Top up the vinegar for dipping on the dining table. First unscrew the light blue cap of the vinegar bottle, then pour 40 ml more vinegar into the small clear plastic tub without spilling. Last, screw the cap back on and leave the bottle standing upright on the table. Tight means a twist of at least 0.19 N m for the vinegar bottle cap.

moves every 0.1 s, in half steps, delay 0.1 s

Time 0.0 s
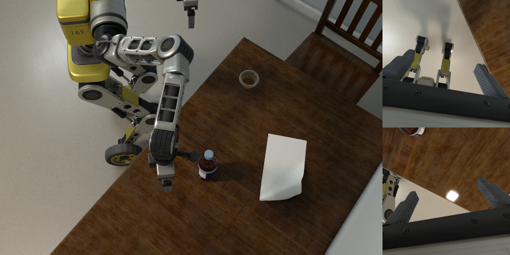C564 R483807359501600500513500401110e490754431 L499805510500600500513500401110e487761580

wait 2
R498502499
R494504498499500504500
R491506498498502506500
R488508495496502507500
R485510492498502509500e511520496
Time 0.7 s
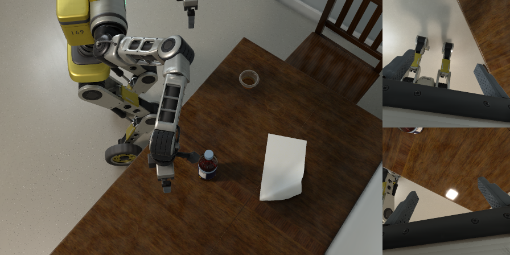C564 R481808359498600499512499401110e491755431 L499805510500600500513500401110e487761580

R481512491498502511500e514526496
R478514491495504514500e514526499
R474514490494504516500e514528499
R470514489494504519500e515534498
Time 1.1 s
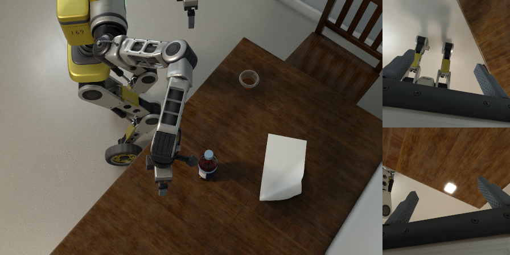C564 R477811357488599496510497401110e494761430 L499805510500600500513500401110e487761580

R465514488493504520500e517538496
R462512488491504522500e517542496
R459510486493504523500e514544493
R457508486492504525500e514548493
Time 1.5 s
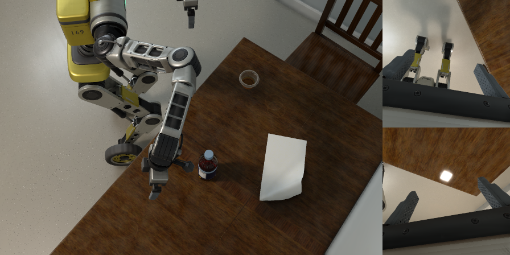C564 R469814354472596491508493401110e498770429 L499805510500600500513500401110e487761580

R452506485489504528500e514556493
R449500485488504529500e511558494
R447496485488504532500e508558494
R447490485487504533500e505560491
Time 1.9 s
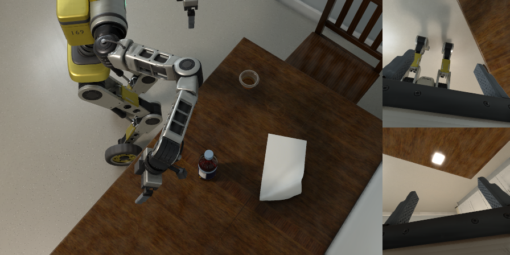C564 R458814351452587485507487401110e500783428 L500805510500600500513500401110e487762580

R445482484487504533500e501570490
R445476487487504536500e496570489
R447470488485504538500e494568492
R448462489484502539500e488572489
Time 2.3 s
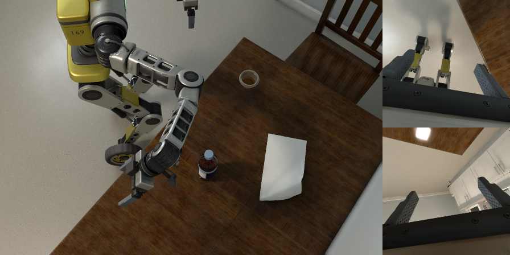C564 R446810348430568479509479403110e500798426 L499805510500600500513500401110e487762580

R453454490484502542500e482574487
R458448490484502542500e475574486
R466442494483500544500e471572485
R471434496482500545500e465570485
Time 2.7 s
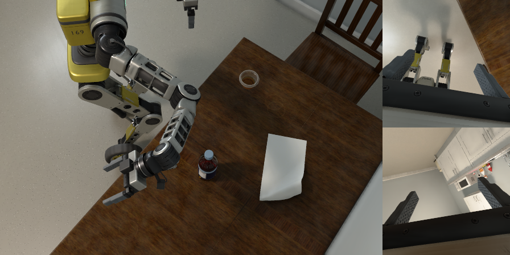C564 R436799346412540473515471406110e494814422 L500804510500600500513500401110e487761580

R479430500482500545500e459568483
R490424502483498546500e454566483
R500422506483498549500e449562482
R511420509484498552500e444558482
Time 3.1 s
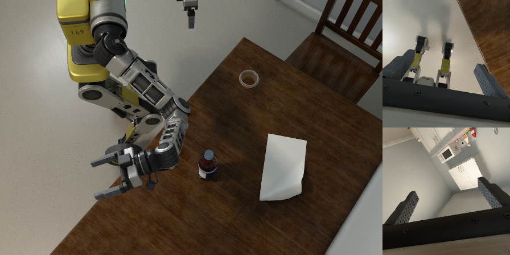C564 R432783346405503470528466410110e484828419 L499805510500600500513500401110e487761580

R522418514485498553500e439552481
R538416520487500558500e435546480
R553418525490504563500e431542479
R569420531490508569500e429534478
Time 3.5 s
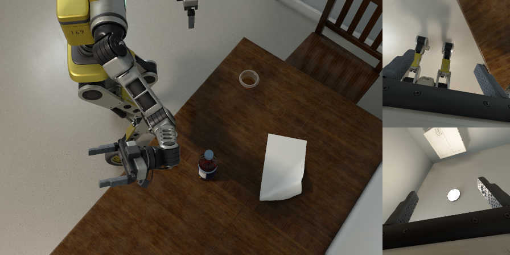C564 R439765350413459471542472414110e470839414 L499804510500600500513500401110e487761580

R585428537490512571500e428528479
R599440539492514573500e426522481
R609454540493516574500e424518481
R617472539494516577500e424514484
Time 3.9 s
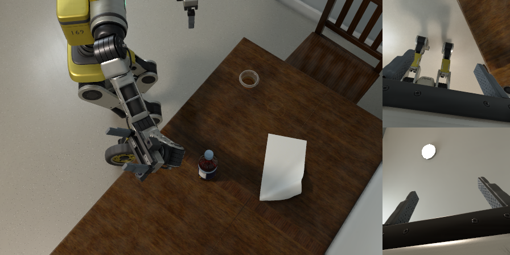C564 R459750358446418481544492411110e454844410 L499804510500600500513500401110e487761580

R623490536495516578500e424510486
R625508530498518578500e424506489
R622526528498518578500e423502491
R618544524499518579500e423498494
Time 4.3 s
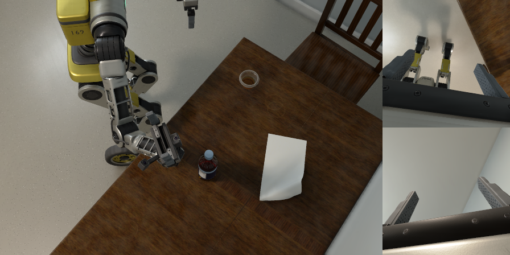C564 R486749365500401487530512405110e437845408 L499805510500600500513500401110e487761580

R608562520499518579500e423494496
R596580518498518578500e425490498
R582592516499518577500e428488498
R566596516500516572500e433484500
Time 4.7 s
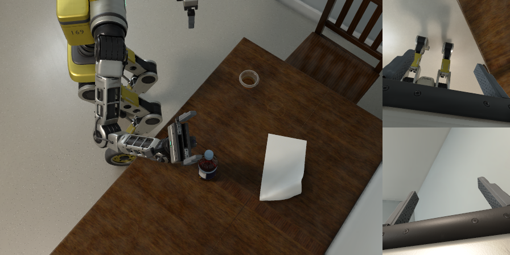C564 R510764370554418483505523403110e421844407 L499805510500600500513500401110e487761580

R549598514503512566500e439482503
R533598513504508562500
R521596516504506559500
R508592518505506555500
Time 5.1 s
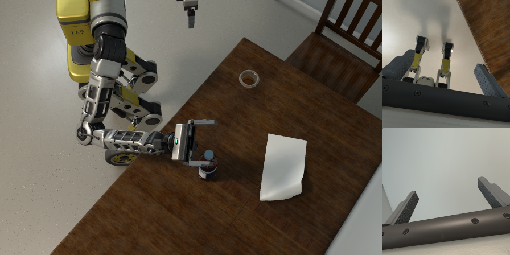C564 R520786373586454476485522404110e409840408 L499805510500600500513500401110e487761580

R498590520505504552500e458484508
R491586522505502549500e461482505
R485580524504500546500e463480505
R479576527504500544500e466480505
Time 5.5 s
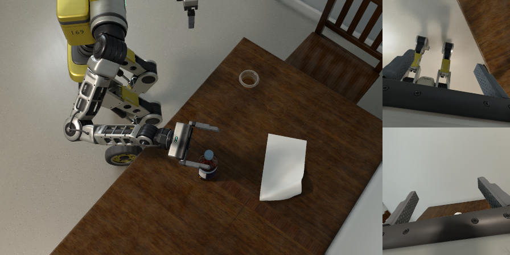C564 R519806378596491472474518405110e400836410 L499805510500600500513500401110e487761580

R473572527503500542500e468482506
R471566527503500540500e473482506
R469560526502498537500e475482504
R468554525502498534500e478482504
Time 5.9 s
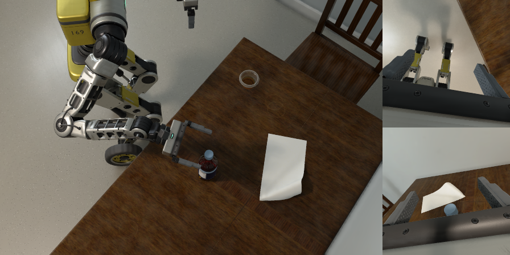C564 R513821384594522473470511405110e393833412 L499804510500600500513500401110e487761580

R468548525502498531500e480484504
R467542522501496530500e483484504
R470536519499496526500e485486502
R473530519500498521500e486488504
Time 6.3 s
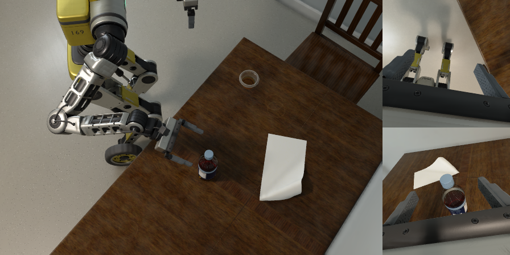C564 R505831389586544475470505405110e389829413 L499804510500600500513500401110e487761580

R474526514500500518500e489490504
R479520511501498514500e490490502
R485516508501498511500e494492500
R489512506501500508500e497496500
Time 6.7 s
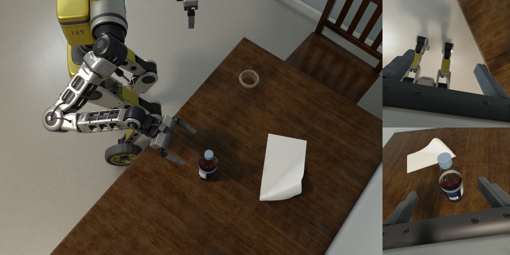C564 R500837392580554476471501404110e387827414 L499805510500600500513500401110e487761580

R493506505500500506500e500498500
R497502503
hold
hold
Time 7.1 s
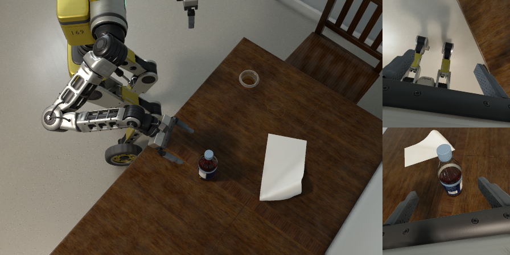C564 R499838393579557476471500404110e387827414 L499804510500600500513500401110e487761580

R503516503498504496500e503532521
R506534505495510490500e509566548
R513544506492516485500e510578567
R516548506490518481500e514578581
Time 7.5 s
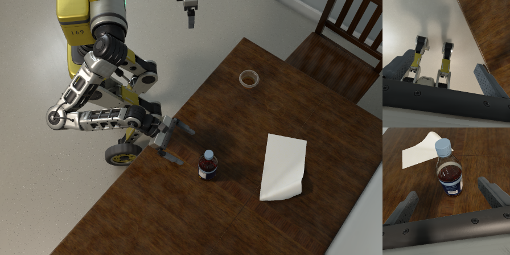C564 R500844394580551469464499407110e388839423 L499804510500600500513500401110e487761580

R517546502490520478500e521576591
R521540497490522478500e530572596
R522528493490520481500
R519520490492518482500
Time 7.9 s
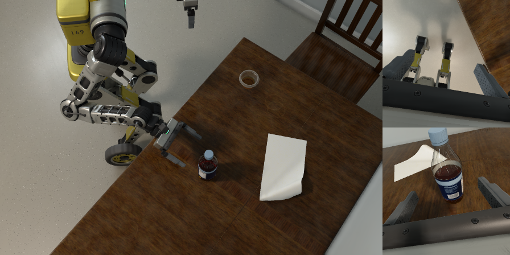C564 R505853393581535453450499413110e395854443 L499804510500600500513500401110e487761580

R515512489493514486500
R511504491495510490500
R505502494497506495500
hold
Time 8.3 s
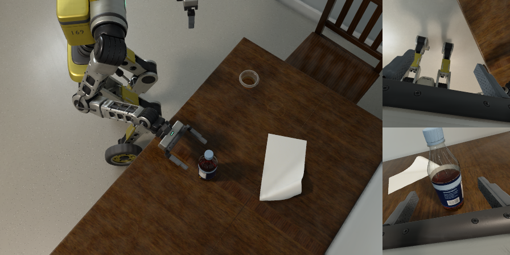C564 R508854392579526445443500418110e401859452 L499805510500600500513500401110e487761580

R500500500
hold
R501500498
R508502494
R518504489
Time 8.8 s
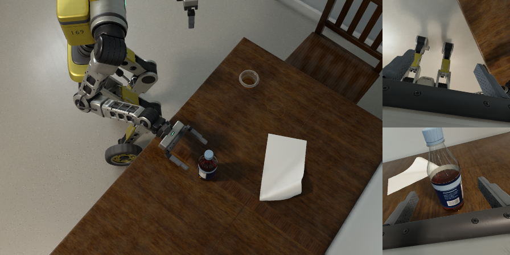C564 R508855391579526445443500418110e402860452 L499805510500600500513500401110e487761580

R527508481
R534512477
R539512473
R541512472500500500493
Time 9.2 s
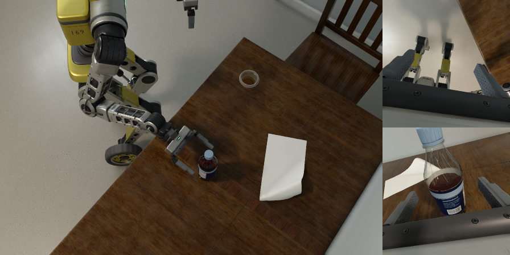C564 R516857386579526445443500418110e409862447 L499805510500600500513500401110e487761580

R537512476
R530510481500500500493
R520506486
R511504491500500500493
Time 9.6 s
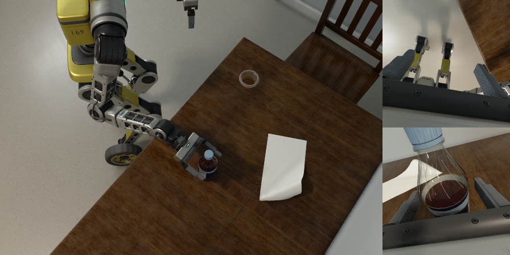C564 R522859381579526445443500418098e416863443 L499805510500600500513500401110e487761580

R505502497
R503500500500500500497
hold
R498500499500500500493
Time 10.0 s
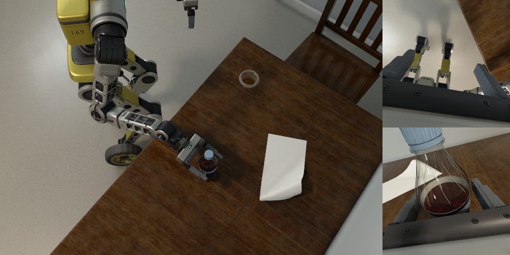C564 R523859381579526445443500418088e417863442 L499805510500600500513500401110e487761580

hold
R500500500500500500493
hold
R500500500500500500493
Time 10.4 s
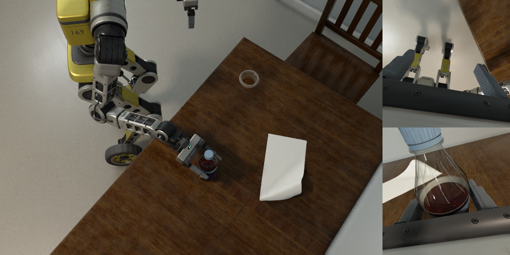C564 R523859381579526445443500418074e417863442 L499805510500600500513500401110e487761580

hold
R500500500500500500493
hold
R500500500500500500493
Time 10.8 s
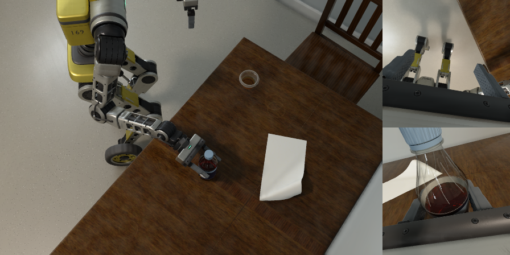C564 R523859381579526445443500418064e417863442 L499805510500600500513500401110e487761580

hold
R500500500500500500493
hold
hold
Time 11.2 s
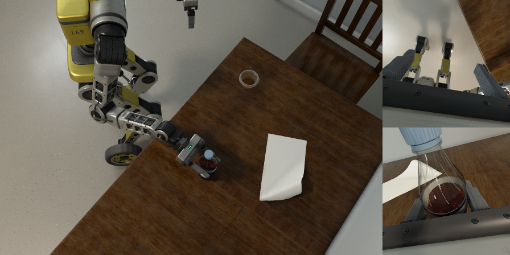C564 R523859381579526445443500418060e417863442 L499805510500600500513500401110e487761580

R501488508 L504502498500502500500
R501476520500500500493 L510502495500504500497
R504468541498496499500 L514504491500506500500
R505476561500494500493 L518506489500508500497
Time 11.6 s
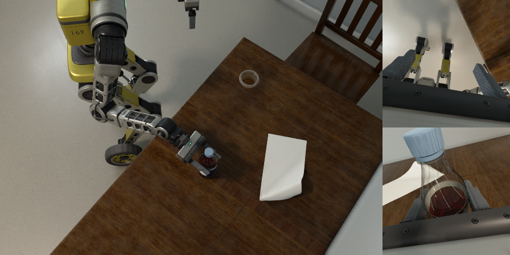C564 R523855386580525446444500417065e417864444 L501805509500600500510500400107e487762578

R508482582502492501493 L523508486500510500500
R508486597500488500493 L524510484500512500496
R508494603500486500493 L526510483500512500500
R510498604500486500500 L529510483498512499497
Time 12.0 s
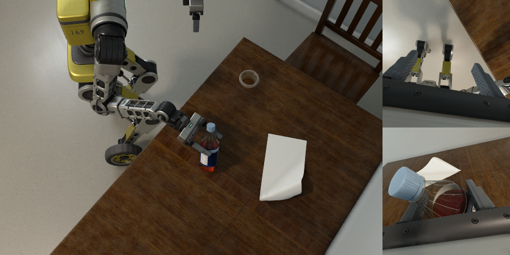C564 R525852406584526452451500413074e416865454 L507807505500600501501501400100e488764574

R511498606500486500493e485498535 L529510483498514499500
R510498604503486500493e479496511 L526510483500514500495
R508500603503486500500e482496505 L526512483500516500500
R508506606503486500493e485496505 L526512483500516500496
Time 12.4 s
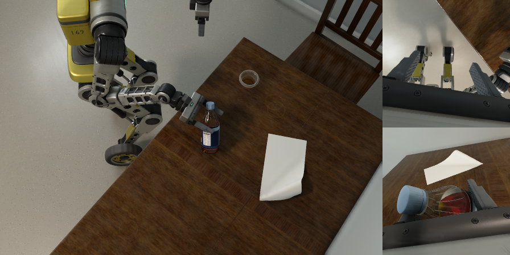C564 R527851429589525461460499408072e412864460 L513809501500600500490500401092e489767568

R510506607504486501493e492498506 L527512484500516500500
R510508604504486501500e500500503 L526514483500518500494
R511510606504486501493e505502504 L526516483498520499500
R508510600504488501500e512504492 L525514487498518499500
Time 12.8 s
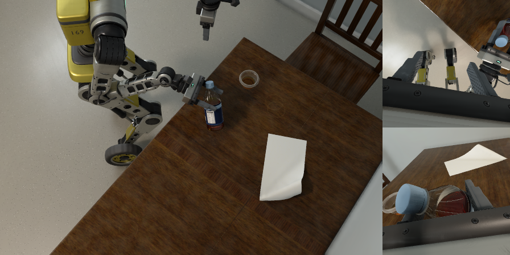C564 R529851451592524469469498405065e412864462 L518812497500600500476500403082e490769563

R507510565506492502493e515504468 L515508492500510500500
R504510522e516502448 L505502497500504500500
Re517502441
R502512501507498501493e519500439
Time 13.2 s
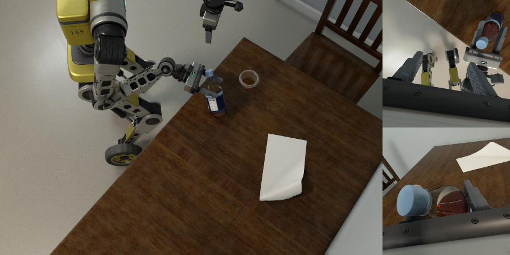C564 R530851460593524472472497404062e415865454 L520813497500600500471500404082e490770561

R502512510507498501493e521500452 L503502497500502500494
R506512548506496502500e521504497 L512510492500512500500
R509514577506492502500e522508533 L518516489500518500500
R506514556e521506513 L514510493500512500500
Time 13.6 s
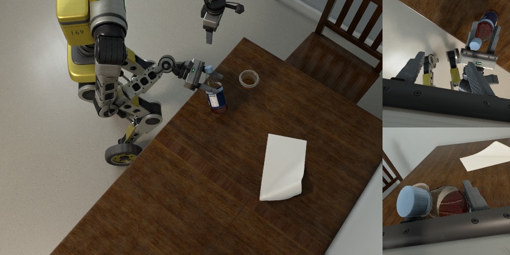C564 R531851469594523474474497403060e420866452 L522815495500600500464500407076e490772559

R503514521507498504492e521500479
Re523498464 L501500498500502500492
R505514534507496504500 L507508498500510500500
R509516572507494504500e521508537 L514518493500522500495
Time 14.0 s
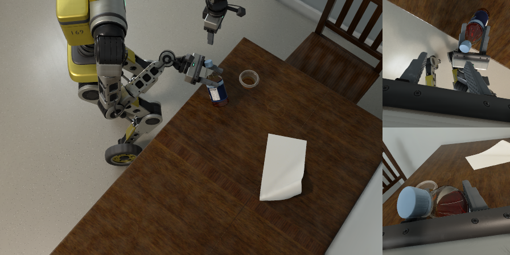C564 R531851473594523475475497403059e425866449 L523816494500600500459500409068e490772558

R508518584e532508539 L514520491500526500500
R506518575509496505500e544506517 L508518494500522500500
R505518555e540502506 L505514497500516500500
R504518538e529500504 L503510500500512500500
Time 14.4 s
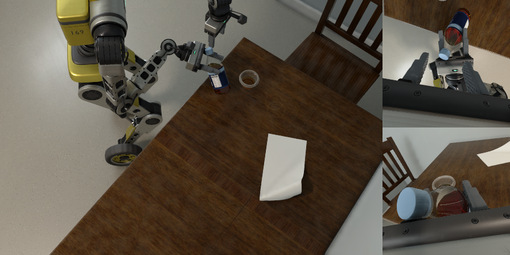C564 R532851489595523477477497403059e433867454 L525820493500600500444500417063e490775555

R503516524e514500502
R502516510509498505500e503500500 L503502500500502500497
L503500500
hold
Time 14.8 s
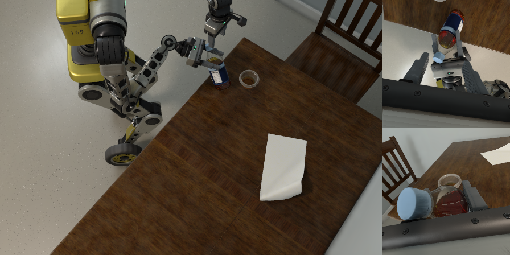C564 R532851491595523477477497403058e435867455 L525820493500600500442500419060e490775555

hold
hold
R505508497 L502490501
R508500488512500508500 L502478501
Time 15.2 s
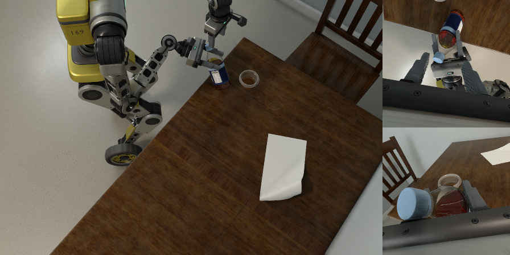C564 R532851491594524478477498403058e436867454 L525819493500600500442500419060e490775555

R513498479519500512500 L500470500
R517500475522500514500 L498466499
R519502472525502517500 L501472498
R521504470527502518500 L501482498
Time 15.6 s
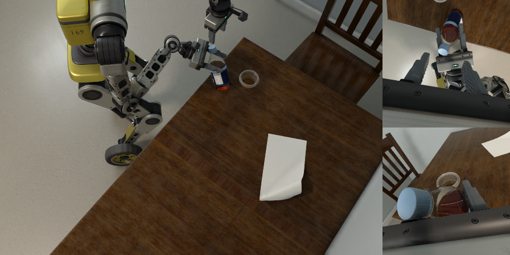C564 R535850486591536482477511403058e438867455 L525813493500600500442500419060e489771554

R521506467528500517500 L500492500
R521508467528500517492
R521510467528502519500
R521512470527502518500
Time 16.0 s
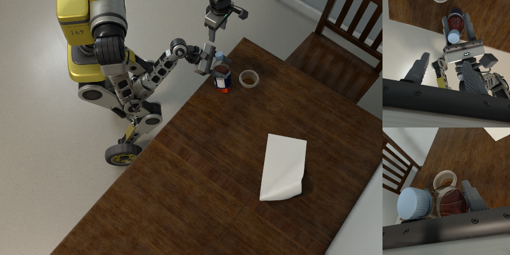C564 R540851479586551491474528407057e443867455 L525812493500600500442500419060e489771554

R517512475524500515500
R513512479521500513500
R510510485513500509500
R508508488509500505500
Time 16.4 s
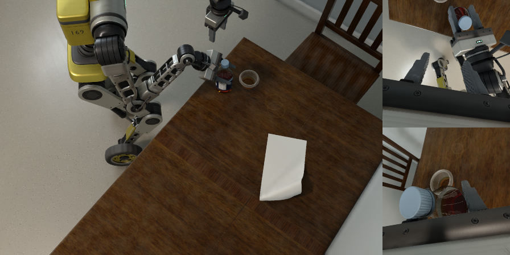C564 R542852475580559500471539412056e447866455 L525812493500600500442500419060e489771554

R504506493505500504500
hold
hold
R502504504496500502500
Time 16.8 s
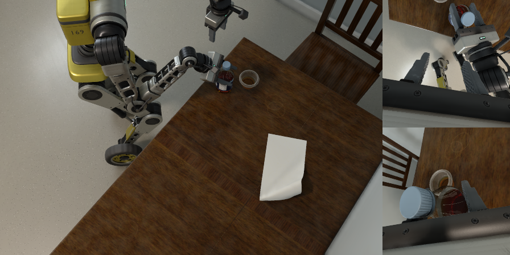C564 R543853474580561502471540413056e447866455 L525812493500600500442500419060e489771554

R502502510490500502540
R502502507493500502540e511498496
R502500501497500500537
R501500498500500500500
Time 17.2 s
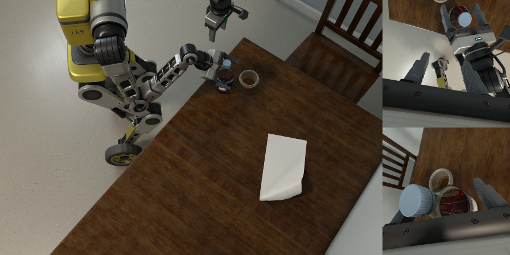C564 R543853476579562499471536411110e449866454 L525812493500600500442500419060e489771554

hold
R500502500495500496500
R500502503488500492500
R499504504482500487500
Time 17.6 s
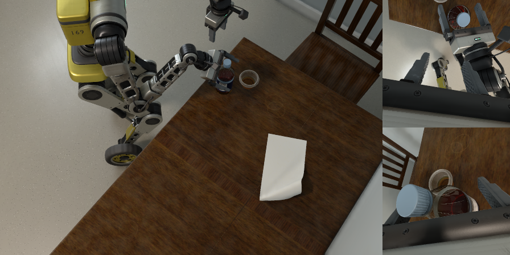C564 R543853476580559496472533410110e448866454 L525812493500600500442500419060e489771554

R499506504478500483500
R497510503475498480500
R497510503473498479495
R500512503472500481500
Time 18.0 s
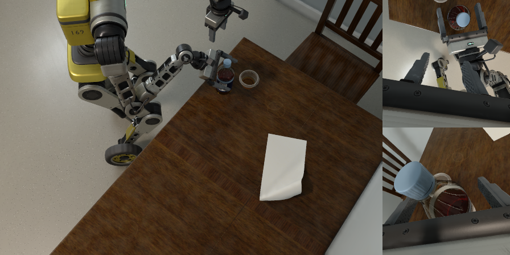C564 R543855477588546487476519405105e441866451 L525812493500600500442500419060e489771554

R502514501473500482493
R502516501476498482500
R502514501479498484496
R503512500485500490500
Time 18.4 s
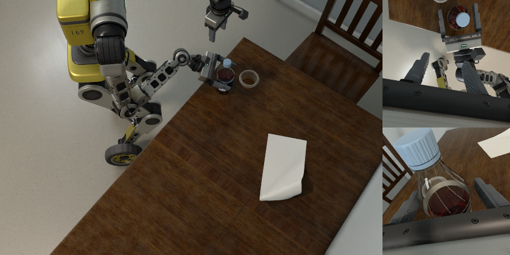C564 R543858477593530480478504403094e437866449 L525812493500600500442500419060e489771554

R502508501491500492500
R500504500495500496500
hold
hold
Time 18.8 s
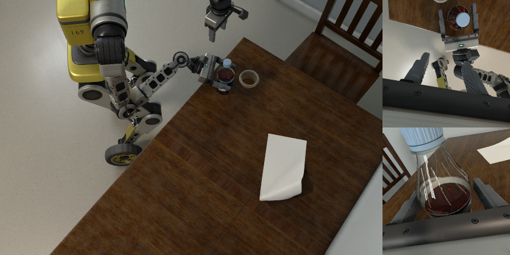C564 R543859477594526479478500402094e436866448 L525812493500600500442500419060e489771554

R500500500500500500500
hold
R498500499500500500492
R497500497
R497500497500500500492
hold
R500500500500500500492
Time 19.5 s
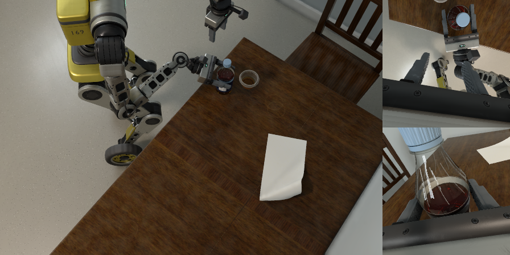C564 R543859477594526479478500402079e435866448 L525812493500600500442500419060e489771554

hold
R500500500500500500492
hold
R501500498500500500492
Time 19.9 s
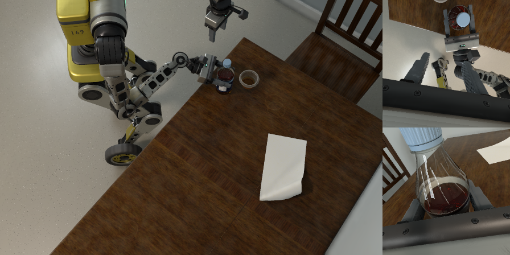C564 R543859477594526479478500402066e435866448 L525812493500600500442500419060e489771554

hold
R500500500500500500492
hold
hold
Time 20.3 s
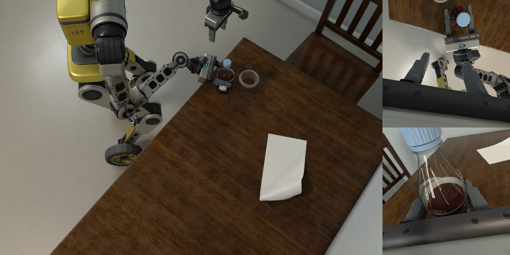C564 R543859477594526479478500402060e435866448 L525812493500600500442500419060e489771554

R500502500500500500492
hold
R500498500500500500492
R499490502 L501504498
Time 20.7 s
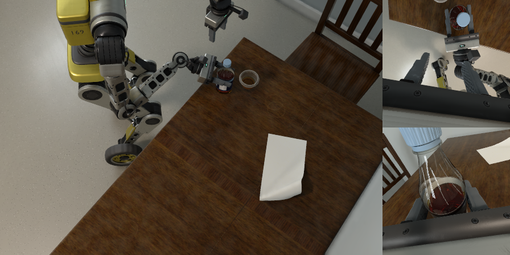C564 R543859477594526479478500402058e435866448 L525812493500600500442500419060e489771554

R495482506 L500508500
R491474513 L500512500
R485476524e502502513 L500514500
R478480531 L500518500
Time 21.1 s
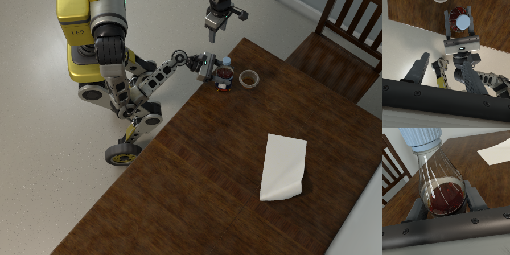C564 R541856479594526479478500402058e436867450 L526814493500600500442500419060e489772554

R474486536 L499520502
R473492540 L499520502
R475498537e494502516 L500518500
R479500530e502500504 L500514500
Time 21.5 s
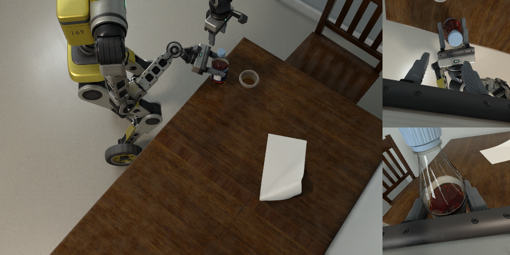C564 R536853487594526479478500402058e434867455 L525818493500600500442500419060e490774555

R484498521e503500503 L500512500
R488498516e506500500 L500508500
R494500510e507500495 L500504500
hold
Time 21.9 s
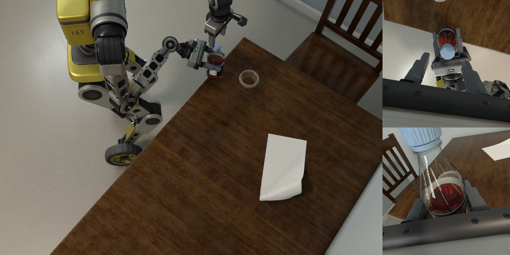C564 R533854491594526479478500402058e435867455 L526820493500600500442500419060e490775555

hold
hold
L500508500500506500496
L500518500500510500490
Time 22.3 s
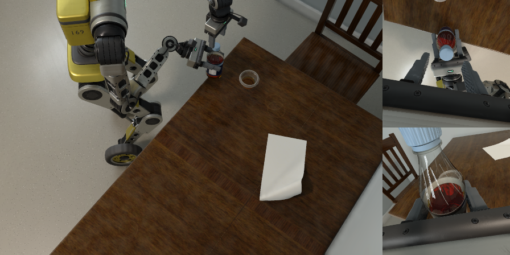C564 R533854492594526479478500402058e435867455 L526821493500600500441500419058e491776555

L500528500500514500500
L500532500500518500494
L498532499500518500500
L498528499500516500500
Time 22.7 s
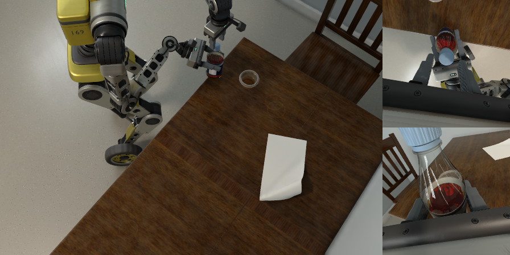C564 R533854491594526479478500402058e435867455 L526827493500600500432500427044e491779556

L500522500500512500500
L500514500500508500500
L500506500
L500502500500502500497
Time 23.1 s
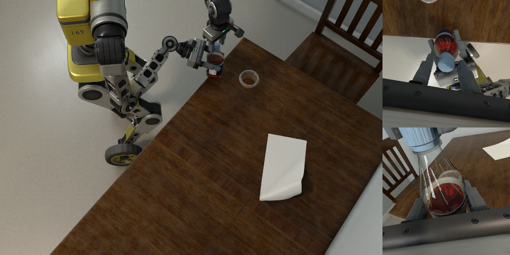C564 R533854491594526479478500402058e435867455 L526831493500600500427500432044e492781556

hold
L499500502500500500460
hold
hold
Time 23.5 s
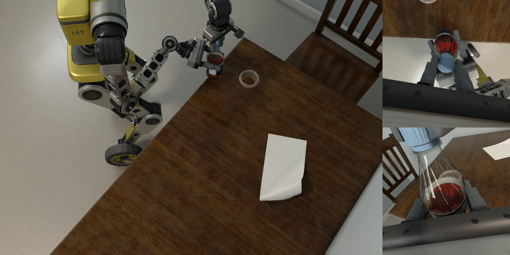C564 R533854492594526479478500402058e435867455 L526831493500600500426500433029e492781557

L500500500
hold
hold
L500500500500476500500
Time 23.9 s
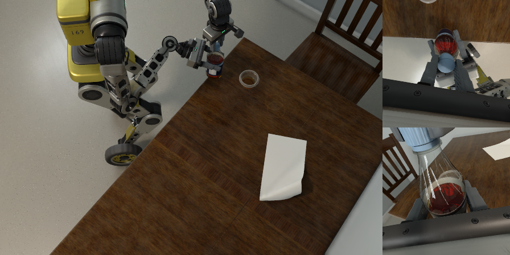C564 R533854492594526479478500402058e435867455 L526831493500600500426500433029e492781556

L500500500500450500500
L500498500500424500500
R498498499500504500500 L500498500500406500500
L500500500500398500500
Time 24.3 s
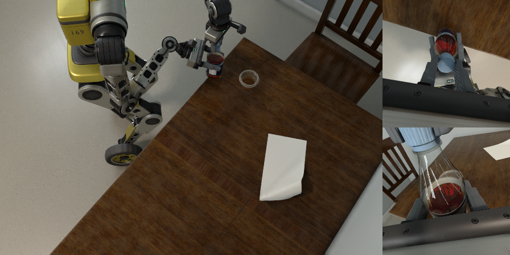C564 R533854491594526479479500402058e435867455 L526831493500600500461500408029e492780556

L500500500500398500500
L500498500501398498500
L500498500501398498500
L500500500500398500500
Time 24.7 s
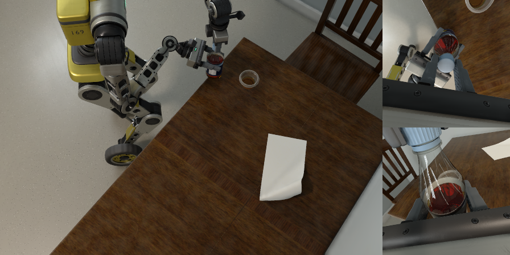C564 R533854491594526478477500403058e435867455 L526831493500600500537500407029e491779556

L500500500500400500500
L500498500500400500500
L500498500500398500500e496484502
L500500500500398500500
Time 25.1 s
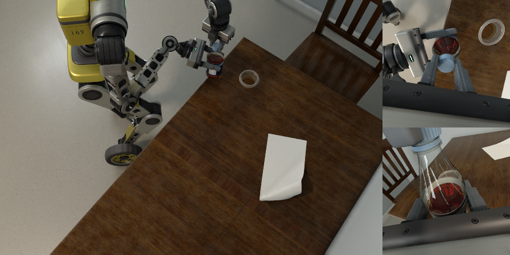C564 R533854491594526478478500403058e435867455 L526831493499600500591500459029e491777556

L500498500501398498500
L500498500501398498500
L500498500500398500500
L500500500500400500500
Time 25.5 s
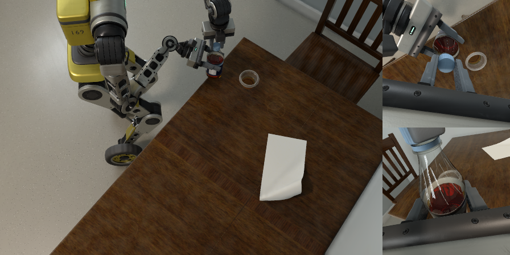C564 R533854491594526478478500403058e435867455 L526831493500600500594500535029e490775556

L500500500500400500500
L500498500500398500500
L500498500500398500500
L500498500500398500500
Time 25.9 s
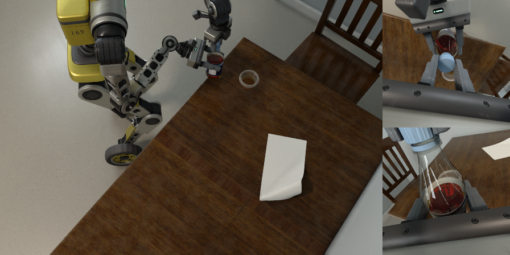C564 R533854491594526478478500403058e435867455 L526831493500600500542500591029e490773556

L500498500502398501500
L500498500500398500500
L500500500500398500500
L500498500500400500500
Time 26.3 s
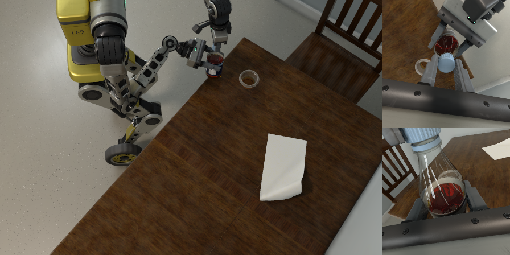C564 R533854491594526478478500403058e435867455 L525831493500600500467500594029e489770555

R500498500501500498500 L500498500500400500500
L500498500500398500500
L500500500500398500500e491480489
L500498500500398500500
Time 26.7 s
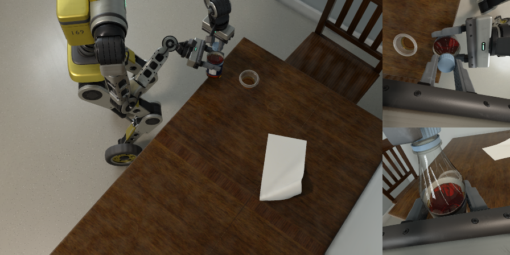C564 R533854492594526478478500403058e435867455 L526831493500600500410500544029e487767554

L500498500502402501500
L500498500500418500500
L500498500500440500511
L499500502499468502500
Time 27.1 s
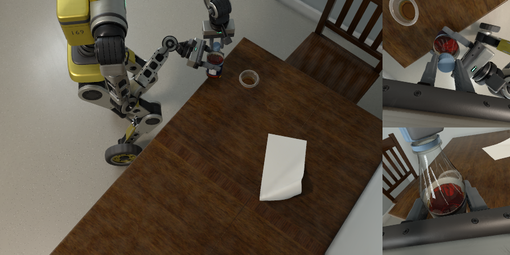C564 R533854492594526478478500403058e435867455 L526830493501600500402501479029e486764552

L500500500
hold
L498500499500508500500
L498500499500546500500
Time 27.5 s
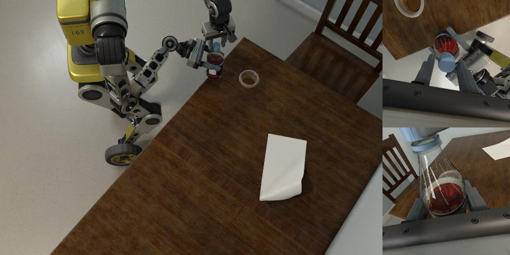C564 R533854492594526478478500403058e435867455 L526830493500600500404500471040e486764552

L500500500500588500500
L499500502500604500500
L499500502498608499500
L500500500498610499500
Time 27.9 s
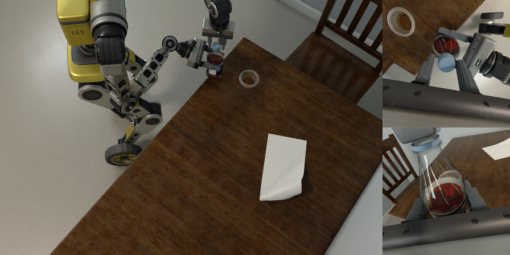C564 R533854492594526478478500403058e435867455 L525830493500600500406500534040e488767554

L500500500501608498500
L500500500501608498500
L500500500500608500500
L500500500500608500500
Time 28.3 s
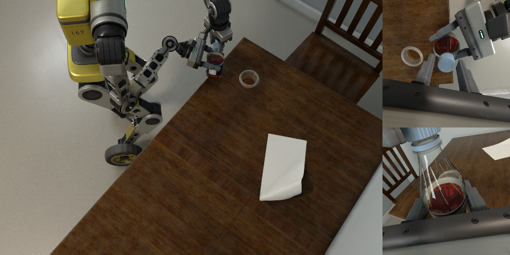C564 R533854491594526478478500403058e435867455 L526830493500600500462500593040e489771555

L500500500500610500500
L500500500500610500500
L500500500498600499500
L499500502498562499500
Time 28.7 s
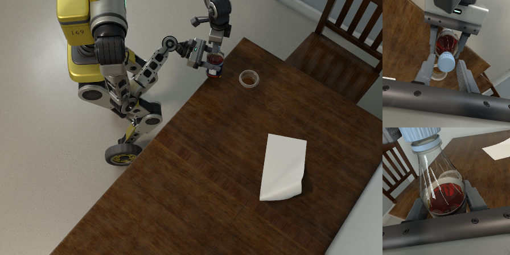C564 R533854492594526478478500403058e435867455 L526831493500600500542500591040e490773556

L499500502500522500500
L500500500
L498500499500500500460
hold
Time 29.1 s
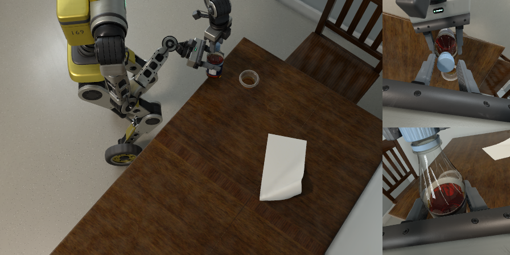C564 R533854491594526478478500403058e435867455 L526830493500600500558500581040e490774556

hold
hold
L500500500500492500500
L500500500500452500500
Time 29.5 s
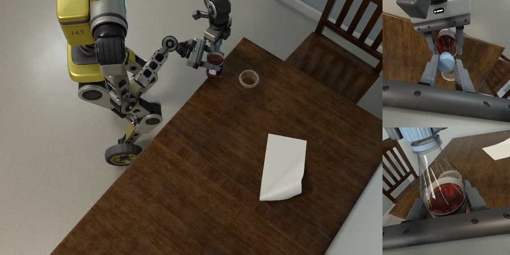C564 R533854492594526478478500403058e435867455 L525831493500600500558500582029e490774556

L500498500500412500500
L500498500500396500500
L500498500500392500500
L500498500500390500500
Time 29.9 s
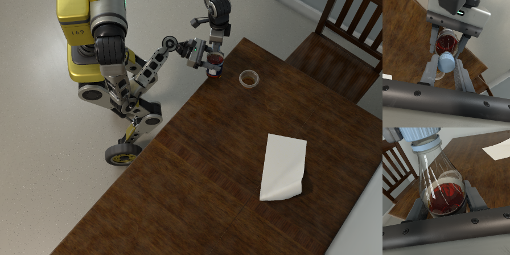C564 R533854492594526478478500403058e435867455 L525830493500600500497500600029e489771556

L500498500500390500500e492482493
L500498500500392500500
L500498500500392500500
L500498500500390500500
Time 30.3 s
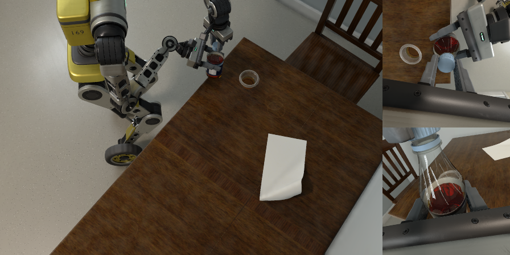C564 R533854492594526478478500403058e435868455 L526830493500600500424500565029e488768554

L500500500499390502500
L500500500500392500500
L500498500500400500500
L500492500500438500500
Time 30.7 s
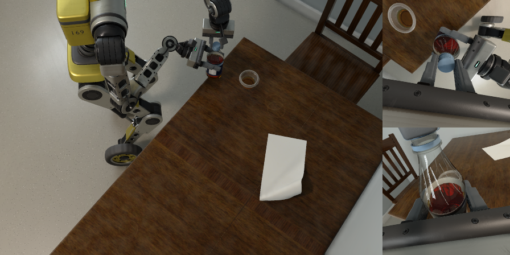C564 R533854492594526478478500403058e435868455 L526830493500600500401500488029e486765553

L500490500500478500500
L500494500
hold
L497498500
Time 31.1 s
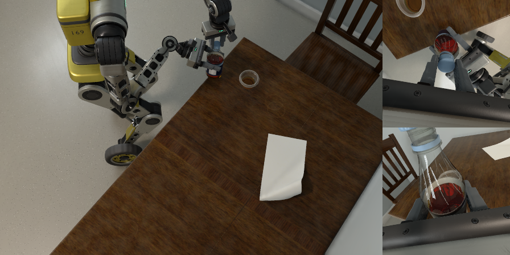C564 R533854491594526478478500403058e435868455 L526829493500600500405500470029e486764553

hold
hold
L500490500
L500480500
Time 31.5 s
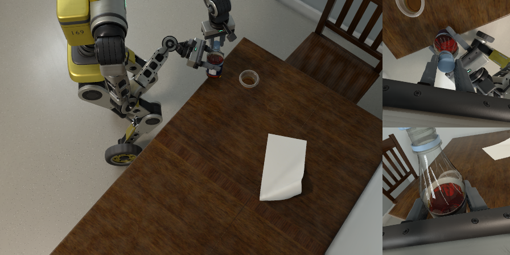C564 R533854492594526478478500403058e435868455 L525828493500600500405500470029e486764553

L500474500
R501498498 L500472500
R507496492 L500476500
R516494485499498502500 L500484500
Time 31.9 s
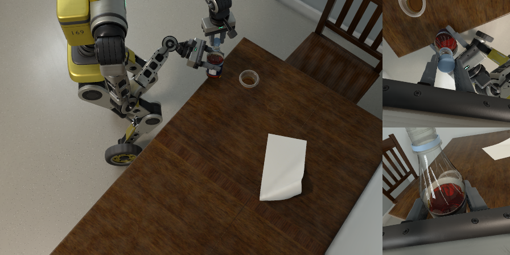C564 R533854491594526478478500403058e435867455 L526823493500600500405500470029e485762552

R525492474493498502500 L500492500
R533492468485498502500
R537494464476496506500
R537492464471496506500
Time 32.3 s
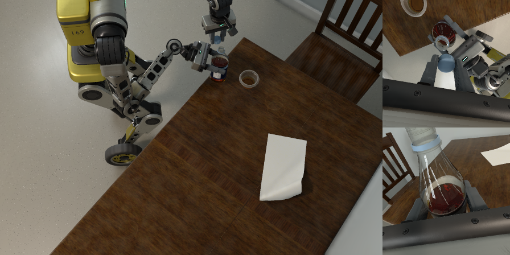C564 R539853485594526478479492403058e441867450 L526821493500600500405500470029e484761552

R533494465468496506500
R532498467466496505500e533486465
R531500468466496505500
R528502471466496505500
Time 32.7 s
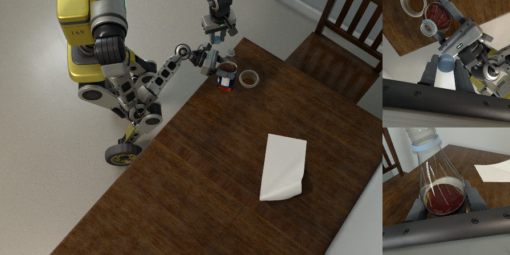C564 R547852477594524475483467407058e448864443 L526821493500600500405500470029e484761552

R527502473466496505500
R528502474465496507500
R527504473465496507500
R525506474466494505500
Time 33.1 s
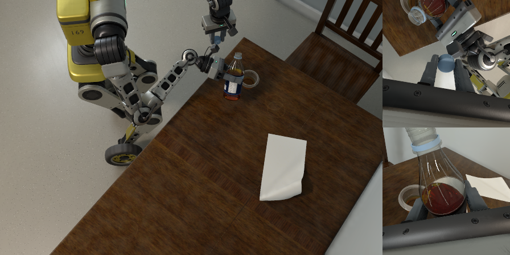C564 R553853471593521471488443419058e453861437 L526821493500600500405500470029e485761552

R525510474466496505500
R525512474465496504500
R525514474465496504500
R525514474466498502500e518484476
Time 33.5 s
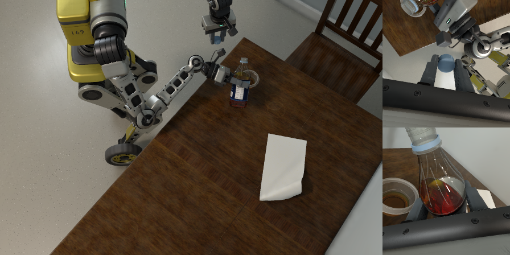C564 R559856465594517470493423436058e456858432 L526821493500600500405500470029e485761552

R525516477466498502500
R523520477468498504500
R520518480472498505500
R517516483476498503500
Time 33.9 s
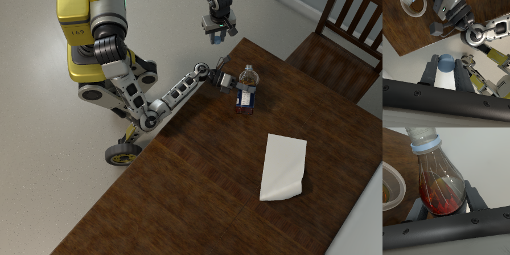C564 R565860460594511468496410457058e460855429 L526821493500600500405500470029e484761552

R512512486483500501500
R507510492490500499500
R503504497494500500500
hold
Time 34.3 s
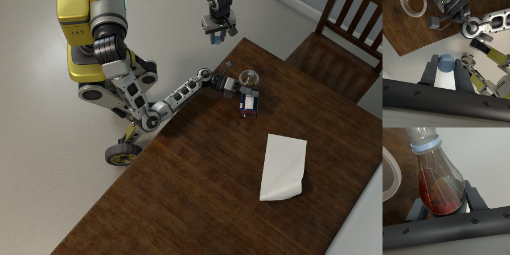C564 R567863457594508467497406467058e460855429 L526821493500600500405500470029e484761552

hold
hold
hold
hold
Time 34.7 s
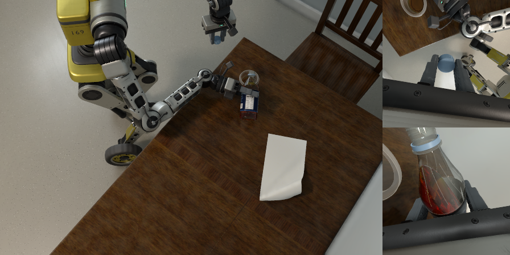C564 R567863457594509467497406467058e460855429 L526821493500600500405500470029e485761552

hold
hold
hold
hold
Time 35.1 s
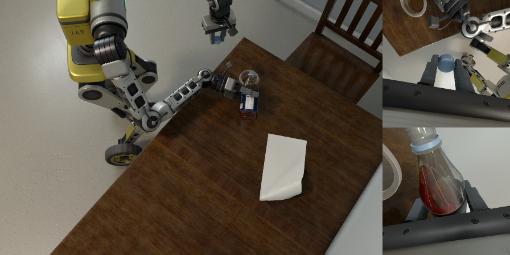C564 R567863457594509467497406467058e460855429 L526821493500600500405500470029e485761552

hold
hold
R498502499492500501500
R498506499486500501500
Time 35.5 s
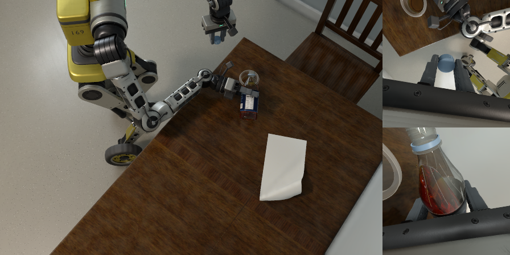C564 R567863457594508467497405468058e460855428 L526821493500600500405500470029e485761552

R500504497483500501500
R500500497480500501500
R500494497482500503500
R500488500486500501500
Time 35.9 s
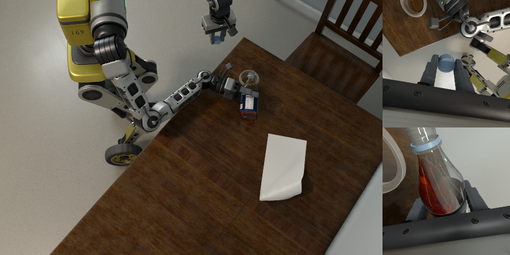C564 R567864457594505466498402481058e461854428 L526821493500600500405500470029e485761552

R500490500490500499500
R500494500494500500500
hold
hold
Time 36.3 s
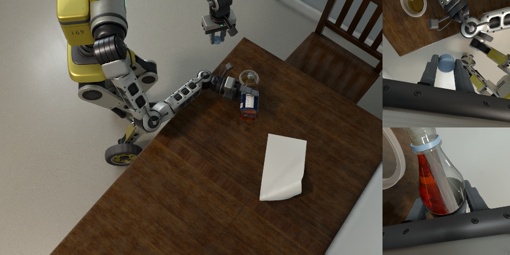C564 R567863457594504466499401486058e461854428 L526821493500600500405500470029e484761552

hold
hold
hold
hold
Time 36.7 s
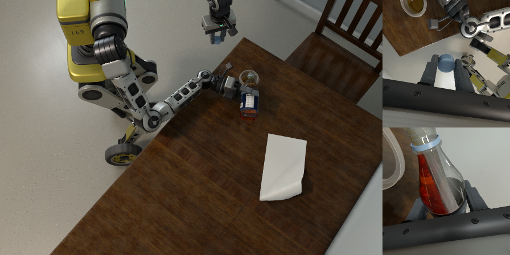C564 R567863457594504466499401486058e461854428 L526821493500600500405500470029e484761552

hold
hold
hold
hold
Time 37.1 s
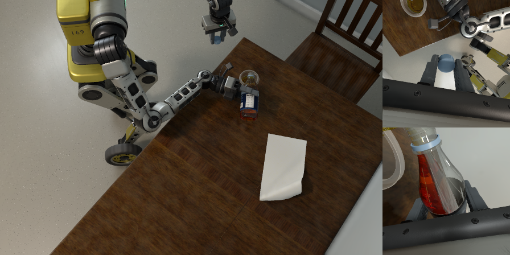C564 R567863457594504466499401486058e461854428 L526821493500600500405500470029e485761552

hold
hold
hold
hold
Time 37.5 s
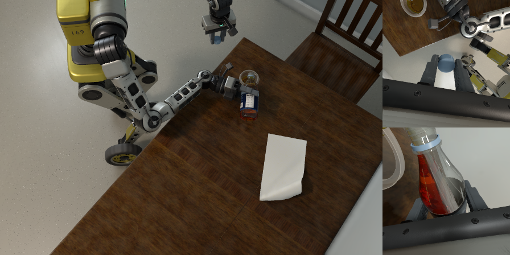C564 R567863457594504466499401486058e461854428 L526821493500600500405500470029e485761552

hold
hold
hold
R500496500497500500500
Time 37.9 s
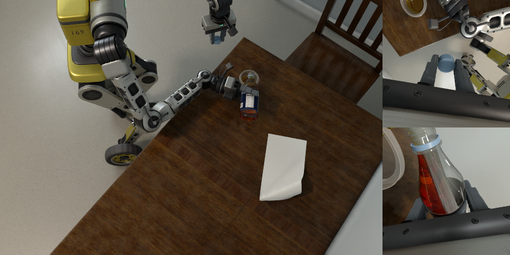C564 R567863457594504466499401486058e461854428 L526821493500600500405500470029e485761552

R500496500496500499500
R500496500
R500496500497500500500
hold
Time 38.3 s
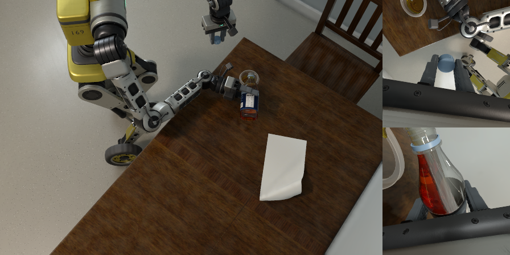C564 R567862457594503466499401488058e461854428 L526821493500600500405500470029e485761552

hold
hold
hold
hold
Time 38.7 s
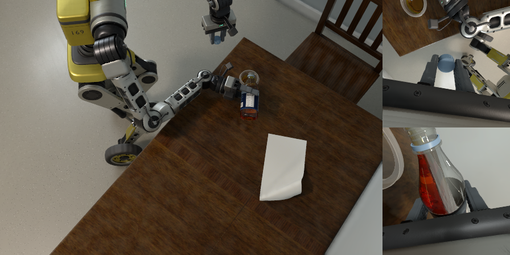C564 R567862457594503466499401489058e462854428 L526821493500600500405500470029e485761552

hold
hold
R500498500497500500500
R500496500
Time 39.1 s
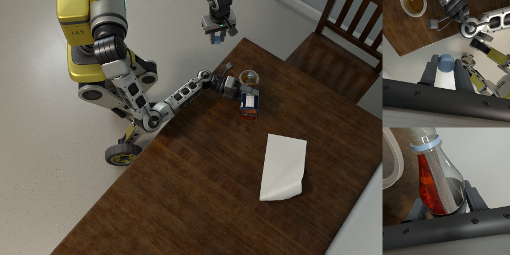C564 R567862457594503466499401489058e462854428 L526821493500600500405500470029e484761552

hold
R499498502500500500500
R499508502511500499500
R499516502524500497500
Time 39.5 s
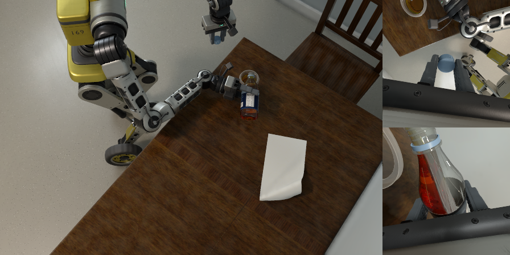C564 R567862457594503466499401488058e461854428 L526821493500600500405500470029e484761552

R499508502528500498500
R499492504528500498500
R494480510525500498500
R484478518523500499500
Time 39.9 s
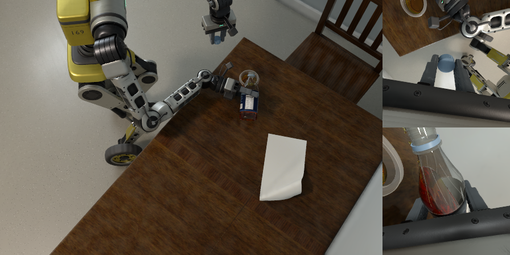C564 R567863457594509467497406467058e460855429 L526821493500600500405500470029e484761552

R479476521527502497500e492504503
R473474524531502495500
R472476526532502496500
R473480527534502498500
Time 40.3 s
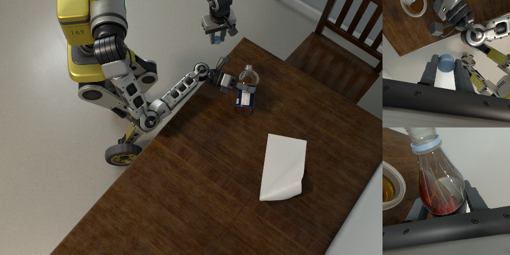C564 R562858462594514469495416447058e457857431 L526821493500600500405500470029e485761552

R473480527534504495500
R472484526534504495500
R472486526534504495500
R473488527534504495500
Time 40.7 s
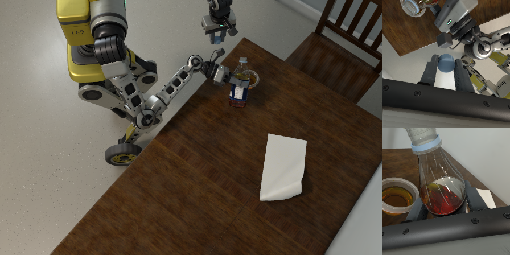C564 R555854468594519471491433426058e453861436 L526821493500600500405500470029e485761552

R473488527535504493500
R472492529537504495500e482512524
R471494530534504495500
R469496532534504495500
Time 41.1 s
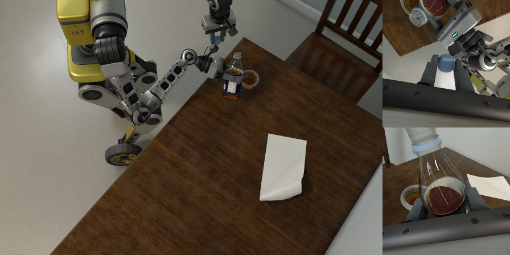C564 R549852475594523474486457411058e449863442 L526821493500600500405500470029e485761552

R467498532535506493500
R467500532535506493500
R464502535532504494500
R463502536529504494500
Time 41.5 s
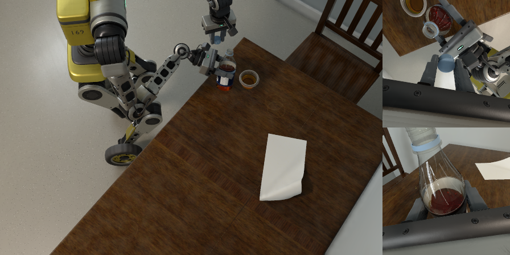C564 R542852482594526476480483403058e442866449 L526821493500600500405500470029e485761552

R461504538524504494500
R463504536517502496500
R473504527
R483502517e493502505
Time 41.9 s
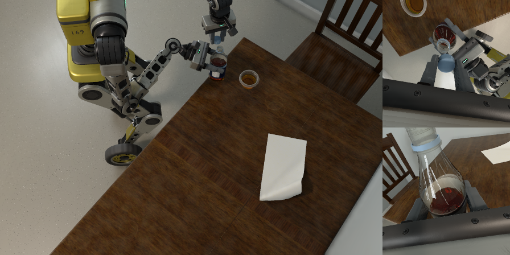C564 R534853490594526479478499402058e435867455 L526821493500600500405500470029e485761552

R491500508500500500500
hold
R500500500
hold
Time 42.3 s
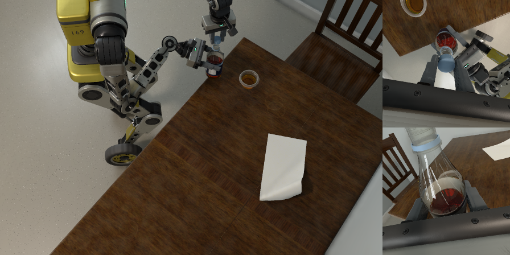C564 R532854491594526479478500402058e435867455 L526821493500600500405500470029e484761552

hold
R500498500
R500498500501500498500 L500504500
L500512500
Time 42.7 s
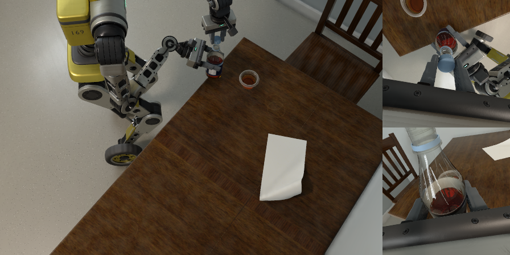C564 R533854491594526479478500402058e435867455 L526821493500600500405500470029e485761552

L500518500
L499522502
L499526502
L500526500
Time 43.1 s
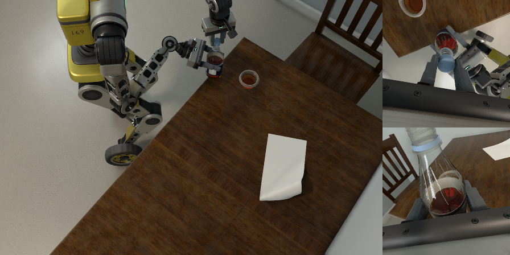C564 R533854491594526479478500402058e435867455 L525826493500600500405500470029e485763553

L500522500
L498516499
L500510500
L500508500
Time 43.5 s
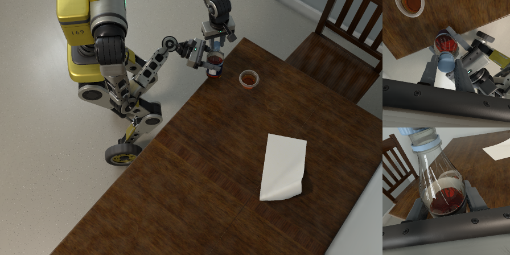C564 R533854491594526479478500402058e435867455 L525830493500600500405500470029e486765553

L500504500500512500500
L500504500500534500500
L500502500500562500500
L500502500498588499500
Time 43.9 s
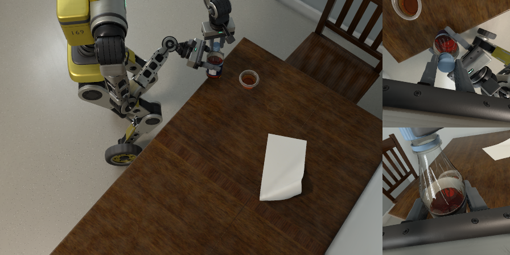C564 R533854491594526479478500402058e435867455 L525831493500600500401500487029e487766553

L500502500498602499500
L502504501500606500500
L500504500500606500500
L500504500498606499500
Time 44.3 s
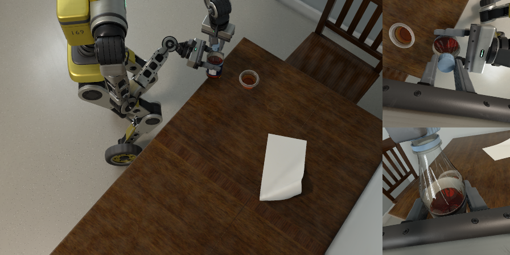C564 R533854491594526479478500402058e435867455 L526831493499600500419499559029e488769554

L500502500498608499500
L500504500498608499500
L500504500498606499500
L500504500498606499500
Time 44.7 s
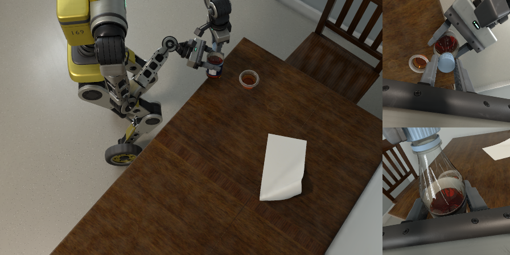C564 R533854491594526479478500402058e435867455 L525831493500600500487500599029e489772555

L500504500500608500500
L500504500500608500500
L500504500497606500500
R499496502500500500500 L500504500497606500500
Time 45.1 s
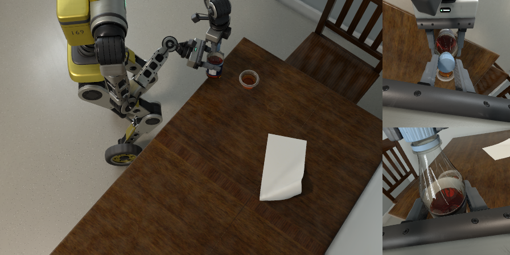C564 R533854491594526479478500402058e435867455 L525831493500600500562500578029e490775556

L500504500500606500500
L500504500500608500500
L500504500500608500500
L500504500498606499500
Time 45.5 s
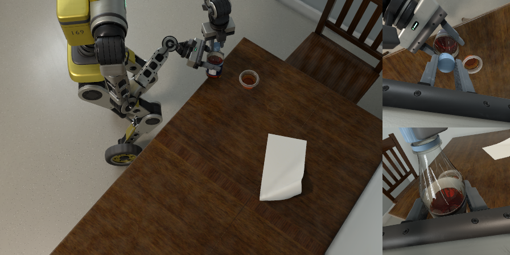C564 R533854492594526479478500402058e435867455 L526831493500600500600500509029e491777556

L500504500498606499500
L500504500500608500500
L500504500500608500500
L500504500500606500500
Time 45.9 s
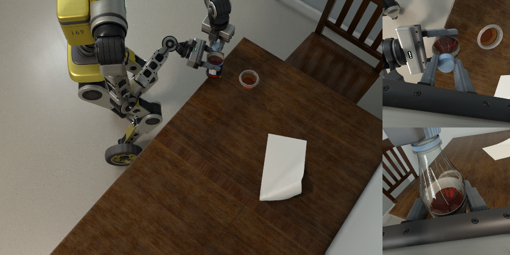C564 R533854492594526479478500402058e435867455 L526831493500600500576500434029e491779557

L500504500500606500500
L500504500500608500500
L500504500498608499500
L500504500498606499500
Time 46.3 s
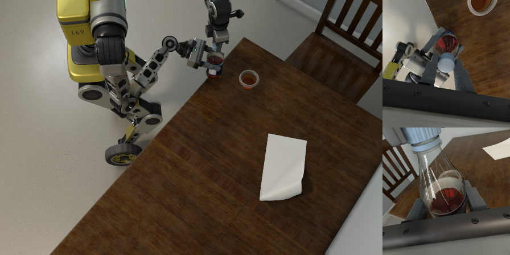C564 R533854492594526479478500402058e435867455 L526831493500600500505500400029e492780557

L500504500500606500500
L500504500500606500500
L500504500500584497500
L500504500501542498500
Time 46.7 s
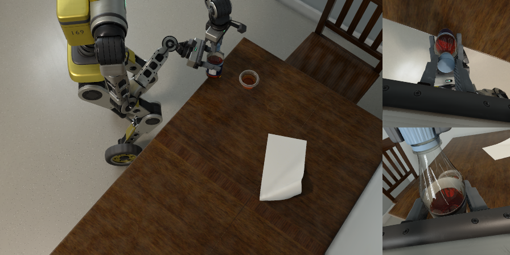C564 R533854492594526479478500402058e435867455 L526831493500600500434500425029e492782557

L500504500
hold
hold
L499504502500500500511
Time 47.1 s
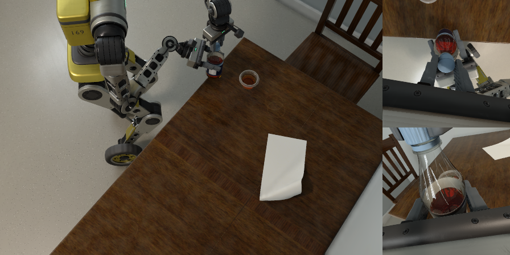C564 R533854492594526479478500402058e435867455 L526831493500600500426500432029e492782556

hold
hold
hold
L500498500500478500500
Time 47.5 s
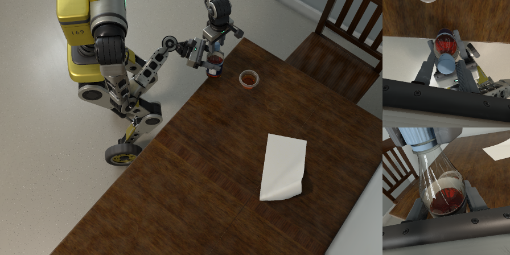C564 R533853492594526479478500402058e435867455 L525832493500600500426500432040e492782557

L500496500500440500500e497488503
L500496500500414500500
L500498500500406500500
L501500498500404500500
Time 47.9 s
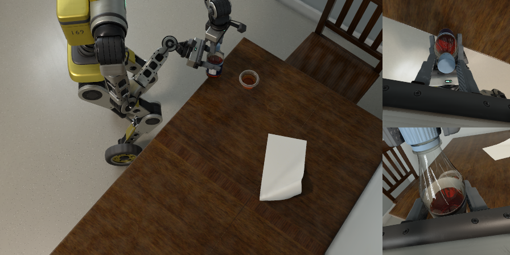C564 R532854492594526479478500402058e435867455 L525831493500600500466500406040e492780557

L500500500500406500500
L498500499500406500500
L500500500500404500500
L500500500500404500500
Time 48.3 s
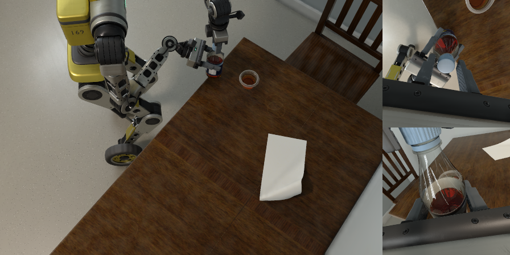C564 R532854492594526479478500402058e435867455 L526831493500600500537500407040e492779557

L500500500500406500500
L500498500500406500500
L500498500502404501500
L500500500502404501500
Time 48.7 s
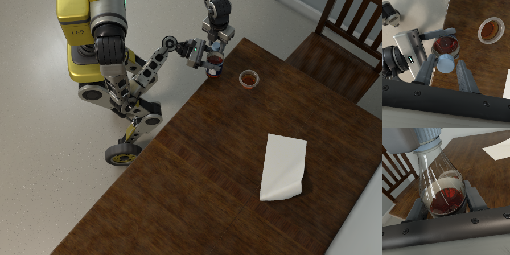C564 R532854492594526479478500402058e435867455 L526831493500600500590500456040e491778556

L497500500500406500500
L499500502500428500500
L500500500500466500500
hold
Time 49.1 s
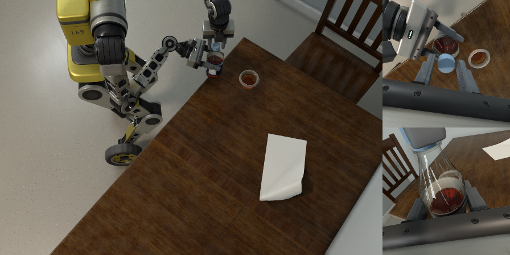C564 R532854492594526479478500402058e435867455 L526831493500600500599500514040e491777556

hold
L500500500500500500460
hold
hold
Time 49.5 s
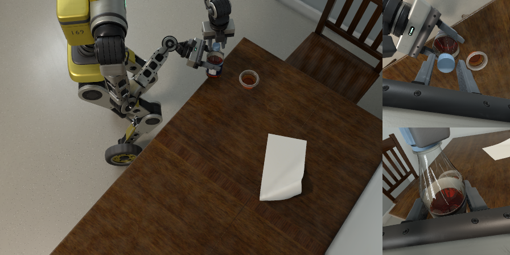C564 R533854492594526479478500402058e435867455 L526831493500600500599500515029e491777556

hold
L499500502500520500500
L499500502498556499500
L500500500498582499500
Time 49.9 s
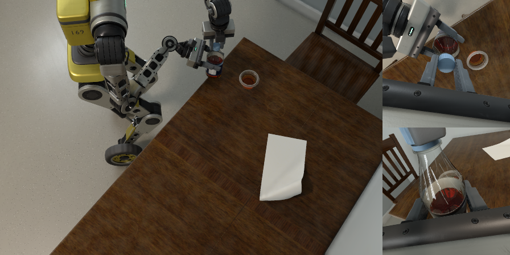C564 R532854492594526479478500402058e435867455 L525831493500600500600500503029e491777557

L500500500500588500500
L500500500500588500500
L500500500500590500500
L500500500500590500500
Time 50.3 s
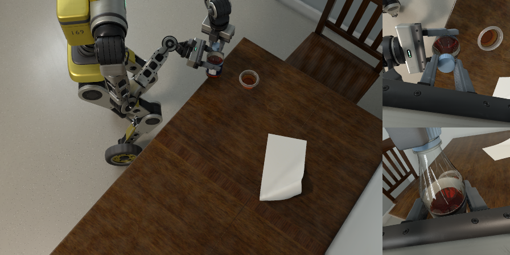C564 R532854492594526479478500402058e435867455 L525831493500600500580500440029e491779556

L500500500498590499500
L500500500498590499500
L502500501500590497500
L500500500500588497500
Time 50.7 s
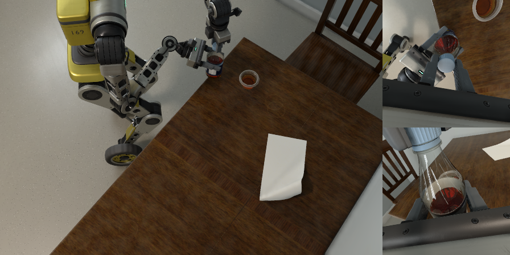C564 R533854492594526479478500402058e435867455 L525831493500600500523500403029e492780557

L500500500500584500500
L500500500500574500500
L501500498498560499500
L500500500498542499500
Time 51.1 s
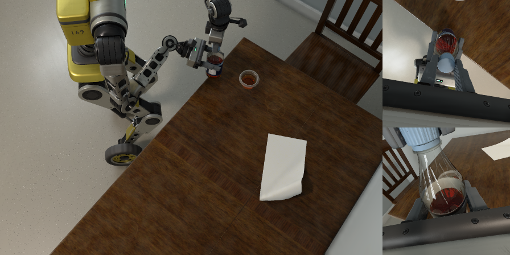C564 R533854491594526477477500403058e435867456 L525831493499600500466500406029e492781557

hold
hold
hold
hold
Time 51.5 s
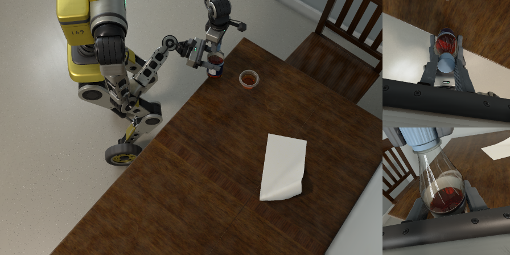C564 R532854491594526477477500403058e435867456 L526831493500600500455500411029e492781557

L498500499500504500515
hold
hold
hold
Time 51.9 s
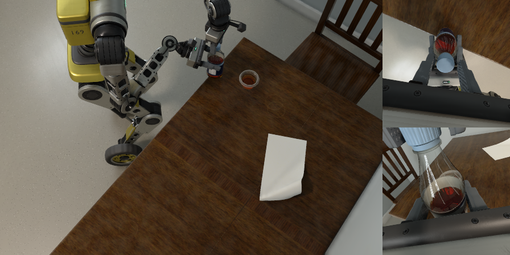C564 R532854492594526479478500402058e435867455 L526831493501600500454500411044e492781557

L499498502502500501510
L500484503
L499466504500500500518
L495452512
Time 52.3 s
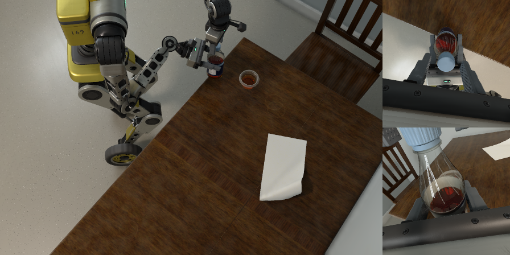C564 R533854492594526479478500402058e435867455 L526829493500600500454500411068e492779557

R500498497 L490444523500500500522
R499498486 L486446541
R498498469 L482452551500500500512e498468554
R496498454 L482464551
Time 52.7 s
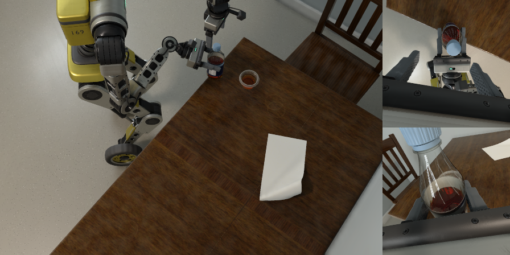C564 R532854489594526479478500402058e434867452 L523818500500600500454500411106e491773565

R495496439500502500500 L483478544500500500504
R494496422500504500500 L487488533
R493494408498506499500e480482429 L491494522
R494494401498508499500e478476425 L496496510
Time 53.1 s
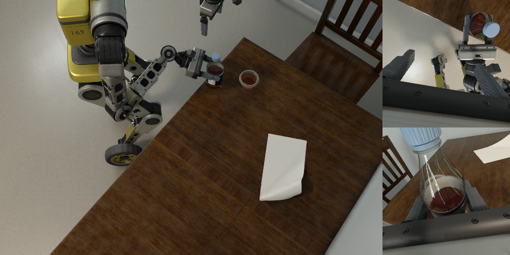C564 R531853474594526477476500403058e429864439 L520813509501600500454500411110e491771574

R492494400500510500500e474472432
R492496400500510500500e470468437 L499500502
R492496400500512500500e471466440
R491496399500512500500
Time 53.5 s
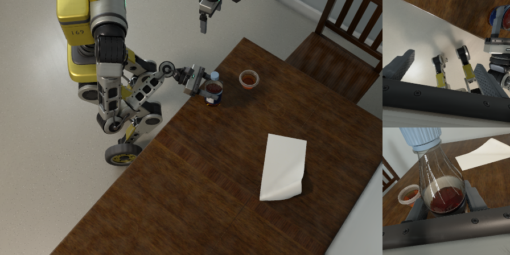C564 R529852452592526471470500405058e423857424 L519813509500600500454500411110e491771575

R491496399500512500500
R492496397498514499500
R492496397498514499500e472462462
R491498399500514500500e474462463
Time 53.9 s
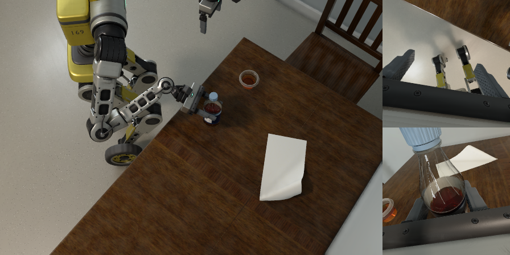C564 R528852429589525462461500408058e415848414 L520813509500600500454500411110e491771574

R491498399499514502500e476466473
R491500399499516502500e477470480
R491502399500516500500e479474484
R491504401500514500500e482478487
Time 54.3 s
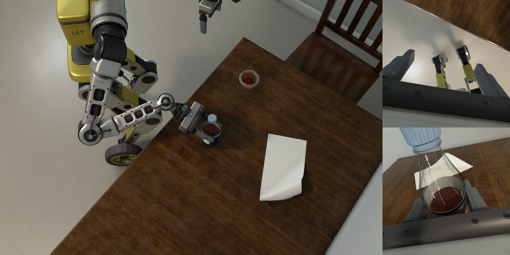C564 R526852407584526453451500413058e410841409 L520813509500600500454500411110e491771574

R491508404500512500500e485482490
R492512416500510500500e488488492
R493516432498508499500e493492496
R494520452e496498502
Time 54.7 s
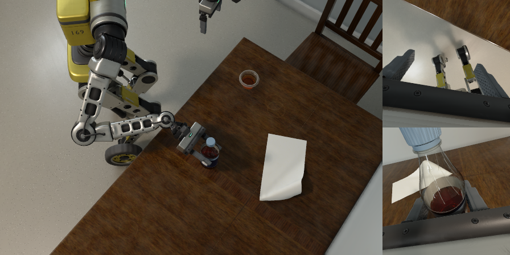C564 R524855387580526446444500417058e408838407 L520813509500600500454500411110e491771574

R495520469e496504505
R496516486e499504504
R500510497e502504504
Re503502503
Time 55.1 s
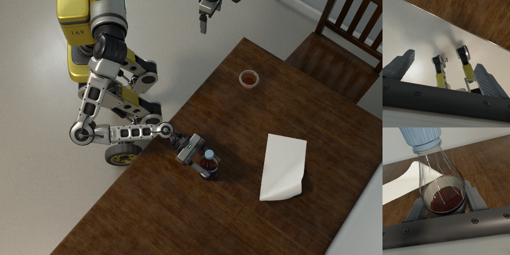C564 R523859381580525445443500418058e407839408 L520813509500600500454500411110e491771574

hold
hold
R500500500502500501531
hold
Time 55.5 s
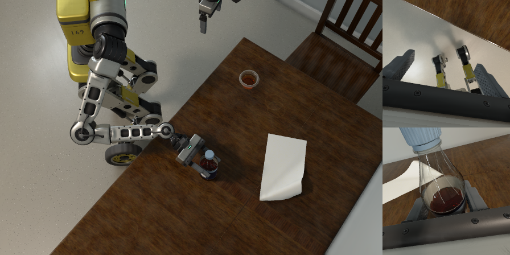C564 R523859381580525445443500418059e407839408 L520813509500600500454500411110e491771574

hold
hold
R497500500500500500506
R488498508
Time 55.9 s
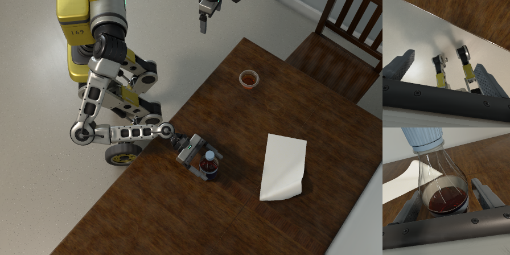C564 R523859381580526445443500418095e407839408 L520813509500600500454500411110e491771574

R477492517500500500515
R462488525
R451484532
R443480538
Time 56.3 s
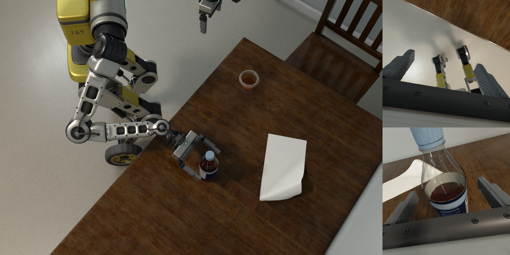C564 R517857385580526445443500418110e399837412 L520813509500600500454500411110e491771574

R439480542
R443482538e444482533
R451484534
R465488525e463496539
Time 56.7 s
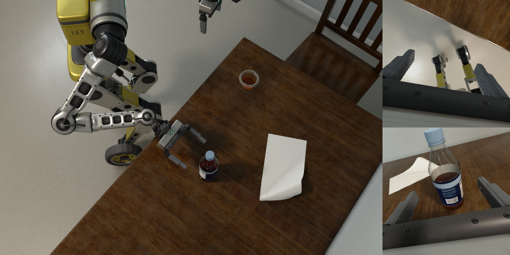C564 R504853394580526445443500418110e387834419 L519813510500600500454500411110e491771574

R476492516e474508541
R488496508
hold
R500500500
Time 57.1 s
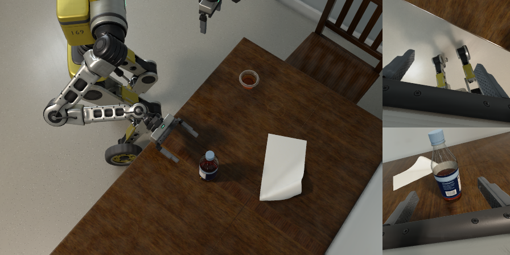C564 R499851397580526445443500418110e383835425 L519813509500600500454500411110e491771574

hold
hold
hold
hold
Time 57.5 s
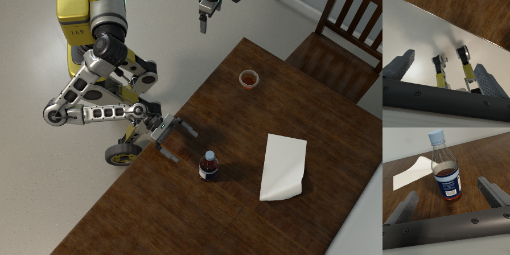C564 R499851397580526445443500418110e383835425 L519813509500600500454500411110e491771574

hold
hold
hold
hold
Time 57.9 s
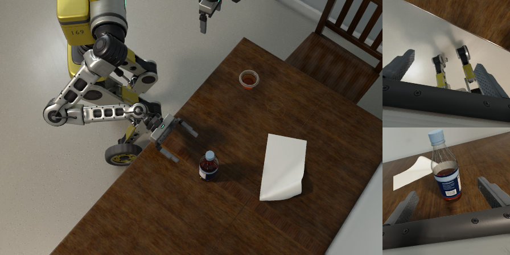C564 R499851397580526445443500418110e383835425 L519813509500600500454500411110e491771574

hold
hold
hold
hold
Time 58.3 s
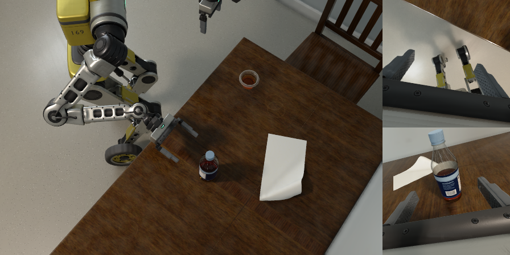C564 R499851397580526445443500418110e383835425 L520813509500600500454500411110e491771574

hold
hold
hold
hold
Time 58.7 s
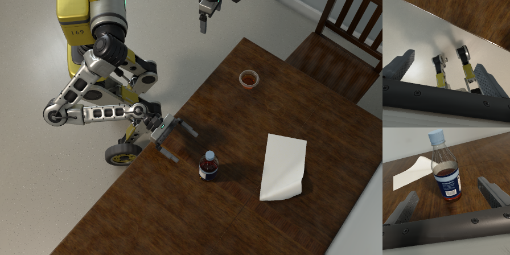C564 R499851397580526445443500418110e383835425 L520813509500600500454500411110e491771574

done
